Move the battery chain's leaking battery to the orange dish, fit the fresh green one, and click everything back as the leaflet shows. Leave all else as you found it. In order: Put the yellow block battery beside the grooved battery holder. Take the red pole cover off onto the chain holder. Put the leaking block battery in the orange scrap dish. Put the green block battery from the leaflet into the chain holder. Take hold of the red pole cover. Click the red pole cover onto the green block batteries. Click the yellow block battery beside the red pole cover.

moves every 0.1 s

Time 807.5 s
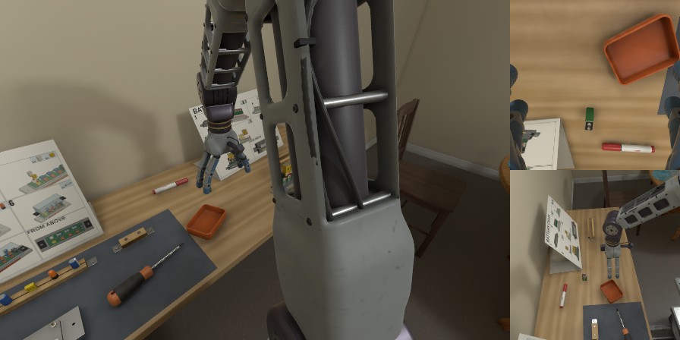C535 R476601379500600500426500433126t518426647i518574647m482574647r482426647e506484307 E457535

hold
E510503
E536510
E569520
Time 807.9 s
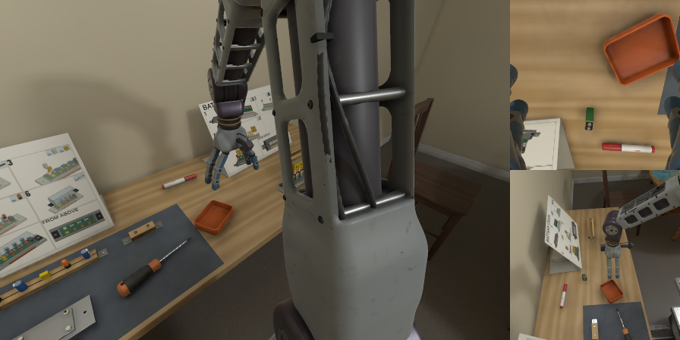C536 R482601380500600500423500436126t518426647i518574647m482574647r482426647e509484307 E459535

E597528
E607531
E596527
E566519
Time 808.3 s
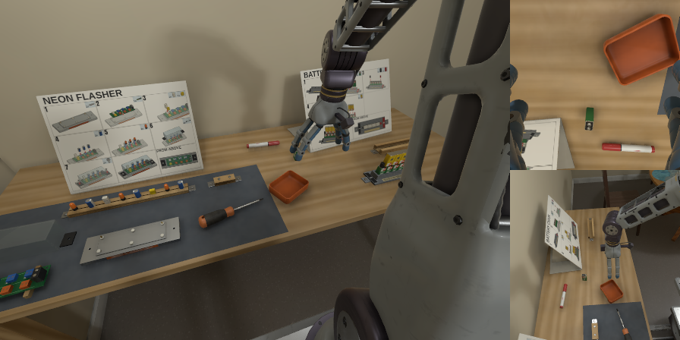C543 R551598372500600500403500476126t518426647i518574647m482574647r482426647e544480294 E485543

hold
hold
hold
hold
hold
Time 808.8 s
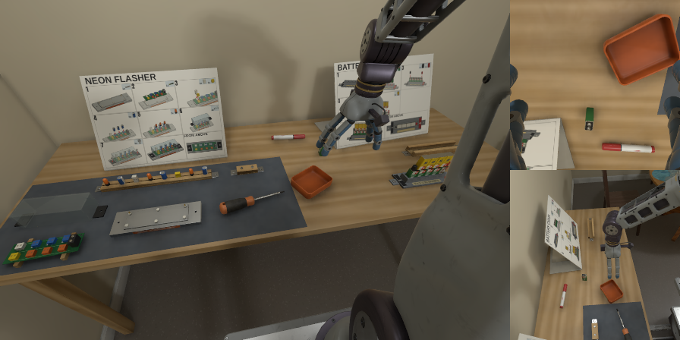C545 R563597367500600500401500484126t518426647i518574647m482574647r482426647e549480291 E490544

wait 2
B507500500
B521500500
B536500500
B542500500
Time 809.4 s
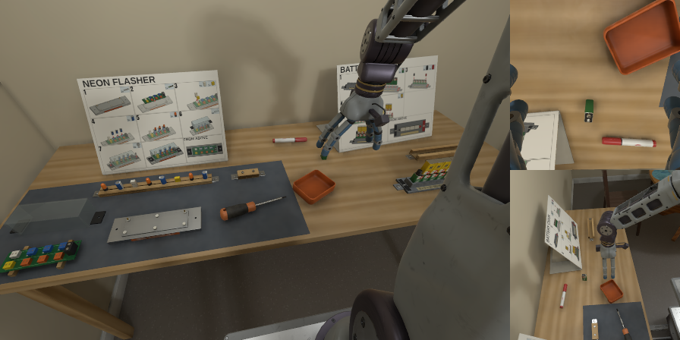C545 R563597367500600500401500484126t518426647i518574647m482574647r482426647e549480293 E490544

B537500500
B522500500
hold
hold
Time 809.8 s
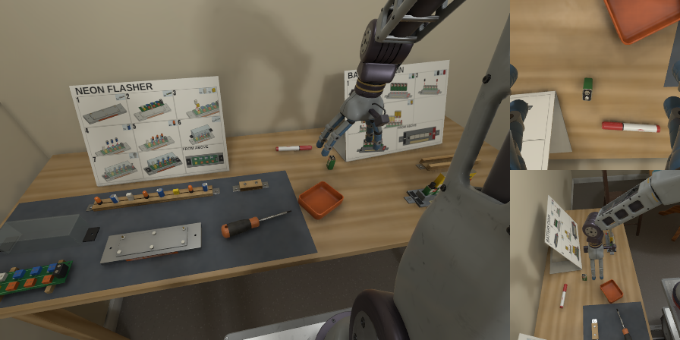C545 R563597367500600500401500484126t518426647i518574647m482574647r482426647e549480291 E490544

hold
hold
hold
R501500500
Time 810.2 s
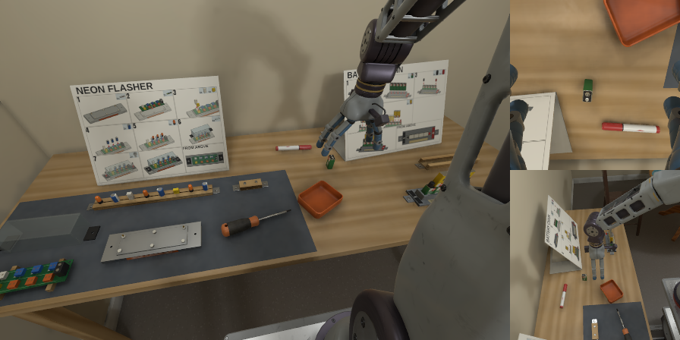C545 R563597367500600500401500484126t518426647i518574647m482574647r482426647e549480291 E490544

R506500499500503500500t500504500i500496500m500496500r500504500
R513499498500507500500t500507500i500493500m500493500r500507500
R525499497500514500500t500510500i500491500m500491500r500509500
R536498495500521500500t500510500i500490500m500490500r500510500
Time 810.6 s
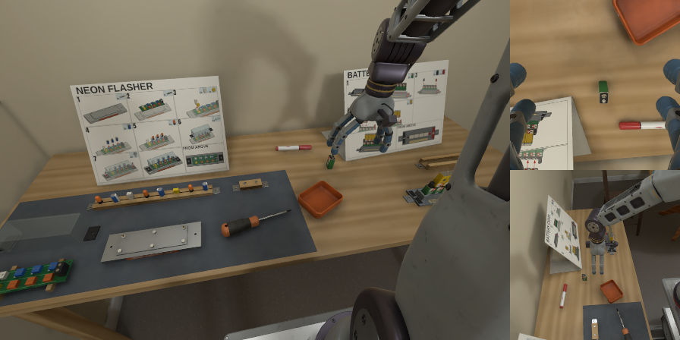C545 R570597366500600500400500498113t518436647i518565647m482565647r482435647e551480290 E490544

R546498494500526500500t500508500i500490500m500490500r500510500
R552498493500529500500t500506500i500490500m500490500r500510500
R555498493500530500500t500505500i500489500m500489500r500511500
R555497492500530499500t500506500i500489500m500489500r500511500
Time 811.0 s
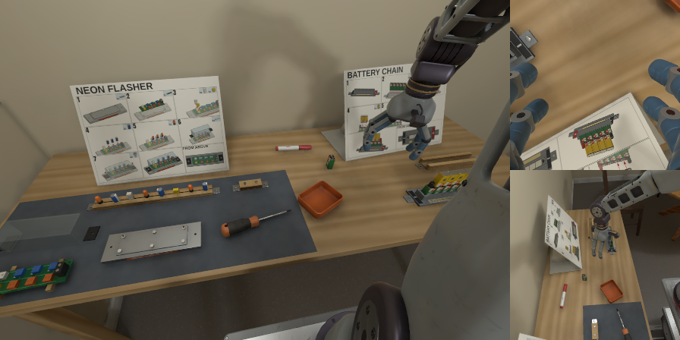C545 R589596363499600500406499534094t518444647i518553647m482553647r482447647e559481290 E490544

R554497492500530499500t500507500i500489500m500489500r500511500
R554498492500530499500t500507500i500489500m500489500r500511500
R554498493500530500500t500508500i500489500m500489500r500511500
R554498493500531500500t500508500i500489500m500489500r500511500
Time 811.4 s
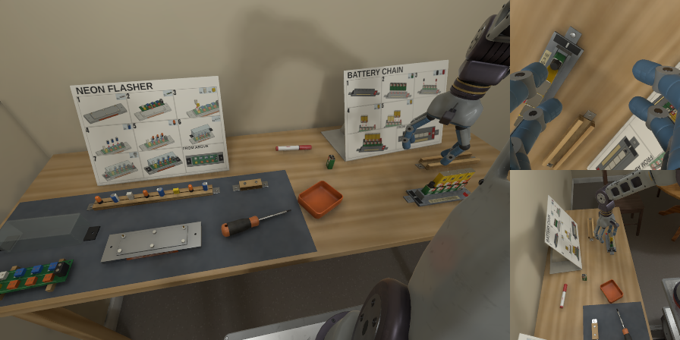C545 R612595360499600500429499571071t518452647i518540647m482540647r482460647e568483291 E490544

R555498493500531499500t500509500i500495500m500495500r500505500
R554497492499530499500t500508500i500495500m500495500r500505500
R549498493500527499500t500509500i500496500m500496500r500504500
R542498494500523499500t500505500
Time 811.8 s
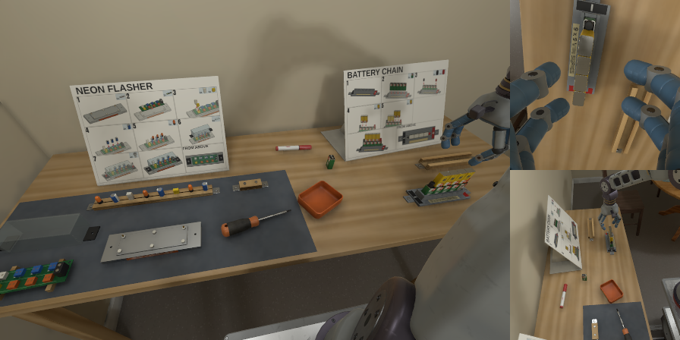C545 R636594356500600500470500595051t518465647i518532647m482532647r482468647e579488293 E490544

R530499496500517500500t500505500
R519499498500510500500t500504499i500494499m500494499r500506499
R509500499500505499500i500500499m500500499r500500499
Rt500501500i500501500m500501500r500499500
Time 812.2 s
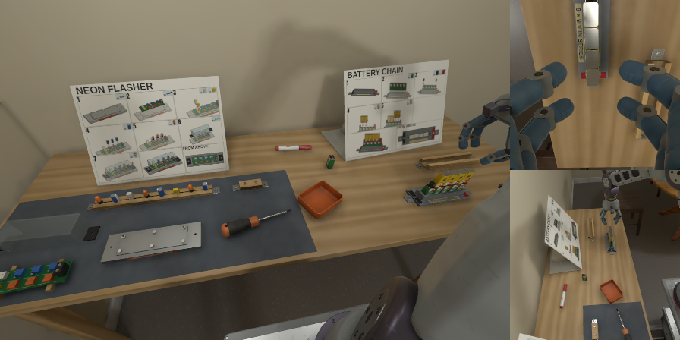C545 R643594355500600500483500599044t518469646i518529646m482529646r482471646e584490294 E490544

hold
hold
R503503501t500502500i500498500m500498500r500502500
R508507501t500505500i500495500m500495500r500505500
R513514501t500505500i500495500m500495500r500505500
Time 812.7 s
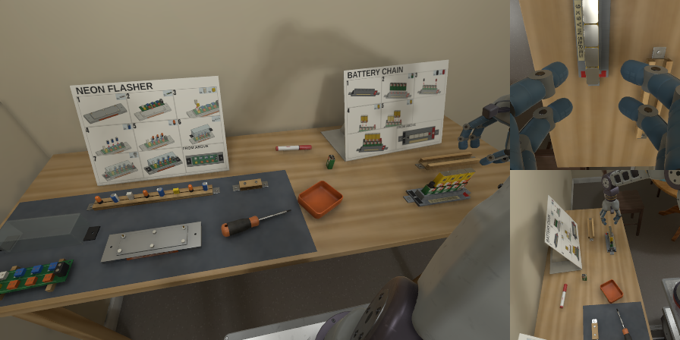C545 R645595356500600500483500599042t518471647i518529647m482529647r482471647e585491294 E490544

R516519501t500505500i500495500m500495500r500505500
R516522501t500505500i500495500m500495500r500505500
R513523500500499500500t500505500i500495500m500495500r500505500
R509524500t500505500i500495500m500495500r500505500
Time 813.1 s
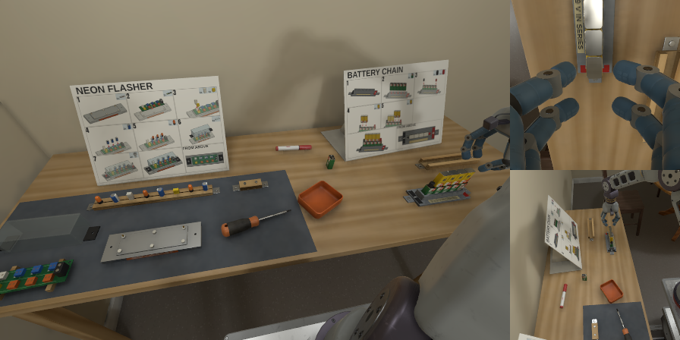C545 R651604356500600500482500598029t518478647i518523647m482523647r482477647e591496298 E490544

R505522501t500505500i500495500m500495500r500505500
R502517500t500505500i500495500m500495500r500505500
R500511500t500505500i500495500m500495500r500505500
R500506500t500505500i500495500m500495500r500506500
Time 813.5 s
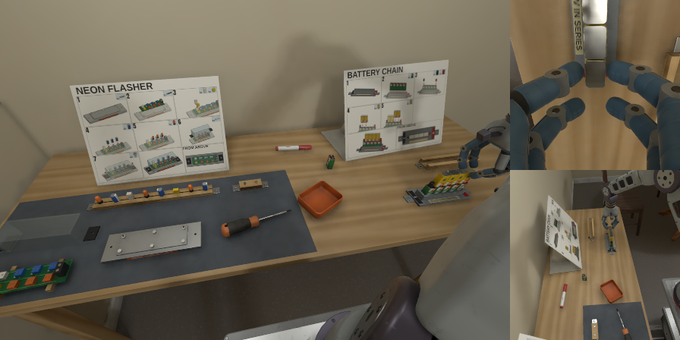C545 R652611356500600500482500598017t518484647i518517647m482517647r482483647e594499300 E490544

Rt500505500i500494500m500495500r500506500
Rt500500499i500499500m500494500r500506500
Rm500494500r500506500
Ri500500499m500494500r500506500
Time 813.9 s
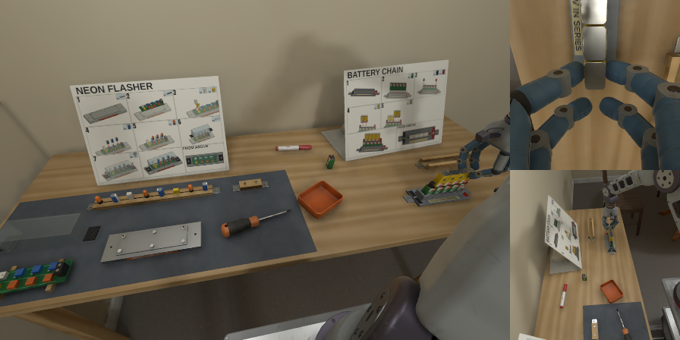C545 R652612356500600500482500598015t518485647i518516647m482510647r482490647e594499300 E490544

Rm500494500r500506500
Rt500504499i500491497m500493497r500507497
Rt500514494i500477490m500481489r500519489
Rt500523489i500466482m500470479r500530479
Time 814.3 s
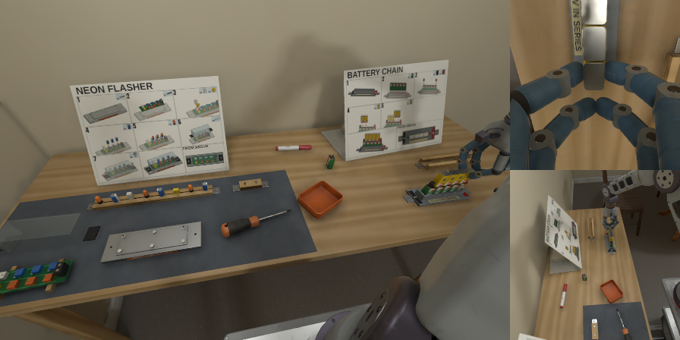C545 R652612356500600500482500598012t518485646i518514646m482506646r482495646e594499300 E490544

Rt500525487i500465479m500468477r500532477
Rt500525487m500468478
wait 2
R500499502497500500500
R499499504495500499500
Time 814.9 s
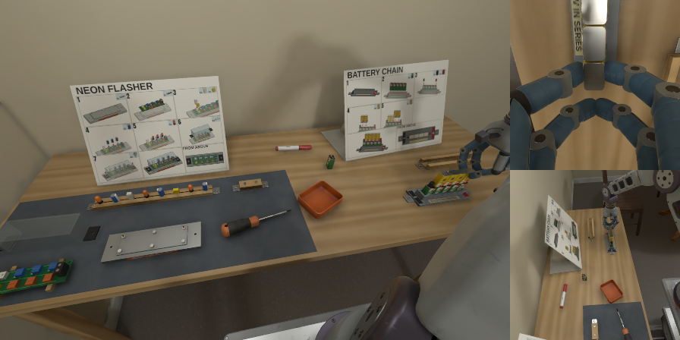C545 R652612356500600499482501598010t518486646i518513646m482505645r482496645e594500301 E490544

R499499505494500498500
R499499504494501499500
R500499505494500499500
R500500504495500499500
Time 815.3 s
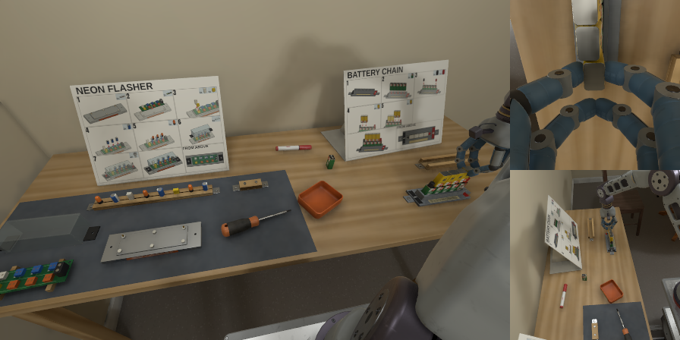C545 R652611358502599490483510598010t518486646i518513646m482505645r482496645e594502304 E490544

R499500504495500499500
R499499503496500499500
R499499503498500500500
R500498501
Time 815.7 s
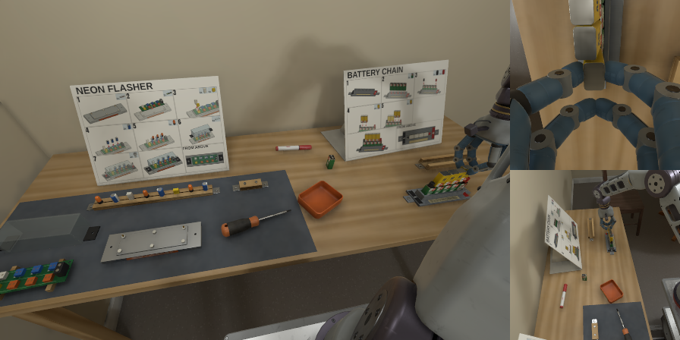C545 R652611359503599484483516597010t518487646i518513646m482505645r482496645e594504307 E490544

R500497500501500500500
R500494498502500500500
R501493496505500501500
R502492494507500501500
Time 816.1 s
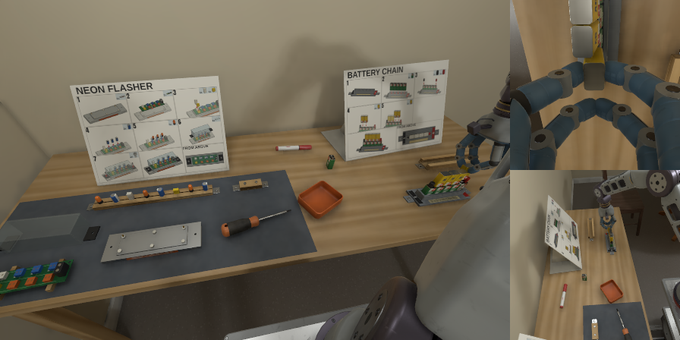C545 R652609358502599488482513598010t518487646i518513646m482505645r482496645e593502305 E490544

R502491492509500502500
R501490493510500502500
R500487495
R500484500502500501500
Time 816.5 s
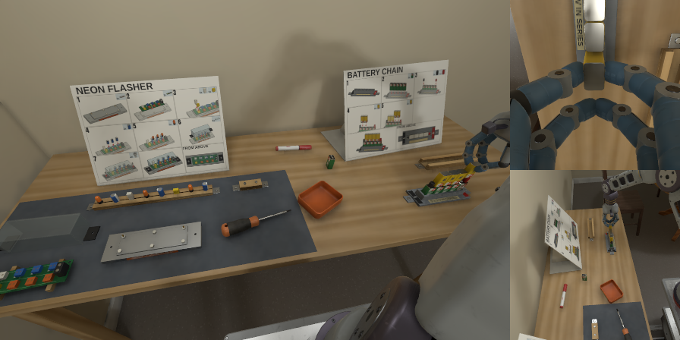C545 R652605356501600500482501598010t518487646i518513646m482505645r482496645e592497298 E490544

R501482510
R503481521
R503487536
R505495547
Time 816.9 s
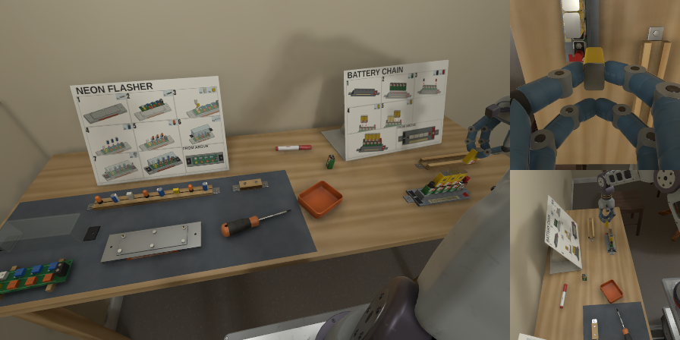C545 R653598364500600500482500598010t518487646i518513646m482505645r482496645e592499302 E490544

R506502553
R506507551
R504517539
R503527526
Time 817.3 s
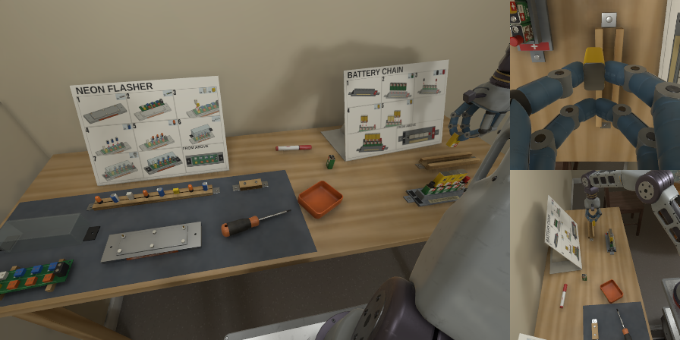C545 R655601384500600499482501598010t518487646i518513646m482505645r482496645e597513315 E490544

R501534513
R500536505
R500529500
R500520500
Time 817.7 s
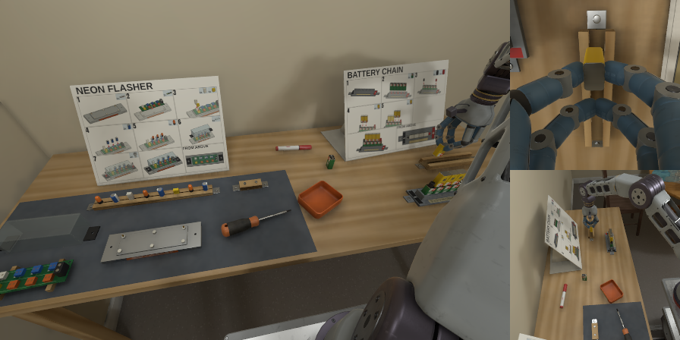C545 R656615388500600499482501598010t518487646i518513646m482505645r482496645e599520319 E490544

R500510500
hold
hold
R500503501501501499500
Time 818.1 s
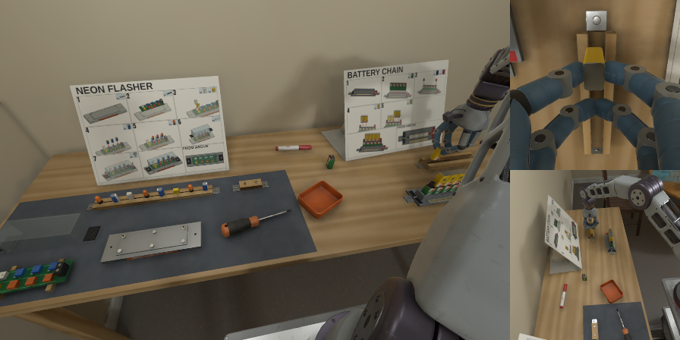C545 R656617388500600499482501598010t518487646i518513646m482505645r482496645e599521320 E490544

R500507501
R500512501
R500514501t500525486i500466480
R500511501
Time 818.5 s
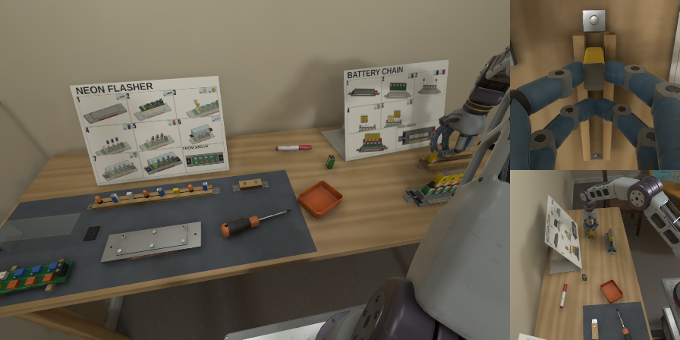C545 R656622388501600500483500599010t518487646i518513646m482505645r482496645e600522320 E490544

R500507500
hold
hold
hold
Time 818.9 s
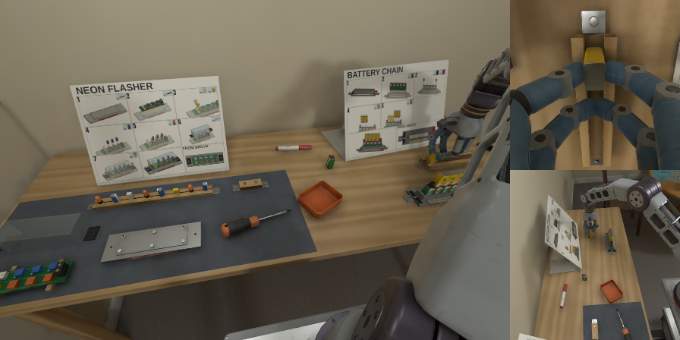C545 R656624388501600500483500599010t518487646i518513646m482505645r482496645e600523321 E490544

R500500500t500519491i500473487m500475485r500525485
Rt500507498i500490497m500491496r500509496
Rt500499500i500499500m500500501r500500501
Ri500500499m500501500r500499500
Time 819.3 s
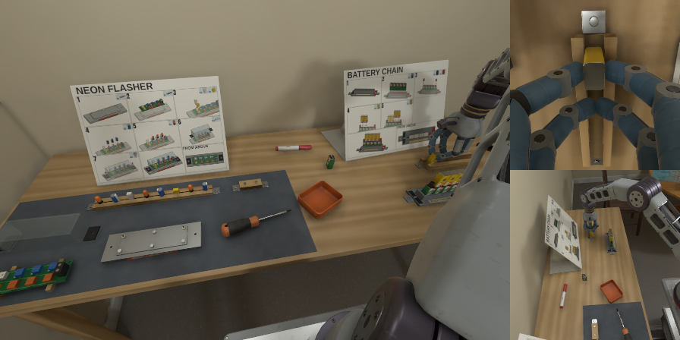C545 R656624388501600500483500599014t518485646i518515647m482507646r482494647e600523321 E490544

Rt500500499i500500499
Rt500500499i500500499m500500499r500500499
Rt500498499i500502499m500502499r500498499
Rt500493500i500506500m500508500r500492500
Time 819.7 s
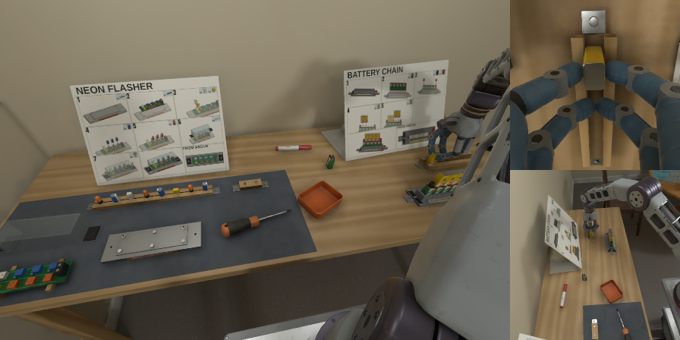C545 R656624388501600500483500599017t518483645i518516646m482508645r482492646e600523321 E490544

Rt500489500i500510500m500515500r500484500
Rt500491501m500515501r500484501
hold
Rt500500501
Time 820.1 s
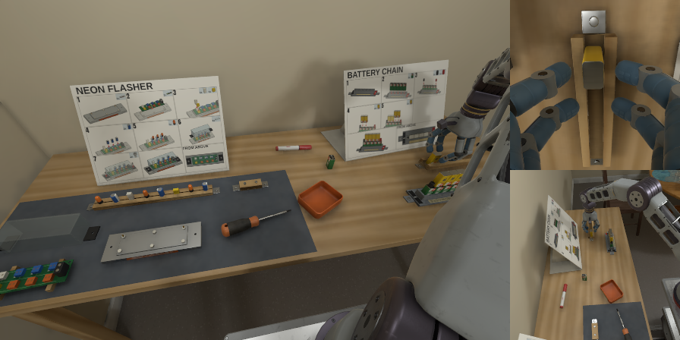C545 R656624388501600500483500599036t518473646i518525646m482523646r482476646e600523321 E490544

R500499500m500503500
R500493500
R500486499t500501500
R500475496
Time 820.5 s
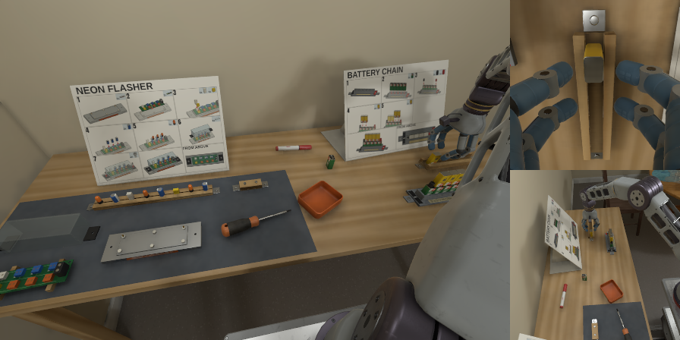C545 R656620388501600500483500599035t518474647i518526646m482526646r482475647e600522320 E490544

R501468489
R502471474
R502483459
R502492450
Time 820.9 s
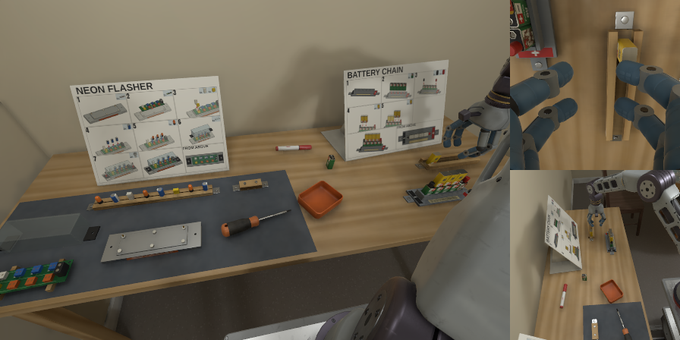C545 R656610378501600500483500599035t518474647i518526646m482526646r482475647e597511312 E490544

R502498449
R502501456
R502502465
R501504478
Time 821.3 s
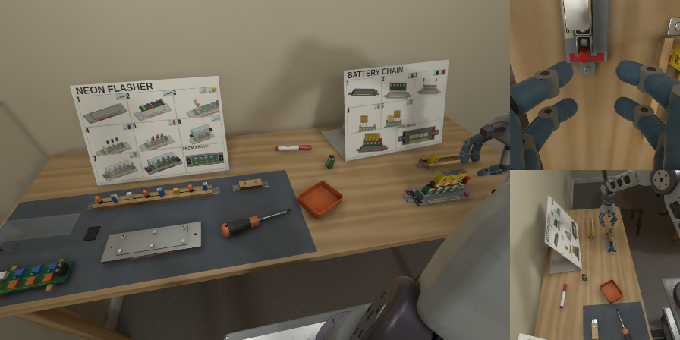C545 R657610358501600501483499599035t518474647i518526646m482526646r482475647e596502302 E490544

R500506488
hold
R501502498
hold
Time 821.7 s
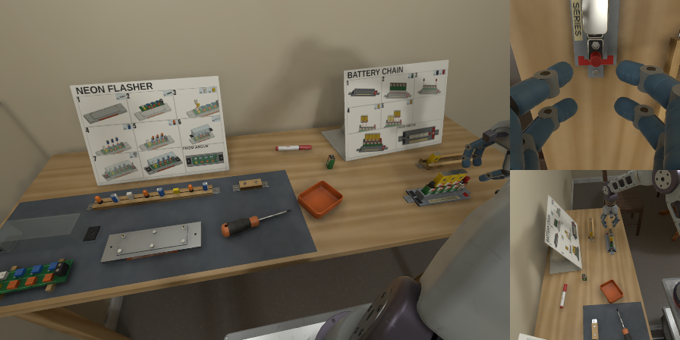C545 R657612356501600500483500599035t518474647i518526646m482526646r482475647e596501300 E490544

R500500500
R500501500t500502500i500499500m500499500r500502500
R500507500t500505500i500496500m500496500r500505500
R500514500500499501500t500505500
R500517500t500505500i500496500m500496500r500505500
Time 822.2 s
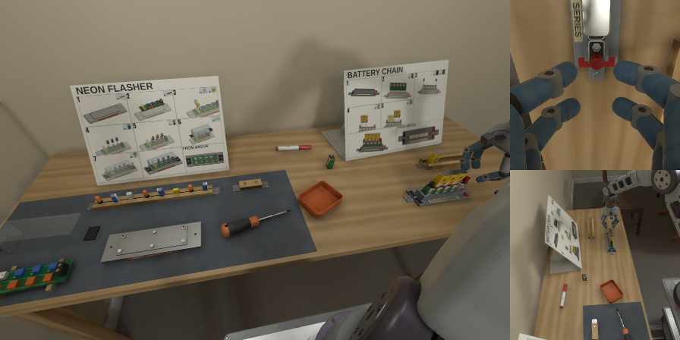C545 R657614356500600500483500598028t518479647i518523646m482523646r482479647e597503301 E490544

R500514500t500505500i500496500m500496500r500505500
R500509500t500505500i500496500m500496500r500505500
R500505500t500505500i500496500m500496500r500505500
Rt500505500i500496500m500496500r500505500
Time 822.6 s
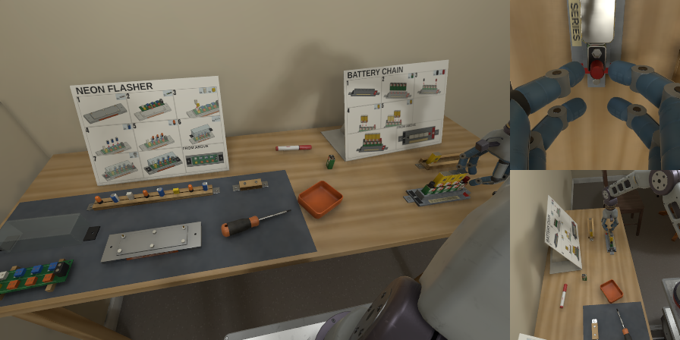C545 R657619356500600500482500598019t518484647i518519646m482519646r482484647e599505302 E490544

R500501500t500505500i500496500m500496500r500505500
Rt500505500i500496500m500496500r500505500
Rt500505500i500496500m500496500r500505500
Rt500500499i500501500m500496500r500505500
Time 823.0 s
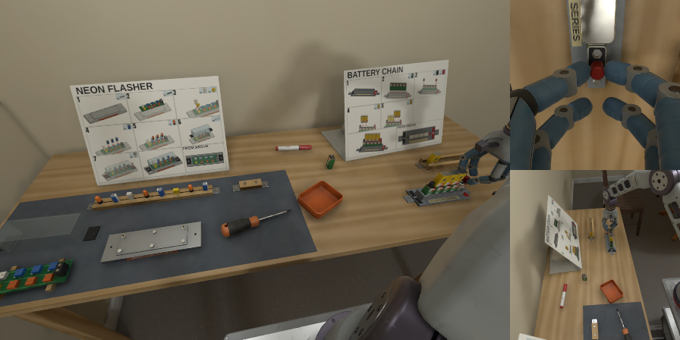C545 R657619356500600500482500598009t518490647i518515647m482514646r482490647e599505302 E490544

Rt500500499i500501500m500496500r500505500
Rm500496500r500504500
Rm500496500r500503500
Rm500496500
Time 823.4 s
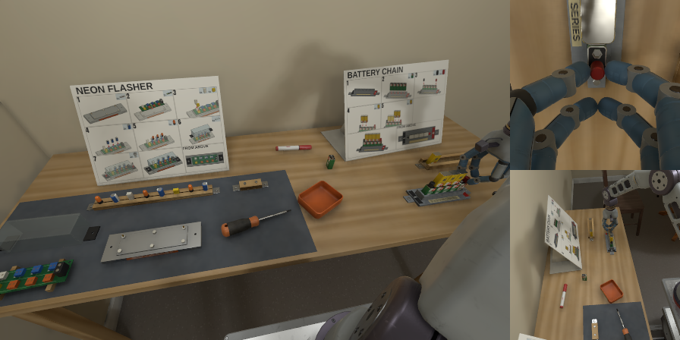C545 R657619356500600500482500598011t518489646i518516647m482509647r482495647e599505302 E490544

Rm500495500
Ri500498500m500498500r500503499
Rt500507497i500489496m500490495r500512494
Rt500513494i500480492m500482490r500521489
Rt500517492i500476488m500477486r500525485
R500499501499500500500t500516492
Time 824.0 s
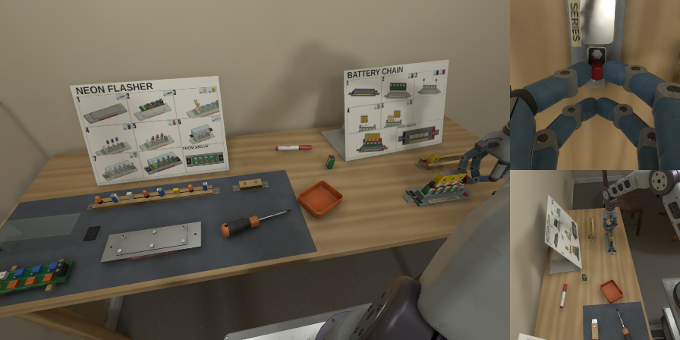C545 R657619356500600500482500598006t518491646i518513646m482507646r482496646e599505302 E490544

R500499502494500499500m500477487
R499499504489500498500
R499500505487500497500i500478489
R500499505488500497500
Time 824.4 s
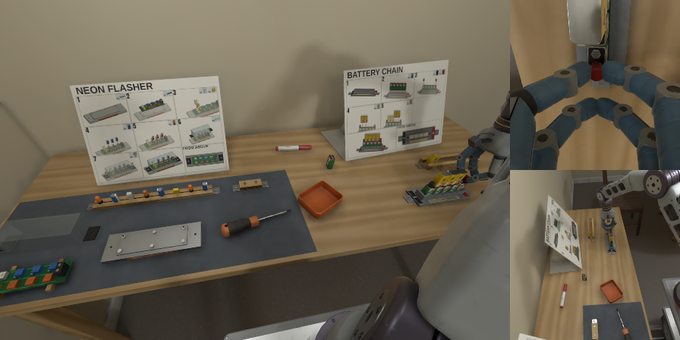C545 R657619357503599486482515597006t519491646i518513645m482507646r482496646e598508307 E490544

R500497503492500498500
R500495502
R502492501
R505491500t500512495i500486494m500484492r500518491
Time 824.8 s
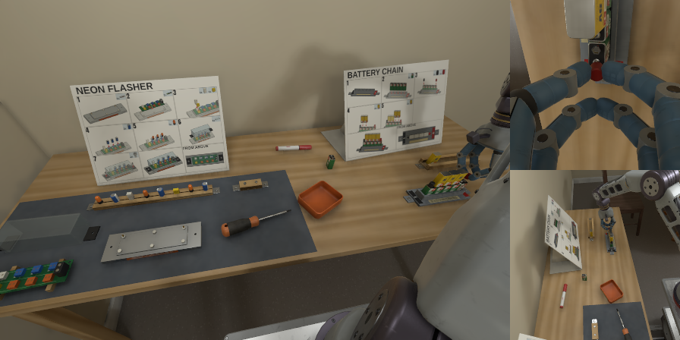C545 R658616358504598481483520596006t519491646i518513645m482507646r482496646e598509309 E490544

R514492501504501501500t500507497i500492497m500490495r500512494
R524496502508501502500
R532501502512500503500
R535506502513499502500m500489495
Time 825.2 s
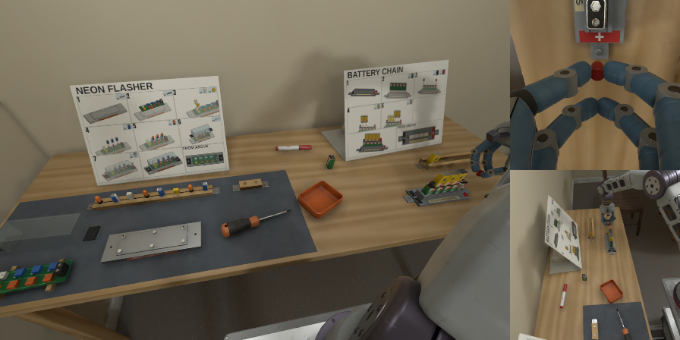C545 R666615359501600491483509598007t519491646i518514646m482508646r482496646e603511307 E490544

R529514502510500501500t500508497i500489496m500488495r500513494
R519522502505500501500t500510496i500486495m500485493r500515492
R509527501t500507497i500490496m500489495r500512494
R504530500501500500500
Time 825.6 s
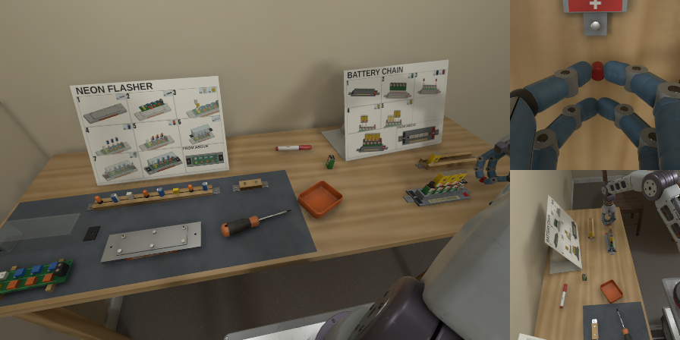C545 R675625360499600500482500598007t519491646i518514646m482508646r482497646e610518306 E490544

R500526500
R500519500
R500511500
R500507500
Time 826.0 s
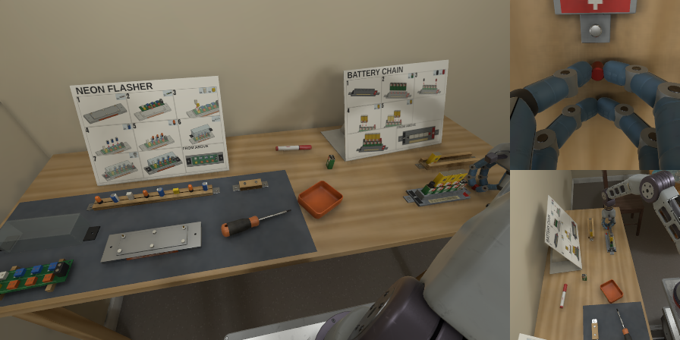C545 R675632360499600500483500598007t519491646i518514646m482508646r482496646e612522307 E490544

R500503500
R500502500
R500501500
hold
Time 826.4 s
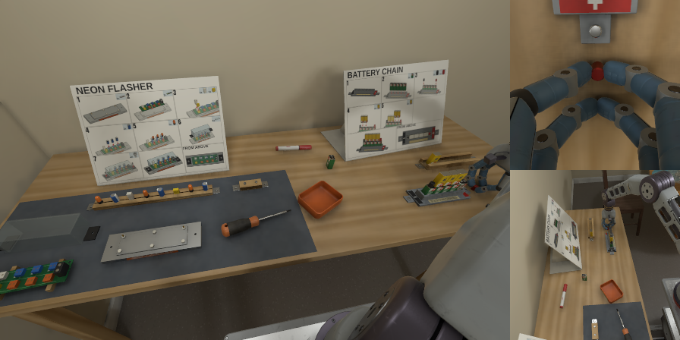C545 R675633360500600500483500598007t519491646i518514646m482508646r482496647e612522308 E490544

hold
Rt500503499i500495499m500494498r500506498
Rt500499500i500499500m500499500r500501500
Ri500501500m500501500r500499500
hold
Rt500499499i500501499m500501499r500499499
Rt500499500i500501500
Rt500495500i500505500m500505500r500495500
Rt500492500i500509500m500509500r500488500
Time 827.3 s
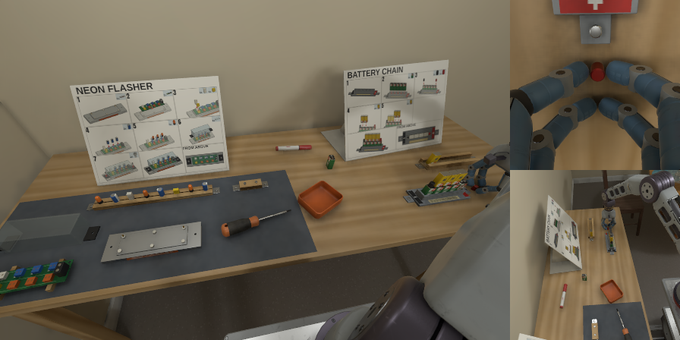C545 R675633359500600500483500598016t519486646i518519646m482512646r482492646e612522308 E490544

Rt500489500i500511500m500512500r500484500
Rt500490500i500510500m500512500r500485500
hold
Ri500502500
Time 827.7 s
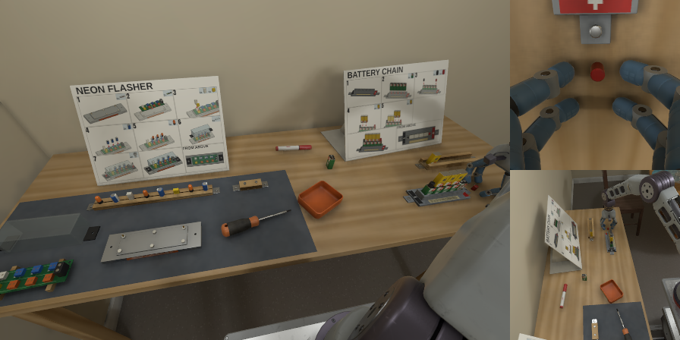C545 R675633360500600500483500598037t519476646i518529646m482524646r482477646e612522308 E490544

R500497500i500499500
R500492500r500499500
R495484499i500497500
R486477498
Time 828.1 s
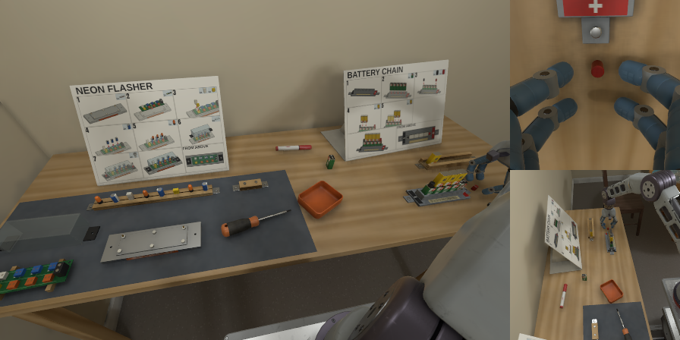C545 R674628359500600500483500598037t519475646i518527646m482526646r482475647e611520307 E490544

R475473496i500498500
R466473494
R465476493
R469481494
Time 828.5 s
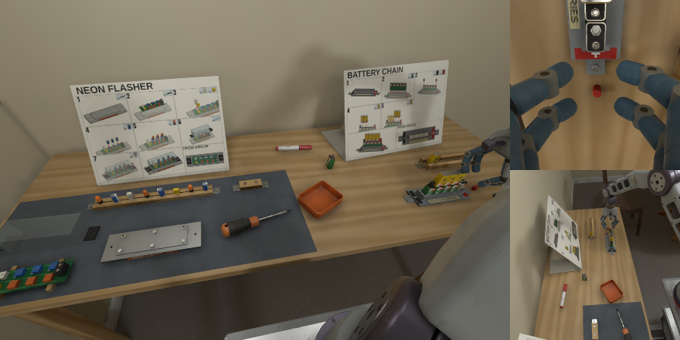C545 R661618357500600501483499598035t519475646i518526646m482526646r482475647e601507303 E490544

R479489496
R488496498
R495502499
hold
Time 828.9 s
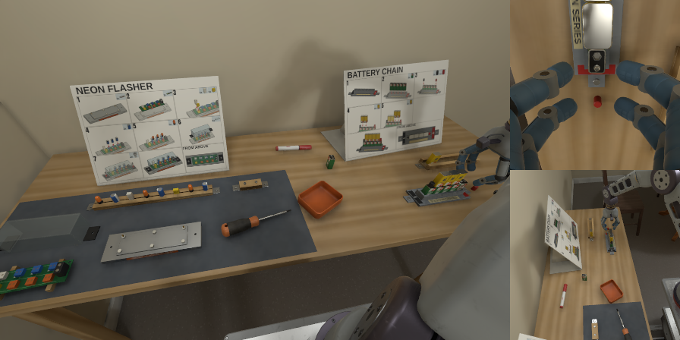C545 R656616356500600500483500598035t519475646i518526646m482526646r482475647e597503301 E490544

hold
hold
R500508501m500499500r500502500
R500515501t500504500i500496500m500496500r500505500
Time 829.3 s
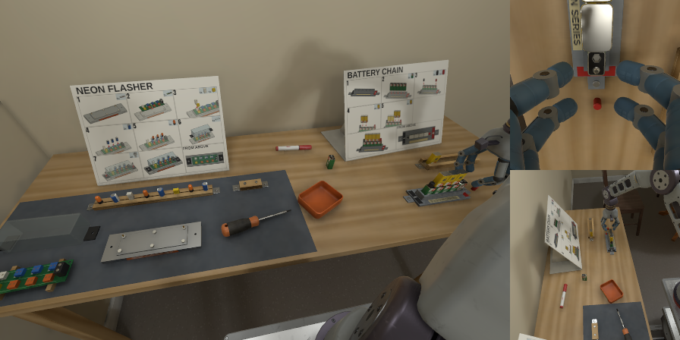C545 R656617356500600500483500598035t519475646i518526646m482525646r482475647e597503302 E490544

R499517501
R499513500500500499500m500496500r500505500
R500510500t500503500i500496500m500496500r500505500
R500506500t500503500m500496500r500505500
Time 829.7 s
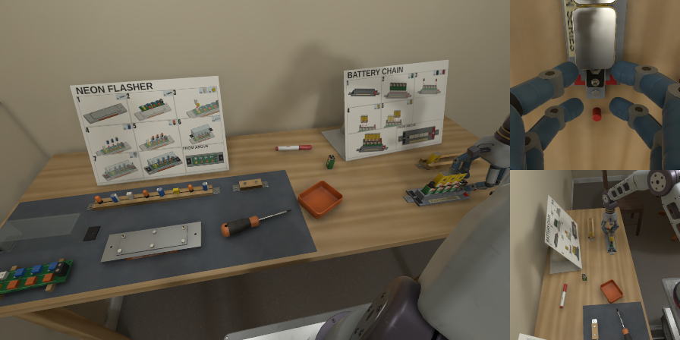C545 R656624356500600500483500598025t519480646i518521646m482520646r482482647e599505303 E490544

Rt500503500i500496500m500496500r500505500
R500500500t500503500i500496500m500496500r500505500
Rt500503500m500496500r500505500
Rt500503501i500496501m500496501r500505500
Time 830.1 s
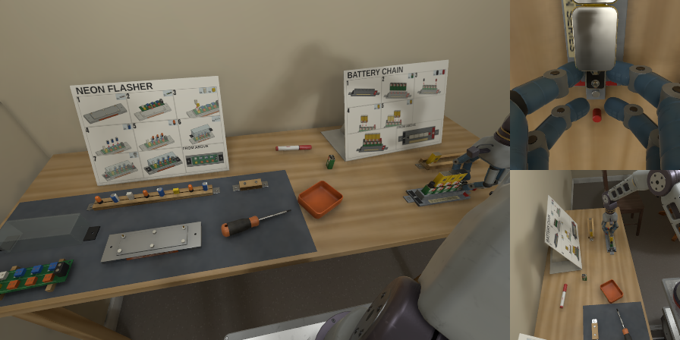C545 R656624356500600500483500598017t519484646i518517646m482515646r482488647e599506304 E490544

Rt500503501i500496501m500496501r500505500
Rt500504500i500496500m500495500r500505500
Rt500501500i500500499m500494500r500505500
Rm500494500r500505500
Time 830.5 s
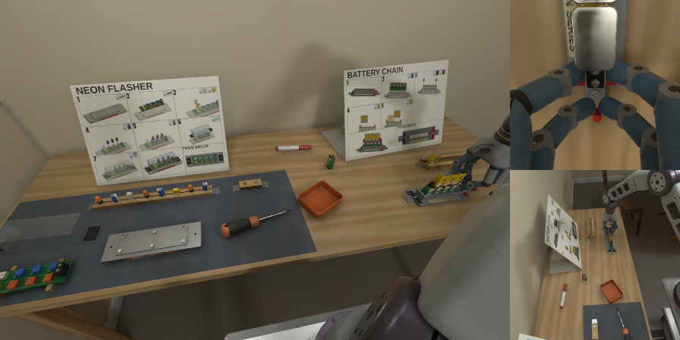C545 R656624356500600500483500598015t519485647i518517647m482510647r482493647e599506304 E490544

Rm500494500
Rt500506498i500492498m500493497r500507497
Rt500515493i500478491m500480488r500520488
Rt500524488i500467482m500469479r500531479
Rt500525486i500465479m500467477r500533476
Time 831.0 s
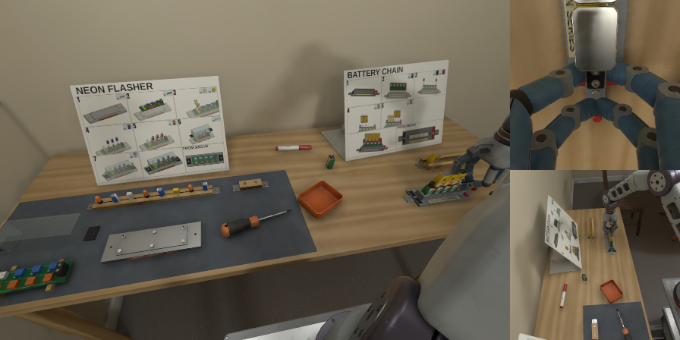C545 R656624356500600500483500598011t519487646i518515646m482506646r482496646e599506304 E490544

hold
R500499500i500465480
R500493500
R500485500
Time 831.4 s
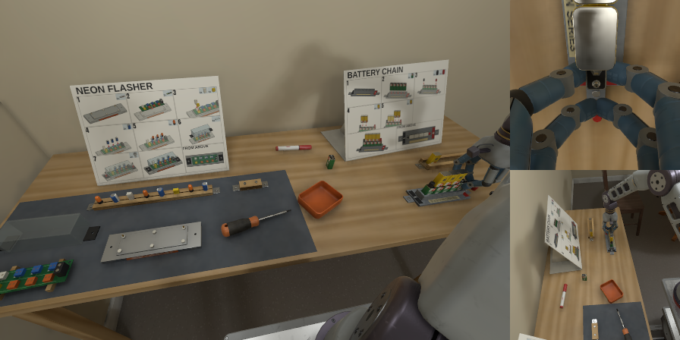C545 R656623356500600500483500598010t519488646i518515646m482506646r482496645e599505303 E490544

R500472500
R500462500
R500456500
R499456499
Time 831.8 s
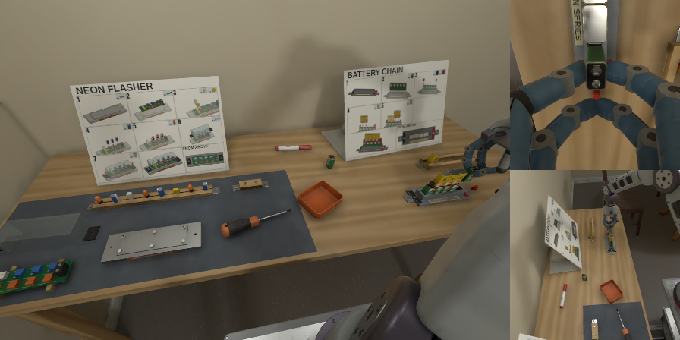C545 R656611356501600500483500598010t519488646i518515646m482506646r482496645e595500300 E490544

R496456499
R491458499
R477467497499503501500
R463478495500506500500
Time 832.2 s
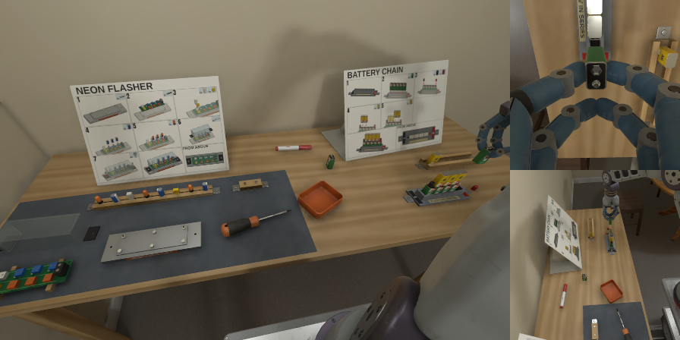C545 R651592356500600500484500599010t519488646i518515646m482506646r482496645e588493295 E490544

R452489494500507500500
R448496493500508500500
R446500493500508501500
R445500493500508501500
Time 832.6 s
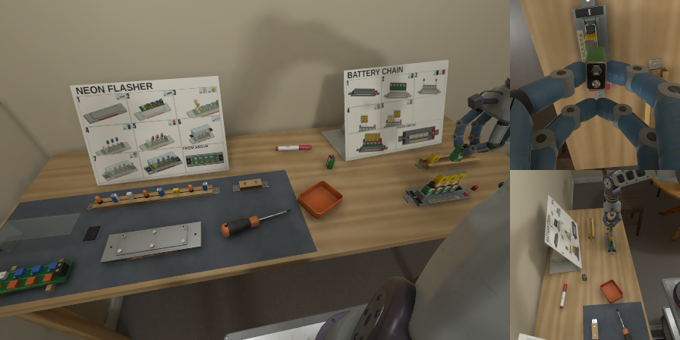C545 R633589353501600500494500600010t519488646i518515646m482506646r482496645e574484288 E490544

R446501493500508501500
R446501493500508501500
R446500493500508501500
R445500493500508501500
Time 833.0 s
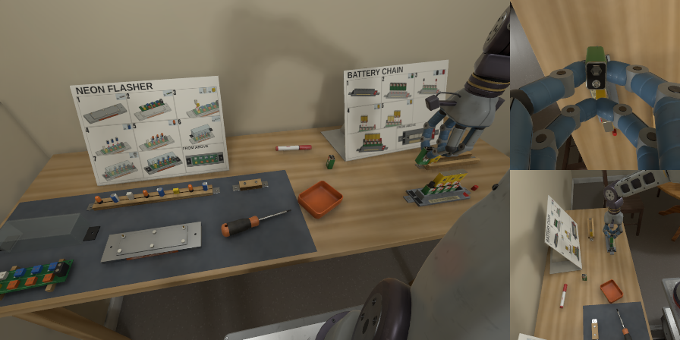C545 R607589350500600500507500600010t519488646i518515646m482506646r482496645e562478281 E490544

R446500493500508500500
R446500492500508501500
R446500492500507501500
R446500493500507501500
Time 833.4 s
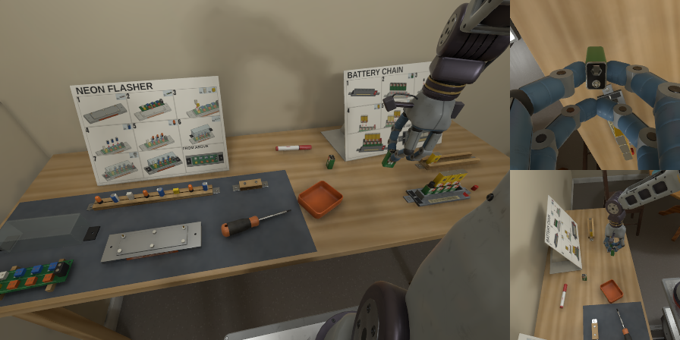C545 R584589347501600500518500598010t519488646i518515646m482506646r482496645e552475274 E490544

R445500493500508501500
R446501493500508501500
R449506494500508501500
R454514495500508501500
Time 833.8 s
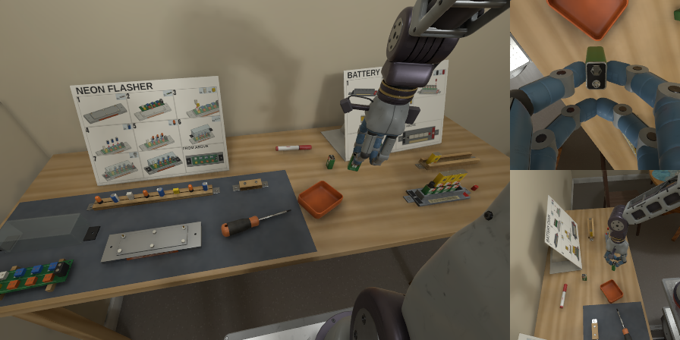C545 R564590345501600500528499596010t519488646i518515646m482506646r482496645e545473268 E490544

R467528496
R480540497500502501500
R492546499
R498544500
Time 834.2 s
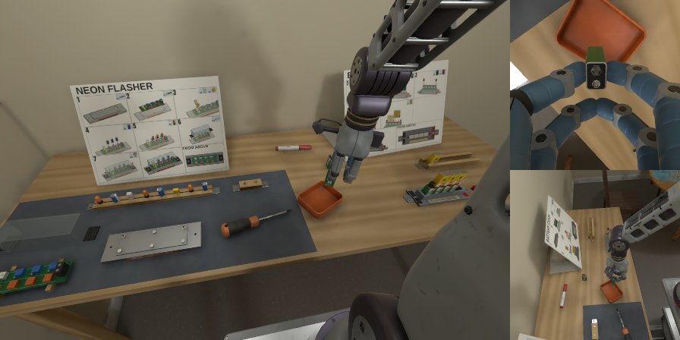C545 R552605343500600500534500594010t519488646i518515646m482506646r482496645e544475277 E490544

R500534500
R500522500
R500510500
hold
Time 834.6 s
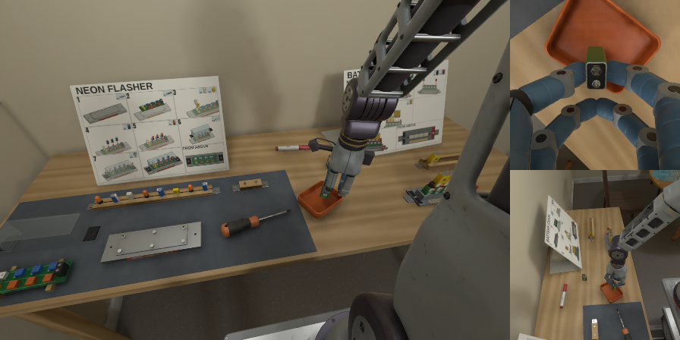C545 R552616343500600500534500594010t519488646i518515646m482506646r482496645e545478285 E490544

hold
hold
R500506499500500499500
R499513499500499499500
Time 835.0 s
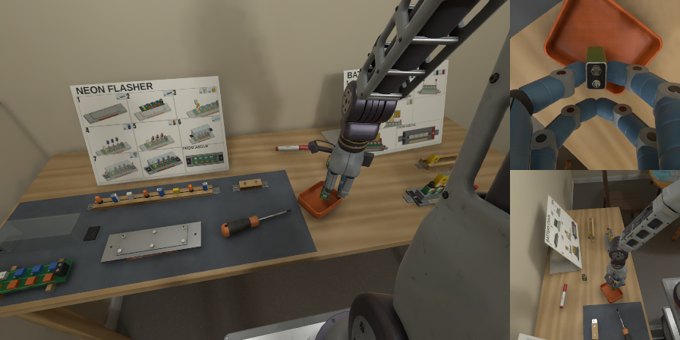C545 R552616343500600500534500594010t519488646i518515646m482506646r482496645e545478286 E490544

R499519499
R500519500
R500516500
R500510500
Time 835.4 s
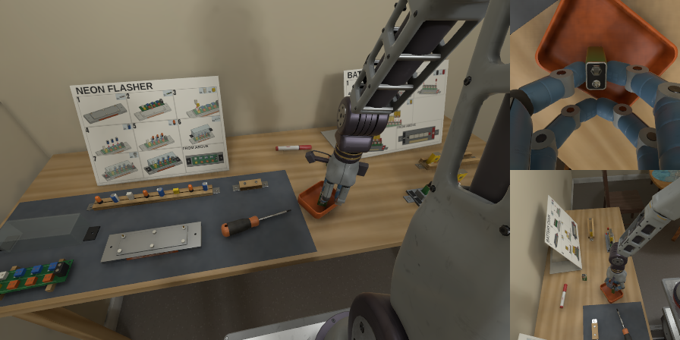C545 R551624343501600500533500594010t519488646i518515646m482506646r482496645e546481293 E490544

R500505500
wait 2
Rt500512495i500480492m500482491r500518491
Rt500500501i500499500m500499500r500501500
Rt500499500i500501500m500501500r500499500
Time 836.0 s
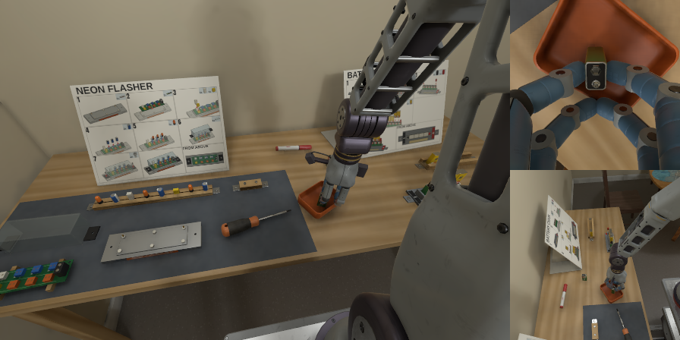C545 R551625343501600500533499594013t519487647i518516646m482507646r482495646e546481294 E490544

hold
Rt500500499m500500499r500500499
Rt500499499i500500499m500500499r500500499
Rt500495500i500504500m500504500r500496500
Rt500490500i500509500m500512500r500488500
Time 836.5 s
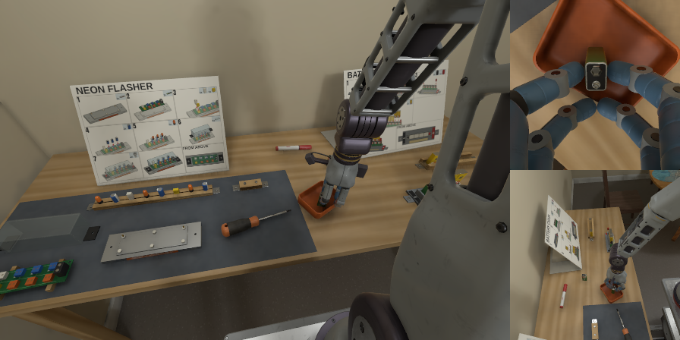C545 R551625343501600500533500594020t519483646i518519646m482510646r482492646e546481294 E490544

Rt500488501i500512501m500515501r500482501
Rt500493501i500508501m500513501
Rt500498500i500503500
Rt500501500i500499500r500496500
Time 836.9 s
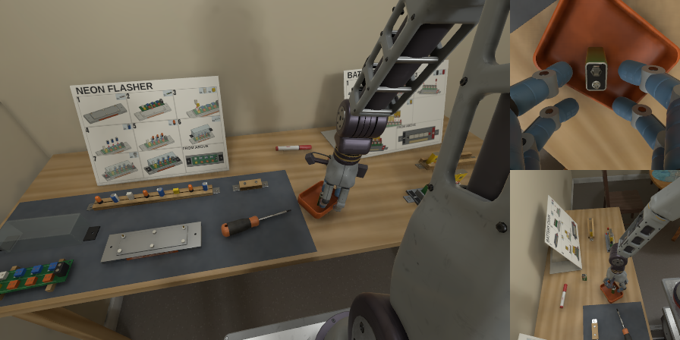C545 R551625343501600500533500594038t519474646i518528647m482524647r482476647e546481294 E490544

R500496500i500498500
R500490500i500498500
R501484503
R502482508
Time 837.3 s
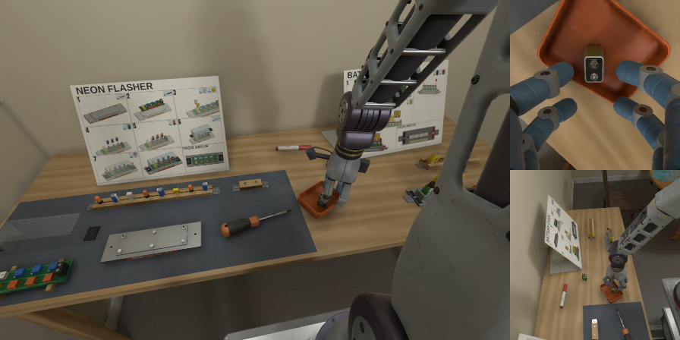C545 R552621344501600500533499594035t519475647i518526647m482525647r482475646e546480291 E490544

R503485511500495500500
R503491512500486500500
R504495515500477500500
R506497521500468500500
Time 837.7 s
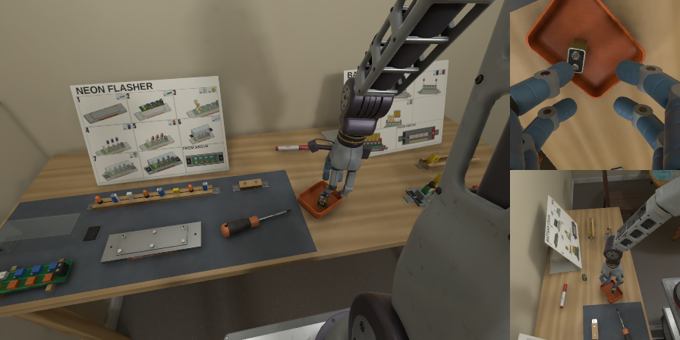C545 R553617349501600501510499600035t519475647i518526647m482525647r482475646e546479290 E490544

R507498527500463500500
R508500531500462500500
R508500532500462500500
R509500532500461500500
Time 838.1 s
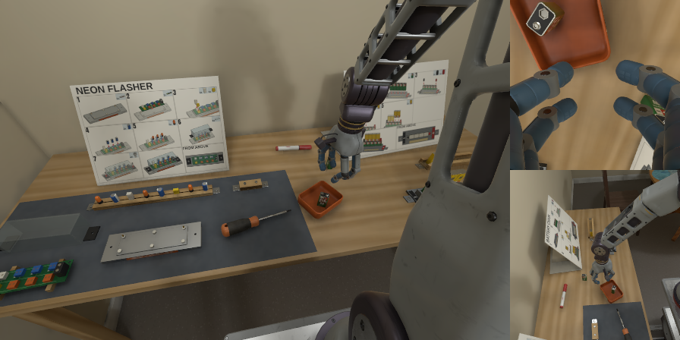C545 R557617362500600500456500590035t519475647i518526647m482525647r482475646e548483298 E490544

R509500532500461500500
R509500533500461499500
R508500533500461499500
R508500533500461500500
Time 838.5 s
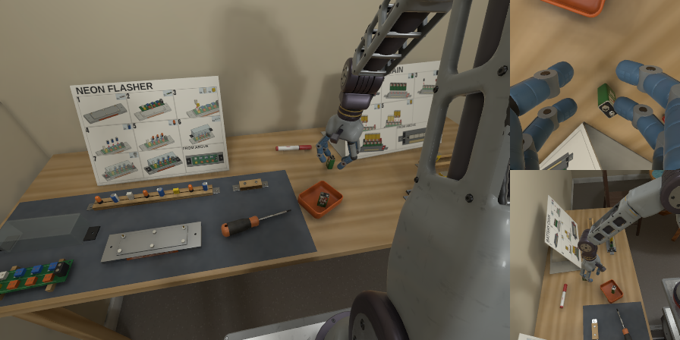C545 R560617374500600500418500558035t519475647i518526647m482525647r482475646e550488306 E490544

R508500530500462500500
R507501527500462500500
R506501522500468500500
R505501517500477500500
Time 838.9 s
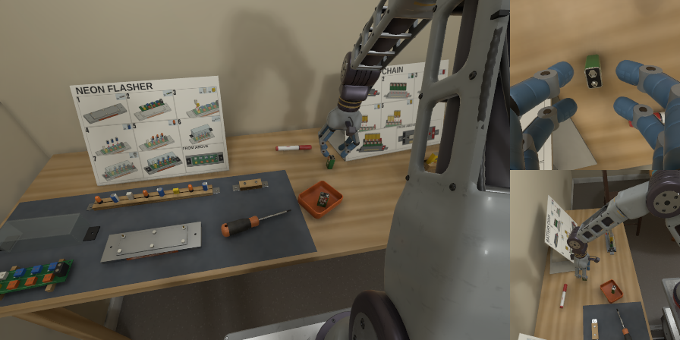C545 R563617386500600499400500505035t519475647i518526647m482525647r482475646e552493314 E490544

R503502512501486500500
R502505509
R502505506
R501503503
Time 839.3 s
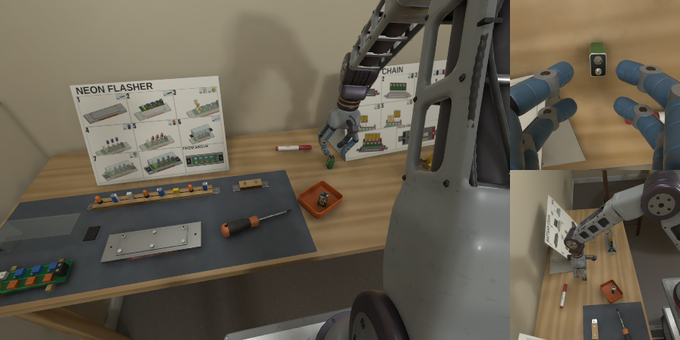C545 R564618390500600500400500496035t519475647i518526647m482525647r482475646e553496317 E490544

hold
hold
hold
R499508500500499499500t500502500i500498500m500498500r500502500
R498516501t500505500i500495500m500494500r500505500
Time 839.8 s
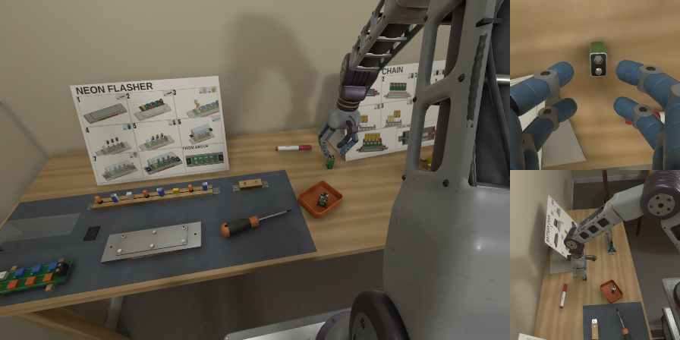C545 R564620390500600500400500496034t519475647i518525647m482525647r482475646e553496318 E490544

R498518502499499500500t500505500i500495500
R499514501500499500500t500505500i500495500m500494500r500505500
R500509501t500505500i500495500m500494500r500505500
R500505500t500505500i500495500m500494500r500505500
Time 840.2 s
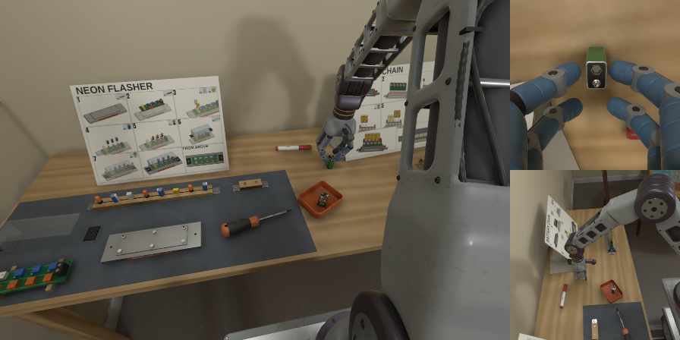C545 R563626390501600500400500495021t519482647i518519647m482518647r482481647e553499321 E490544

Rt500505500i500495500m500494500r500505500
Rt500505500i500495500m500494500r500505500
Rt500502500i500499500m500494500r500505500
Rt500499500m500494500r500505500
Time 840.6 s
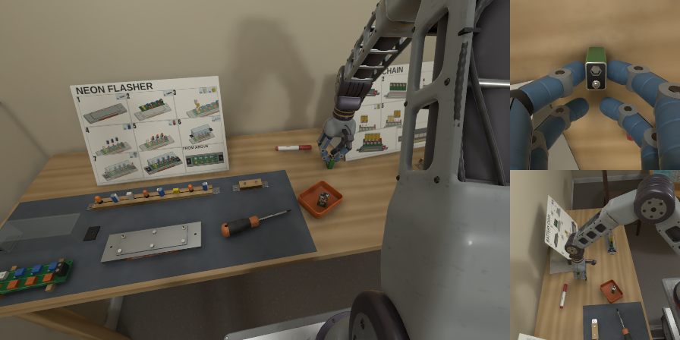C545 R564626390501600500400501495014t519486647i518517647m482511647r482486647e553499321 E490544

Rm500494499r500505500
Rr500505500
Rm500497500r500505500
Rt500502499i500498499m500499499r500501499
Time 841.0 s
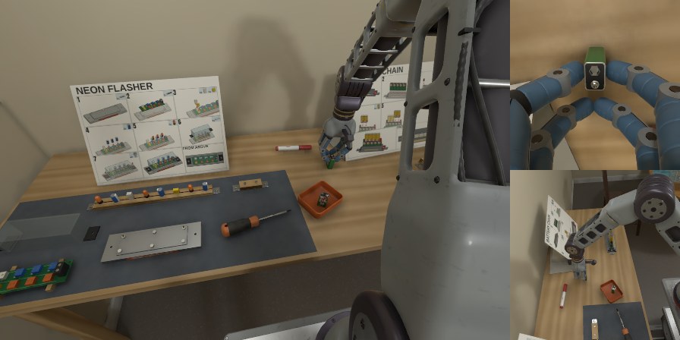C545 R564626390501600500400501495016t519485647i518517647m482506647r482492647e553499321 E490544

Rt500511496i500484494m500486493r500514493
Rt500520490i500471485m500473483r500526484
Rt500525486i500464478m500466476r500534477
Ri500465479m500467477r500533478
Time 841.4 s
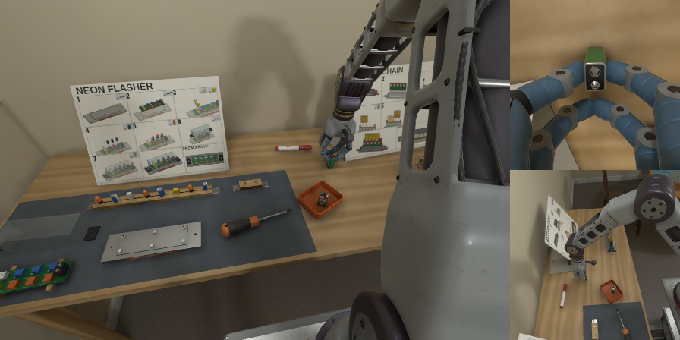C545 R564626390501600500400501495011t519487646i518514646m482503645r482494645e553499321 E490544

Rt500524487
hold
R500499500
R500493500
R500484500
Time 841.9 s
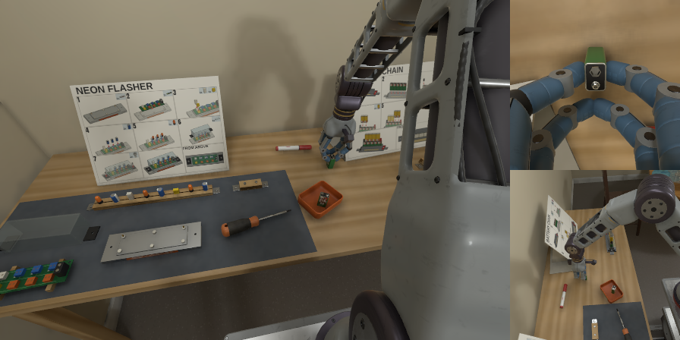C545 R564626390501600500400501495010t519488646i518514646m482503645r482494645e553499321 E490544

R500470500
R500460500
R504458498
R510463497499501500500
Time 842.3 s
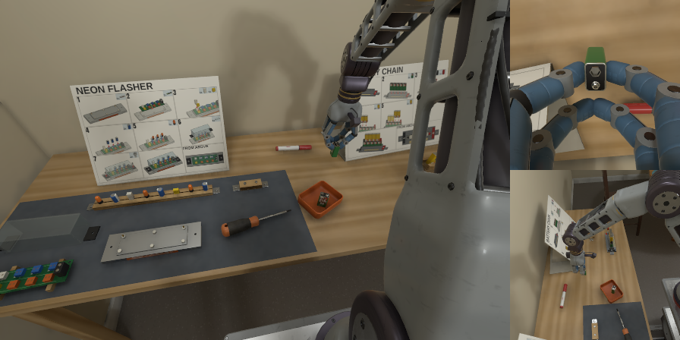C545 R564611390501600500400501495010t519488646i518514646m482503645r482494645e552493313 E490544

R517472495499506500500
R523481492500512500500
R535488487500518500500
R546490483500522500500
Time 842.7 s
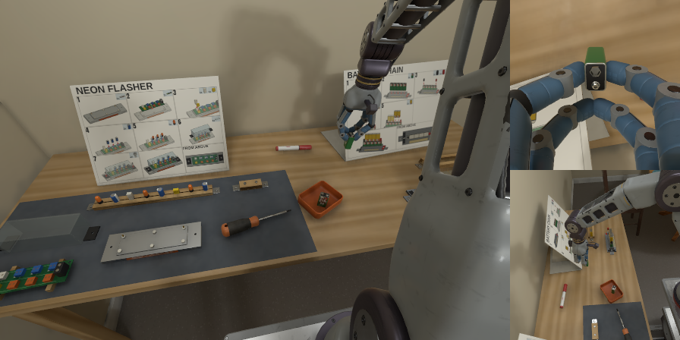C545 R574601387501600500401501510010t519488646i518514646m482503645r482494645e555489308 E490544

R552493481500524500500
R553493481500524500500
R554493481500524500500
R554493481500524499500
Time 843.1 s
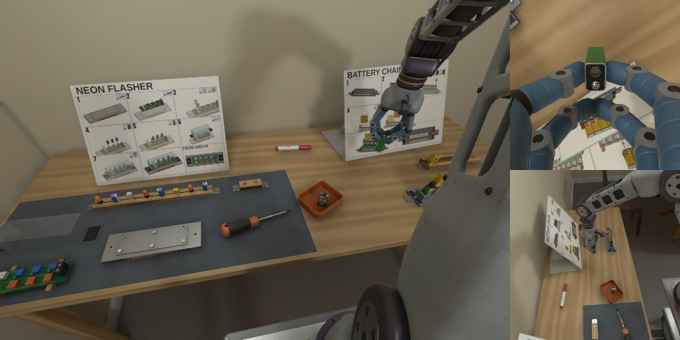C545 R596598379500600500410500544010t519488646i518514646m482503645r482494645e564488303 E490544

R553494481500524499500
R553494481500524499500
R554493481500524500500
R554493481500524500500
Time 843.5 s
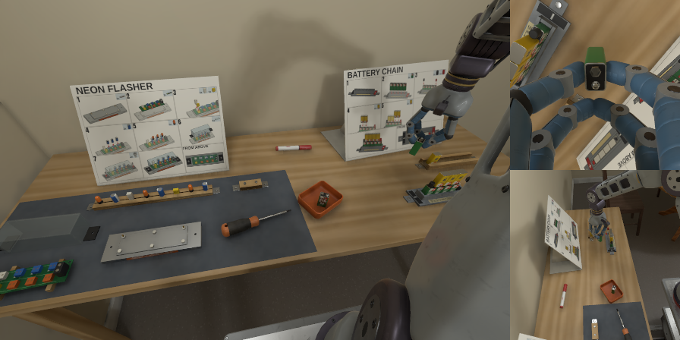C545 R619596370500600500431500572010t519488646i518514646m482503645r482494645e573489299 E490544

R554493481500524499500
R553493481499523499500
R552494481500523500500
R550496482500523500500
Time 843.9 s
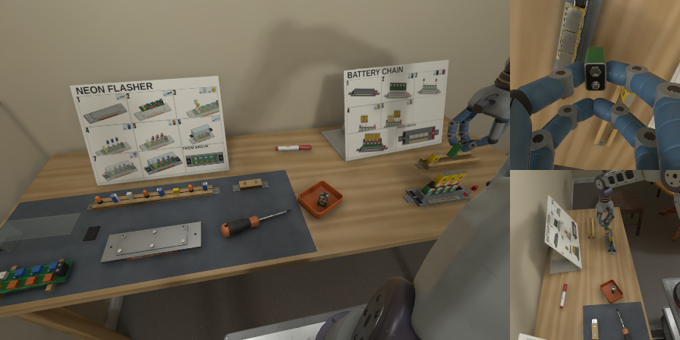C545 R641593362500600500459500591010t519488646i518514646m482503645r482494645e583492297 E490544

R541501485500521499500
R530508489500517499500
R520519493500509499500
R514530495500503500500
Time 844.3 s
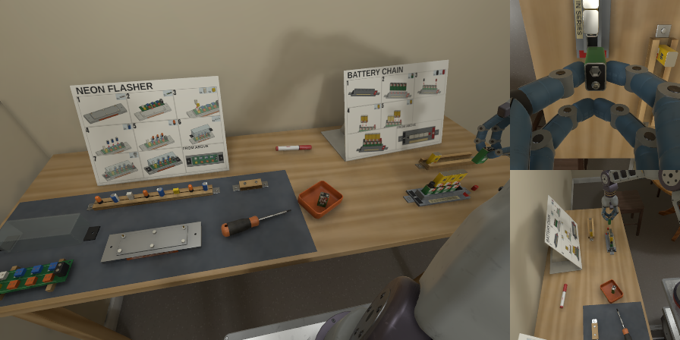C545 R655596357501600500482500598010t519488646i518514646m482503645r482494645e591496297 E490544

R507540498
R503543499
R500535500
R500524499
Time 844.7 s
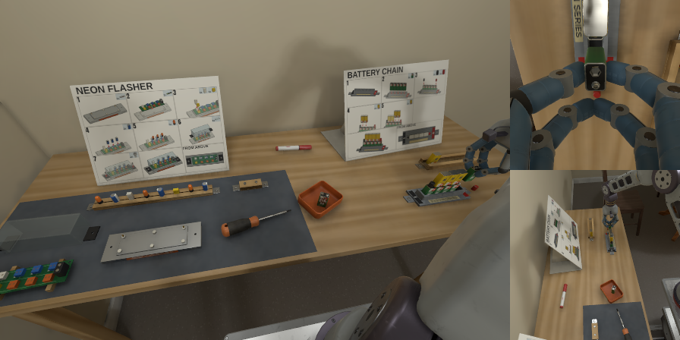C545 R657613356500600500482500598010t519488646i518514646m482503645r482494645e596502301 E490544

R500511500
hold
hold
hold
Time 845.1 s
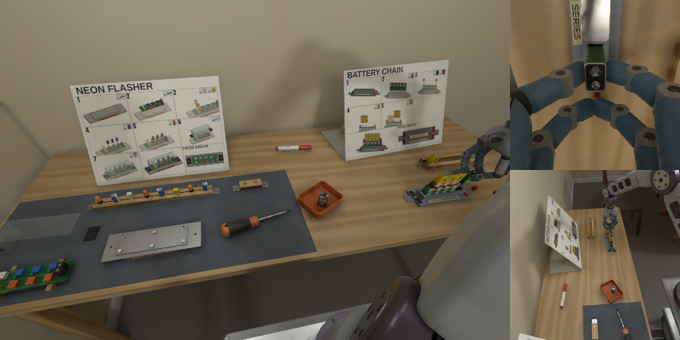C545 R657615356501600500482500598010t519488646i518514646m482503645r482494645e597503302 E490544

R497502500500500499500
R496505500499500499500
R497508500
R499510500
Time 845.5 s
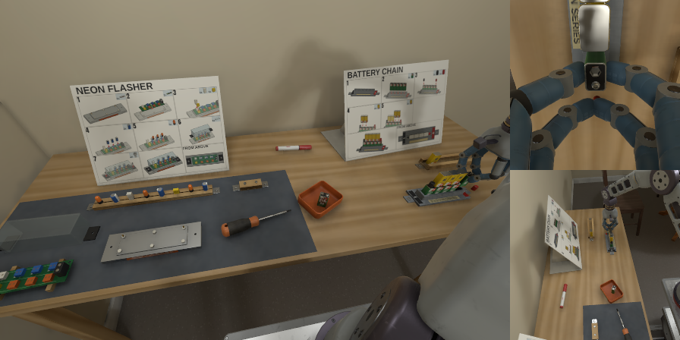C545 R656617356502600499482501598010t519488646i518514646m482503645r482494645e597503302 E490544

R499512500
R500513500
R500512500
R500510500
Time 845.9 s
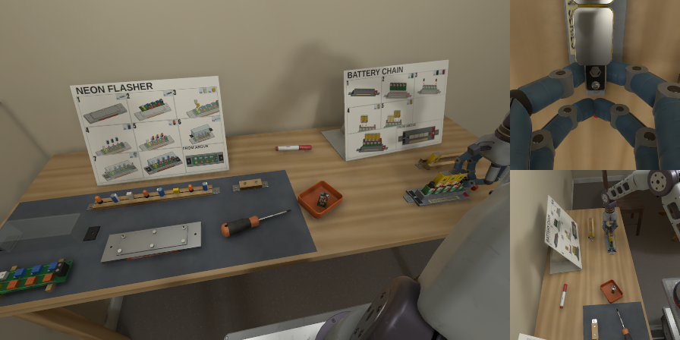C545 R656622356501600499482501598010t519488646i518514646m482503645r482494645e598505304 E490544

R500507500
R500505500
hold
hold
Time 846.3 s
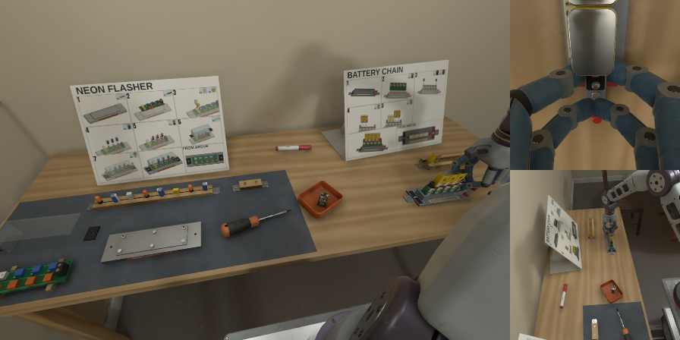C545 R656625356501600499482501598011t519487646i518514646m482503645r482494645e599506304 E490544

hold
Rt500518492i500472486m500475485r500525485
Rt500506498i500490497m500491496r500509496
Rt500499500i500500501m500500501r500500501
Ri500501500m500501500r500499500
Rt500500499
Rt500500499i500500499m500500499r500500499
Rt500498499i500502499m500502499r500498499
Rt500493501i500507500m500508500r500492500
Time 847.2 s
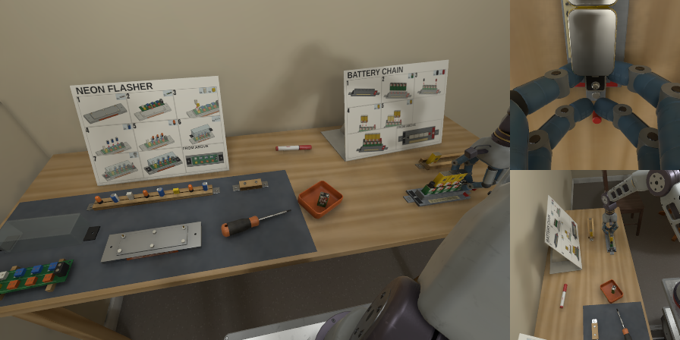C545 R656625356501600499482501598017t519484645i518517646m482507646r482490646e599506304 E490544

Rt500488501i500511500m500516501r500486501
Rm500517501r500486501
Rt500495500i500504500
Rt500500501
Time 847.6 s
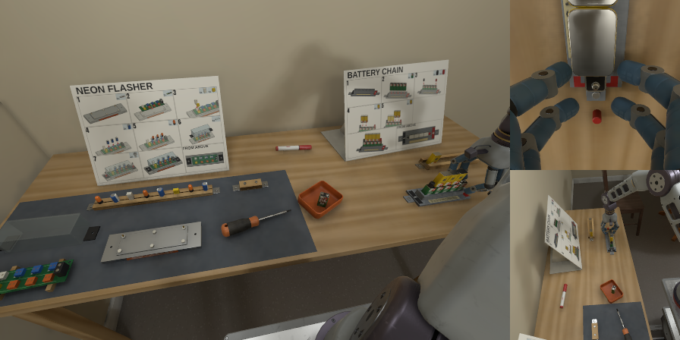C545 R656625356501600499482501598037t519473646i518527646m482524647r482476647e599506304 E490544

R500499500t500501500i500499500m500503500r500498500
R500495500
R501491500
R508489501
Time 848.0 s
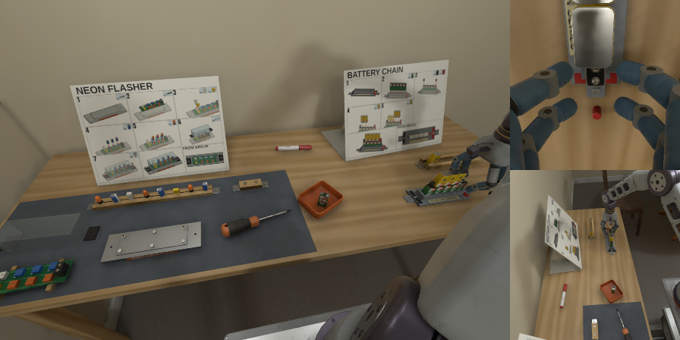C545 R656622356502600499482501598036t519474646i518526646m482525647r482475647e598505304 E490544

R518491503
R530498505
R537504506501500501500
R535507506
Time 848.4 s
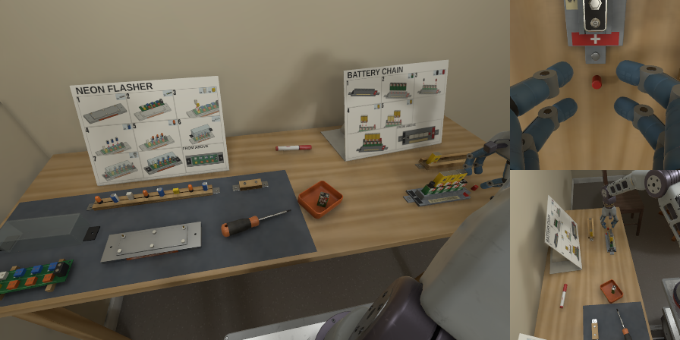C545 R667621358501600499482501598035t519474646i518526646m482526647r482475647e604511305 E490544

R528507505
R517507504500500500500
R509507501
R503505500
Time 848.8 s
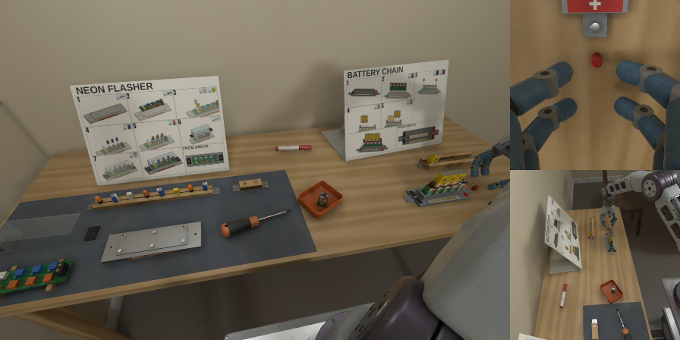C545 R675625360500600500482500598035t519474646i518526646m482526647r482475647e610518306 E490544

hold
hold
hold
R500507501t500503500i500497500m500496500r500504500
R501514501t500504500i500496500m500495500r500505500
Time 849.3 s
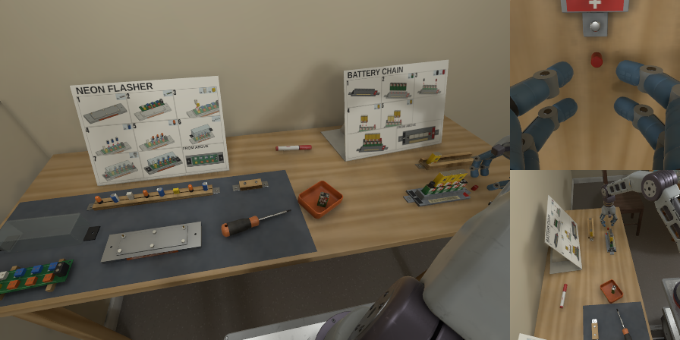C545 R675626360500600500482500598034t519475646i518525646m482525647r482475647e610519307 E490544

R500517501t500504500i500496500m500495500r500505500
R500514500t500504500i500496500m500495500r500505500
R500510500t500504500i500496500m500495500r500505500
R500505500t500504500i500496500m500495500r500505500
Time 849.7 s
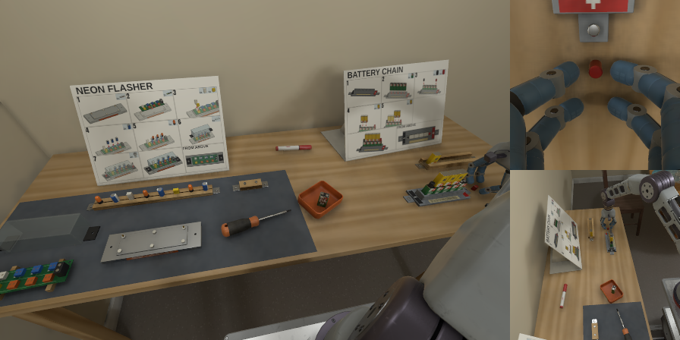C545 R675632360500600500482500598024t519481646i518520646m482519647r482482647e612522308 E490544

R500502500t500504500i500496500m500495500r500505500
Rt500504500i500496500m500495500r500505500
Rt500504500i500496500m500495500r500505500
Rt500504500i500496500m500495500r500505500
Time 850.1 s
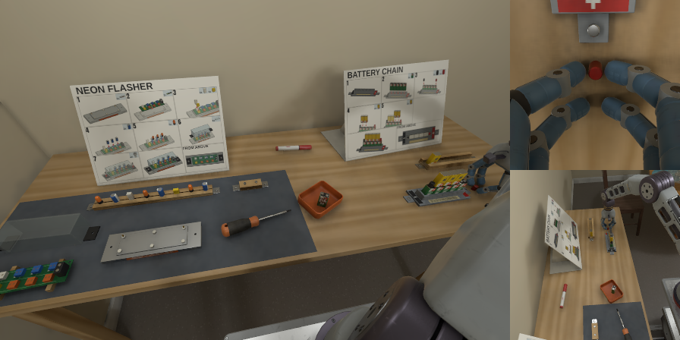C545 R675632360500600500482500598014t519486646i518516646m482513647r482488647e612522308 E490544

Rt500504500i500496500m500495500r500505500
Rt500504500i500496500m500495500r500505500
Rt500499500i500501500m500495500r500505500
Rt500502499i500496498m500497498r500503498
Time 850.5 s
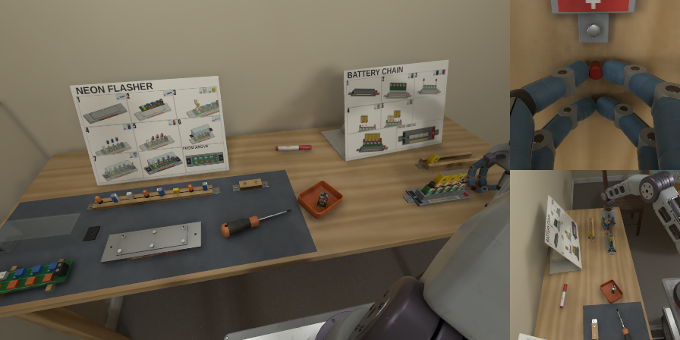C545 R675632360500600500482500598010t519488647i518514647m482507647r482493647e612522308 E490544

Rt500506497i500490496m500492495r500508495
Rt500511496i500485494m500487493r500513493
Rt500511496m500487494
hold
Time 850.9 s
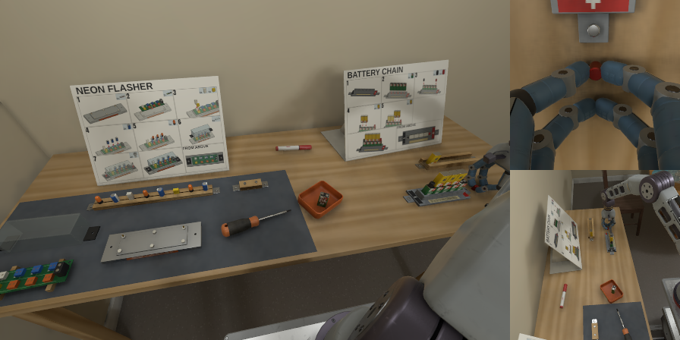C545 R675632360500600500482500598007t519490646i518512646m482506645r482494645e612522308 E490544

hold
R500494500i500486494
R499487499
R491478498
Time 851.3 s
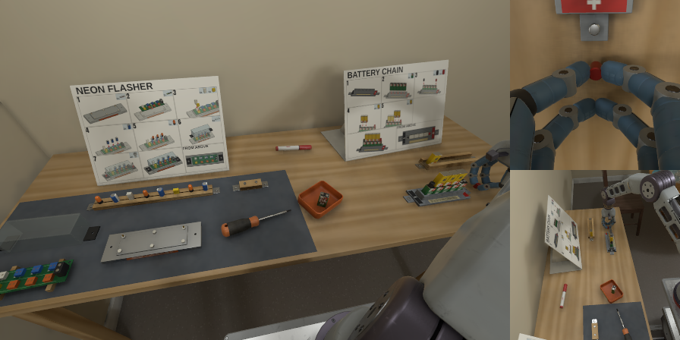C545 R675629360500600500482500598007t519490646i518512646m482506645r482494645e611520307 E490544

R482472497
R472468495
R467470494
R469475494
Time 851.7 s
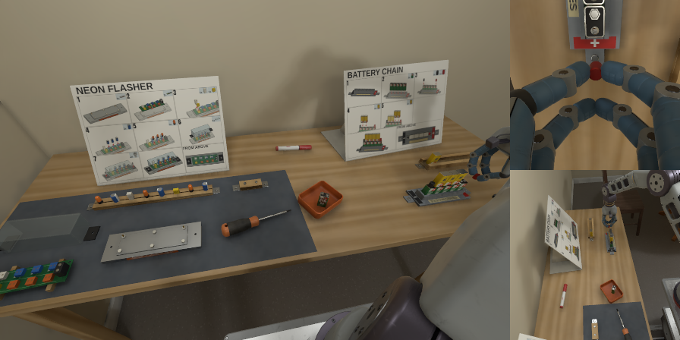C545 R663616358501600500482500598007t519490646i518512646m482506645r482494645e602508303 E490544

R476483495
R485493497
R492501499
R498504500
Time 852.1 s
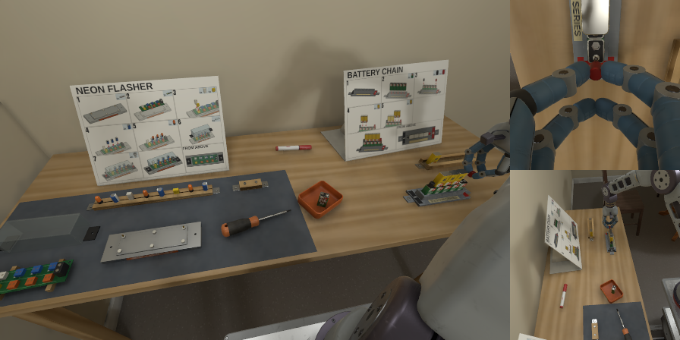C545 R657614357500600500482500598007t519490646i518512646m482506645r482494645e597503301 E490544

hold
hold
hold
R500504500500500501500
R500509500499500502500
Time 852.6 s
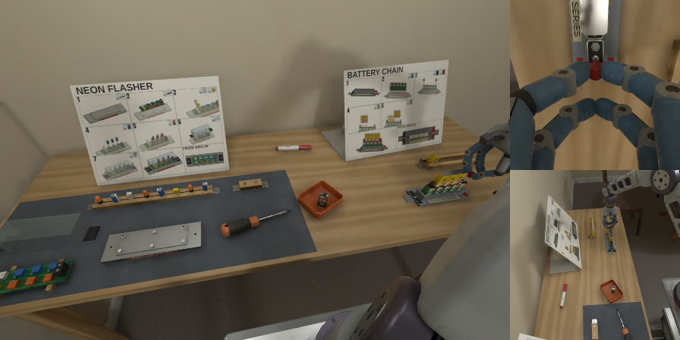C545 R658615357500600500482500598007t519490646i518512646m482506645r482494645e598503302 E490544

R500511500
R500510500
R500507500
R500505500
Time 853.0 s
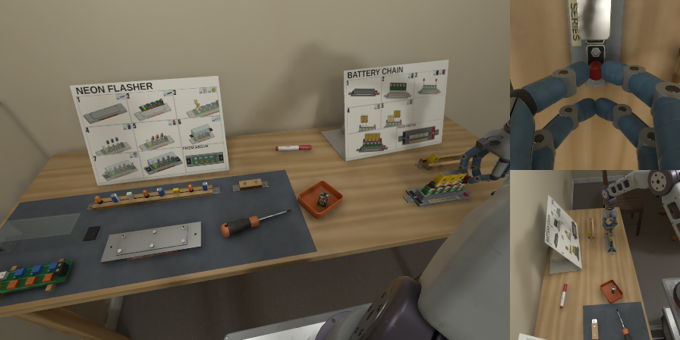C545 R657619357498600499482501598007t519490646i518512646m482506645r482494645e599505303 E490544

hold
hold
R500502500t500512494i500483493m500484492r500516492
R500504500t500520489i500472485m500474484r500526484
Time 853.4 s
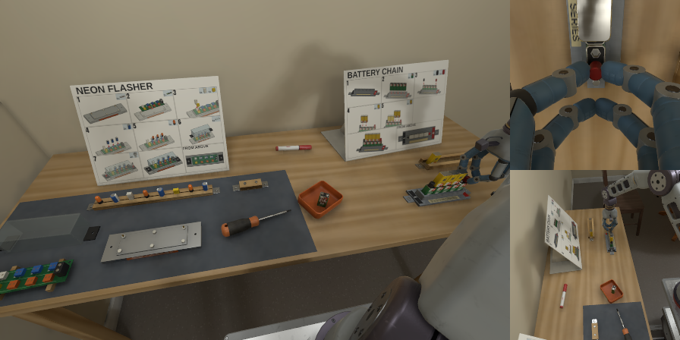C545 R657619357498600499482501598006t519490646i518512646m482505645r482495645e599506303 E490544

R500506500t500524486i500467480m500469479r500532479
R500508500i500466480m500469479
R500508500r500531479
R500509500
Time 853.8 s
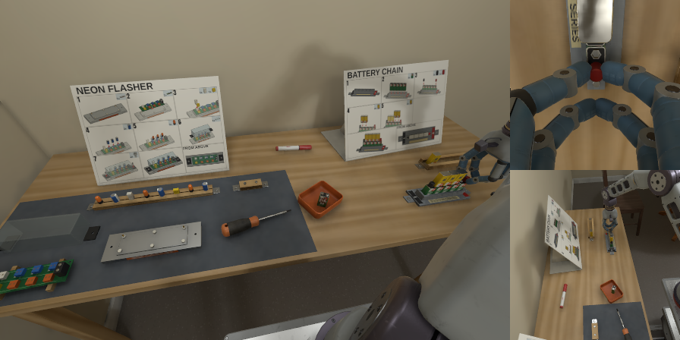C545 R657620357498600499482501598005t519491645i518512645m482505645r482495645e600506303 E490544

hold
R500507501
R500504501
R500501500
R500499500
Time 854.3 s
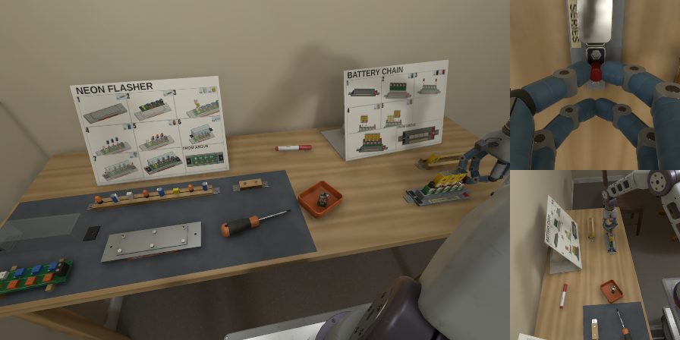C545 R657620357498600499482501598005t519491645i518512645m482505645r482495645e600506303 E490544

R501497500
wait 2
Rt499518491i500473486m500475485r500525485
Rt500506497i500490496m500491496r500509496
Rt500499500i500500501m500500501r500500501
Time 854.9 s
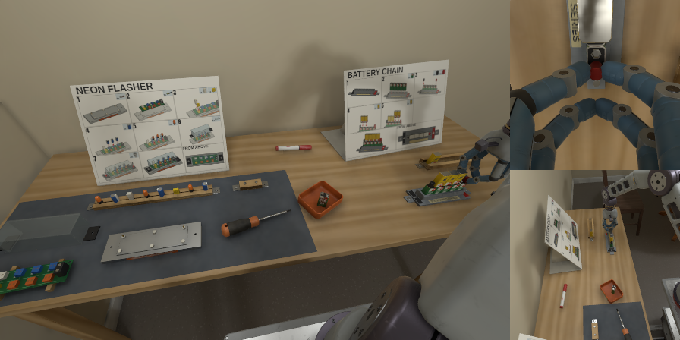C545 R657619357499600499482501598007t519490646i518513646m482506646r482495646e599506303 E490544

Ri500501500m500501500r500499500
hold
R500499500t500500499i500500499m500500499r500500499
Rt500498499i500502499m500502499r500498499
Rt500493500i500507499m500508500r500492500
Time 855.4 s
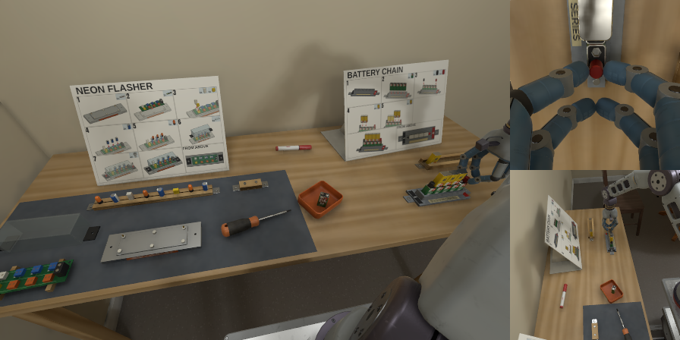C545 R657619357499600499482501598011t519488645i518515646m482508645r482493646e599505303 E490544

Rt500489501i500511500m500513501r500486501
Rt500488501i500511501m500515501r500484501
Rt499493501i500507501m500511501
Ri500502500
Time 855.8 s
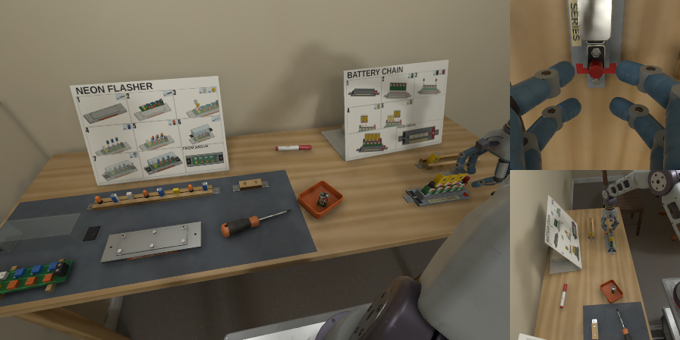C545 R657619357499600499482501598035t519475646i518526646m482523646r482477646e599505303 E490544

R500499500i500499500
R500494500
R500487502m500501500
R500482509
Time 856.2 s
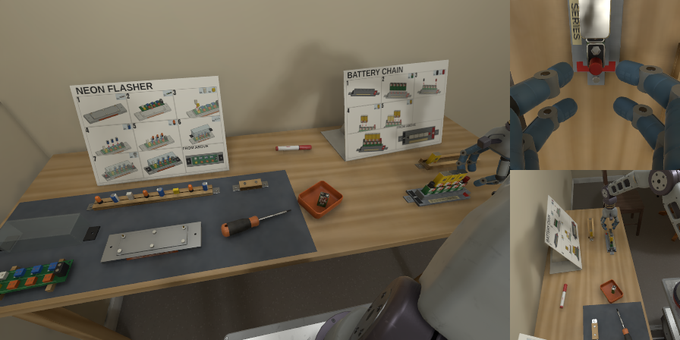C545 R657616357499600499482501598035t518475647i518526646m482525647r482475646e598504302 E490544

R499482519
R498487534
R498495546501500499500
R497500551
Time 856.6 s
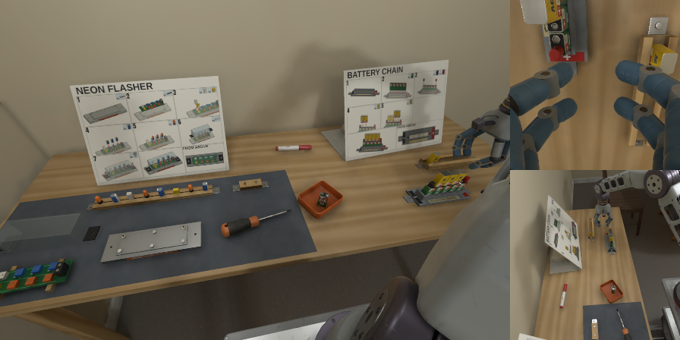C545 R657611370499600499482501598035t518475647i518525646m482525647r482475646e598508308 E490544

R497502548
R498505539501500500500
R499509527
R499511514
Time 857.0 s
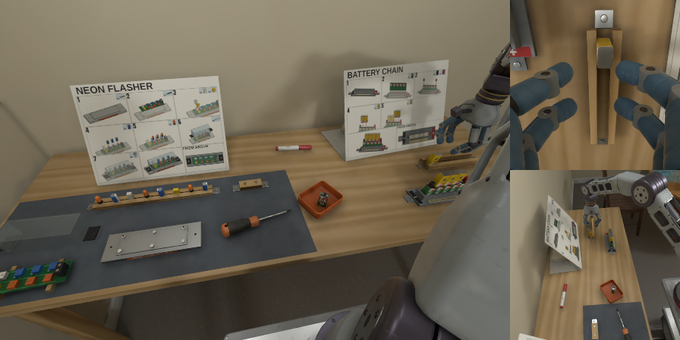C545 R656613386499600500482500598035t518475647i518525646m482525647r482475646e599518318 E490544

R500512506
R501507501
hold
hold
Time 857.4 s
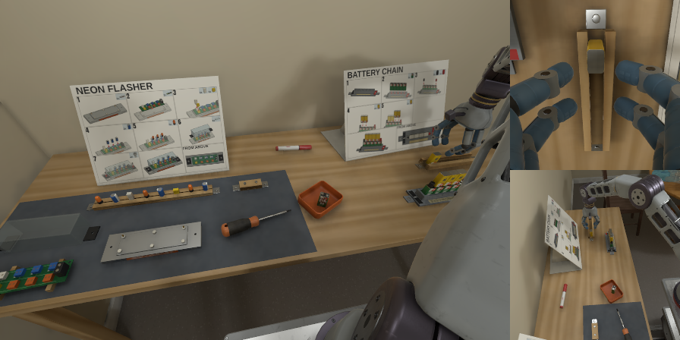C545 R656616388499600500482500598035t518475647i518525646m482525647r482475646e599520319 E490544

R500500500
R500502500t500502500i500499500m500498500r500501500
R500508500500500499500t500506500i500496500m500495500r500504500
R500515500500499499500i500496500m500495500
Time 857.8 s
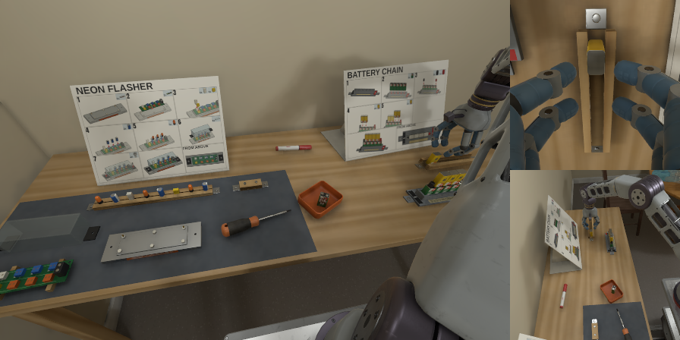C545 R656618388500600500482500598029t518478647i518523646m482523647r482477646e599521319 E490544

R499517500t500506500i500496500m500495500r500504500
R500515500t500505500i500496500m500495500r500504500
R500510500t500505500i500496500m500495500r500504500
R500506500t500505500i500496500m500495500r500504500
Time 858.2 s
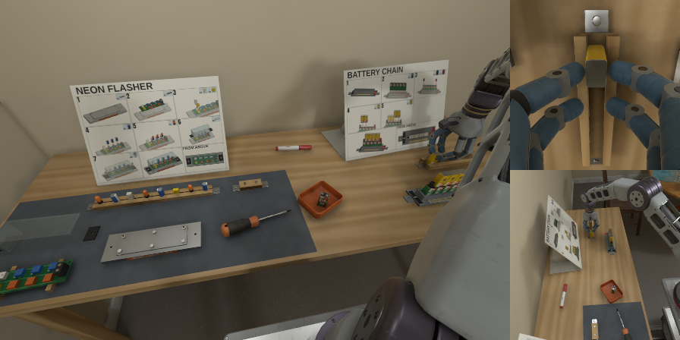C545 R656623388500600500482500598019t518484647i518519646m482518647r482481646e600523320 E490544

Rt500505500i500496500m500495500r500504500
R500501500t500505500i500496500m500495500r500504500
Rt501500500i500501500m500495500r500504500
Rm500495500r500504500
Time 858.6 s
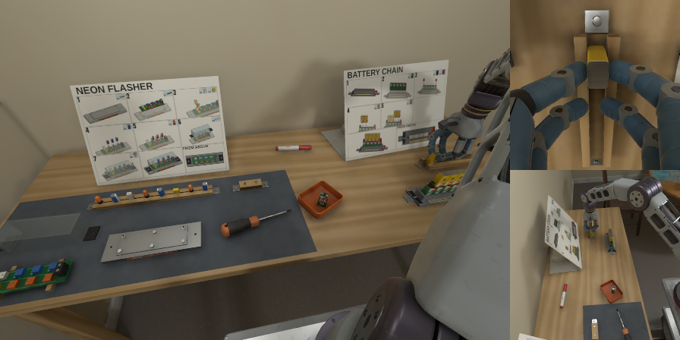C545 R656624388500600500482500598015t519487647i518518647m482511647r482486646e600523321 E490544

Rt500499499m500494500r500504500
Rm500494500r500504500
Rr500505500
Rr500505500
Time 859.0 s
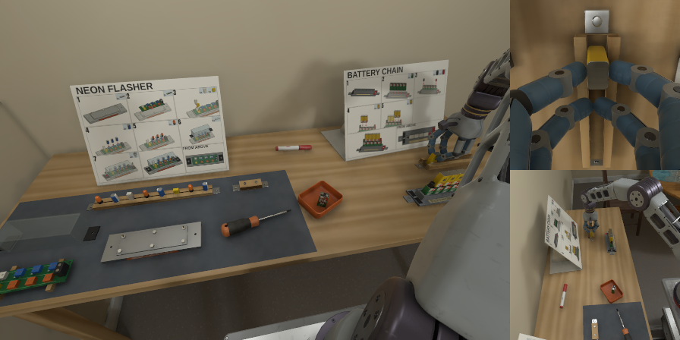C545 R656624388500600500482500598016t518486647i518519647m482505647r482491647e600523321 E490544

Rr500505500
Rt500504499i500494498m500493497r500506498
Rt500514494i500480492m500479489r500519490
Rt500522488i500468483m500467478r500530480
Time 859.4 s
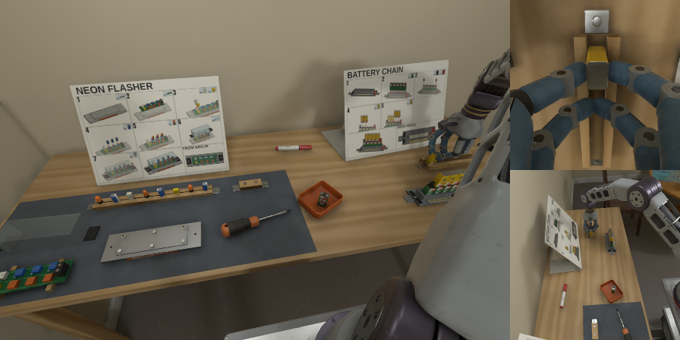C545 R656624388500600500482500598012t518488646i518516646m482504647r482493646e600523321 E490544

Rt500524487i500465481m500465475r500534477
Rm500465475
R500499500
R500493500
R500485497
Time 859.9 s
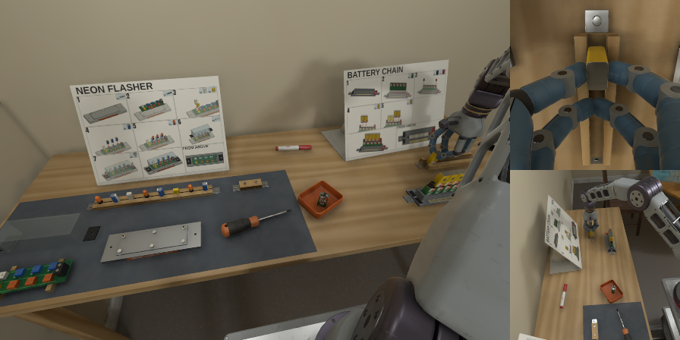C545 R656623388500600500482500598010t518489646i518516645m482503646r482494646e600523320 E490544

R499476486
R499470472500500501500
R499467460499500502500
R498469455499500503500
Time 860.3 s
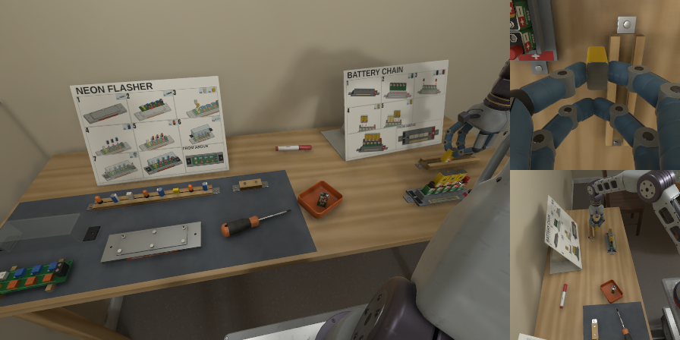C545 R656610375499600500482500598010t518489646i518516645m482503646r482494646e598512312 E490544

R498471453499501503500
R498475455
R498486464499500502500
R499498474
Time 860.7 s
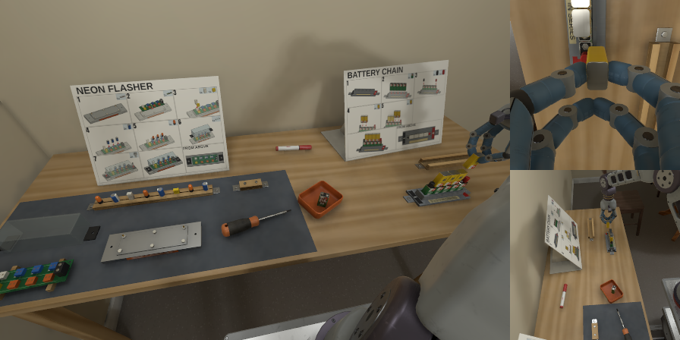C545 R655602358496600500482499598010t518489646i518516645m482503646r482494646e594500300 E490544

R500509487
R500512495
R500510500
hold
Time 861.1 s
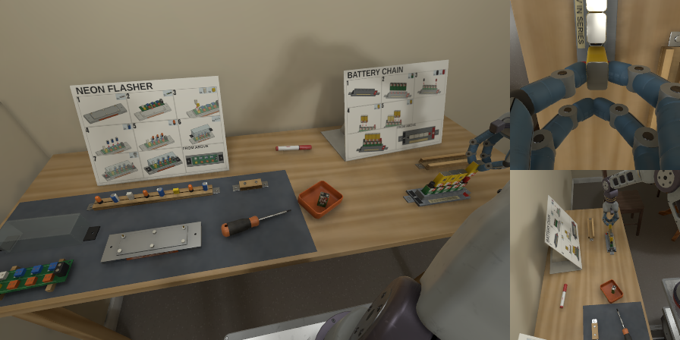C545 R655606356496600499482500598010t518489646i518516645m482503646r482494646e595500299 E490544

hold
hold
R497501500
R495502499501499500500
R495504499
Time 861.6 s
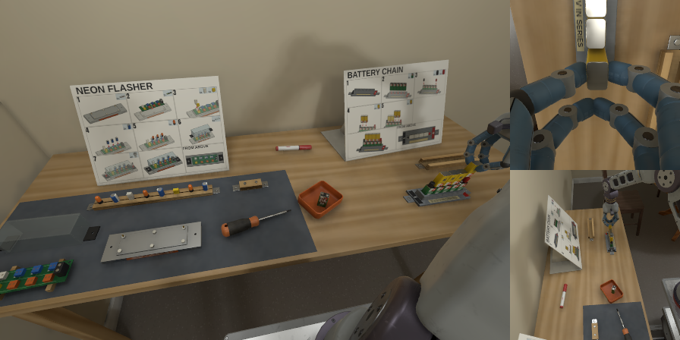C545 R653606356496600500481499598010t518489646i518516645m482503646r482494646e594499299 E490544

R498507499
R500509500
R500510500
R499509500500500498500
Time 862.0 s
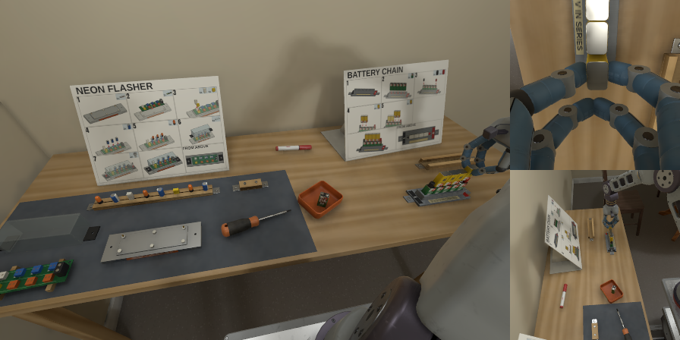C545 R653610356496600500481499598010t518489646i518516645m482503646r482494646e595500299 E490544

R498508500501500496500
R498506500501500496500
R500506500
R500507500
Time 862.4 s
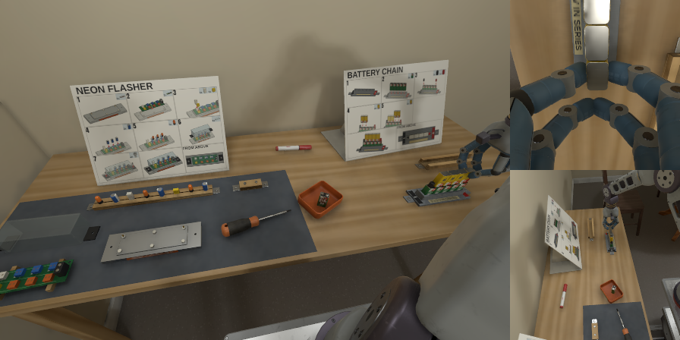C545 R653612356500600501481499598010t518489645i518516645m482503646r482494646e594499300 E490544

R500509500
R499511500
R500512500
hold
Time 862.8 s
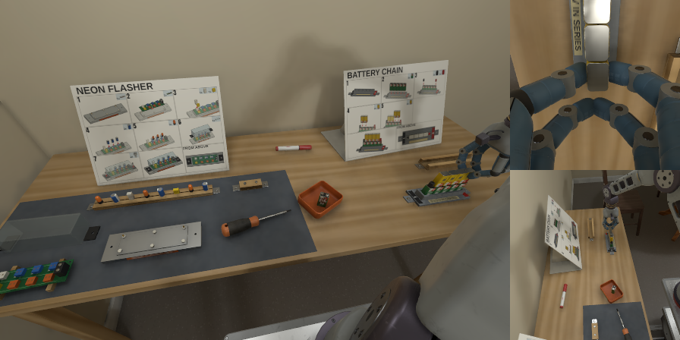C545 R653613356500600501481499598010t518489645i518516645m482503646r482494646e594500300 E490544

hold
R499511500
R499510500
R499506500
R499502500
R499499500
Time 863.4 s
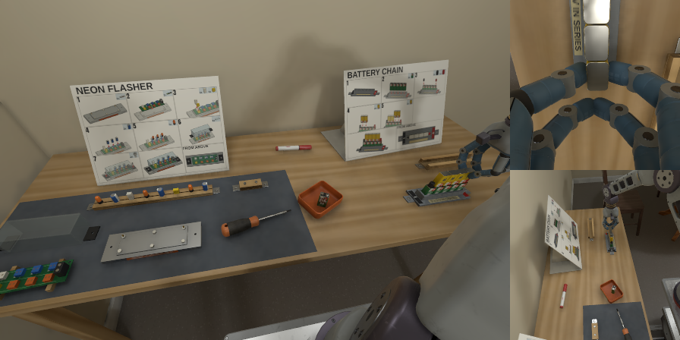C545 R653612356500600501481499598010t518489645i518516645m482503646r482494646e594500300 E490544

R499497500
R500497500500500499500
hold
hold
R500499500t500512494i500482492m500481489r500518490
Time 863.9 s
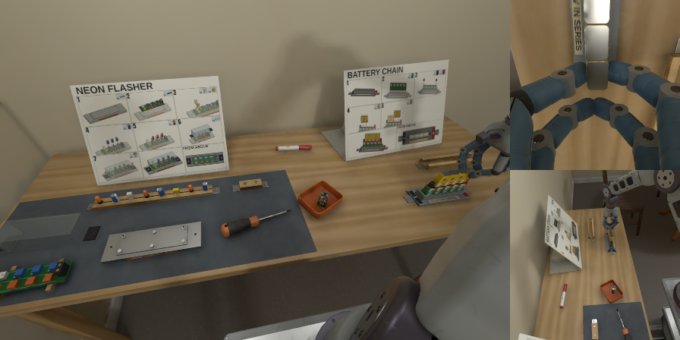C545 R653612356501600501481499598010t518489645i518516645m482503646r482494646e594499300 E490544

Rt499500500i500499500m500499500r500501500
Rt500499500i500501500m500501500r500499500
hold
Rt500500499m500500499r500500499
Rt500500499i500500499m500500499r500500499
Rt500496500i500504500m500504500r500496500
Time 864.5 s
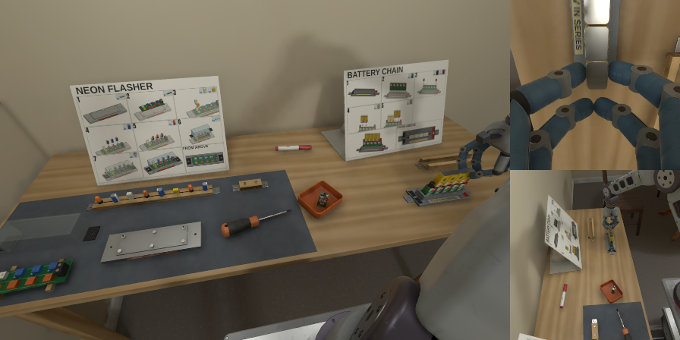C545 R653612356501600501481499598016t518486646i518518646m482506646r482491646e594499300 E490544

Rt500490500i500510500m500511500r500489500
Rt500487501i500512501m500518501r500485501
Ri500510500m500517500r500486500
Ri500505500
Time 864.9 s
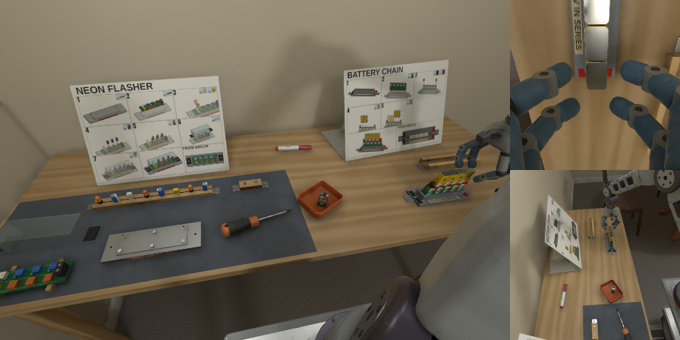C545 R653612356501600501481499598039t518474646i518529646m482521647r482478647e594499300 E490544

Rt501500500i500501500r500496500
R500497500t500501500i500499500
R500492500i500498500
R501482500i500497500
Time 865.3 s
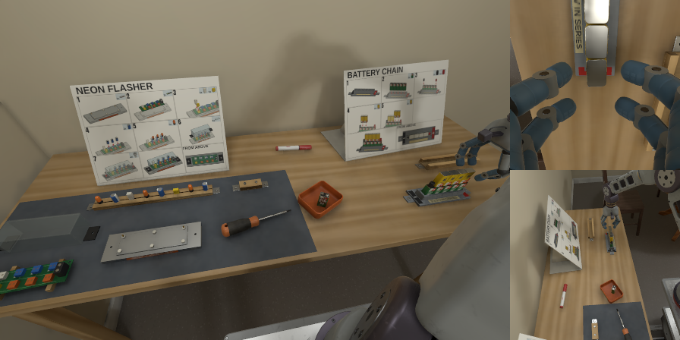C545 R653610356501600501481499598040t518474646i518530646m482526647r482474646e593499299 E490544

R501472499i500497500
R505464498
R511462496
R517463493
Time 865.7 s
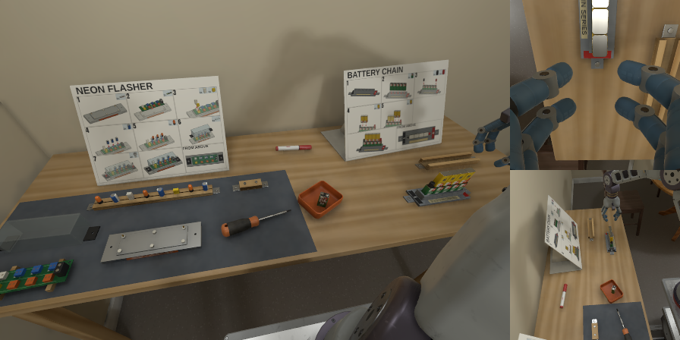C545 R656595355501600501481499598037t518474646i518527646m482526647r482474647e591495296 E490544

R522466491
R521473492
R515483494
R508491497
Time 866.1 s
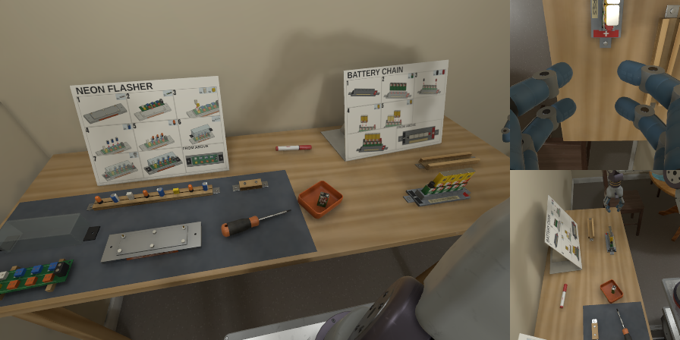C545 R663585352500600501481499598037t518474646i518527646m482526647r482474647e593495293 E490544

hold
hold
hold
hold
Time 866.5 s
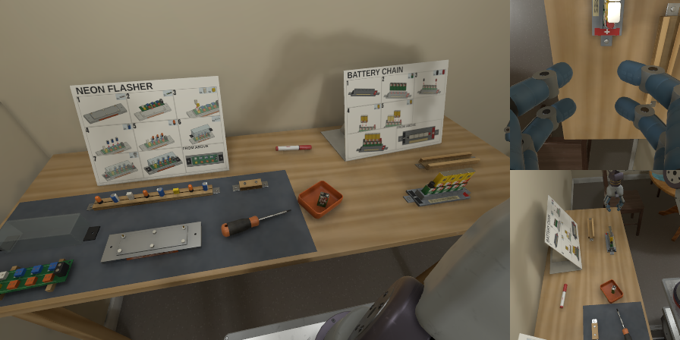C545 R663584351501600501481499598037t518474646i518527646m482526647r482474647e593495293 E490544

hold
hold
hold
hold
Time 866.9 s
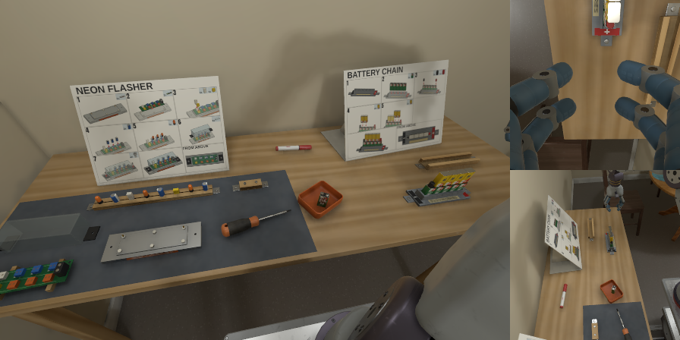C545 R663584351501600501481499598037t518474646i518527646m482526647r482474647e593495293 E490544

done
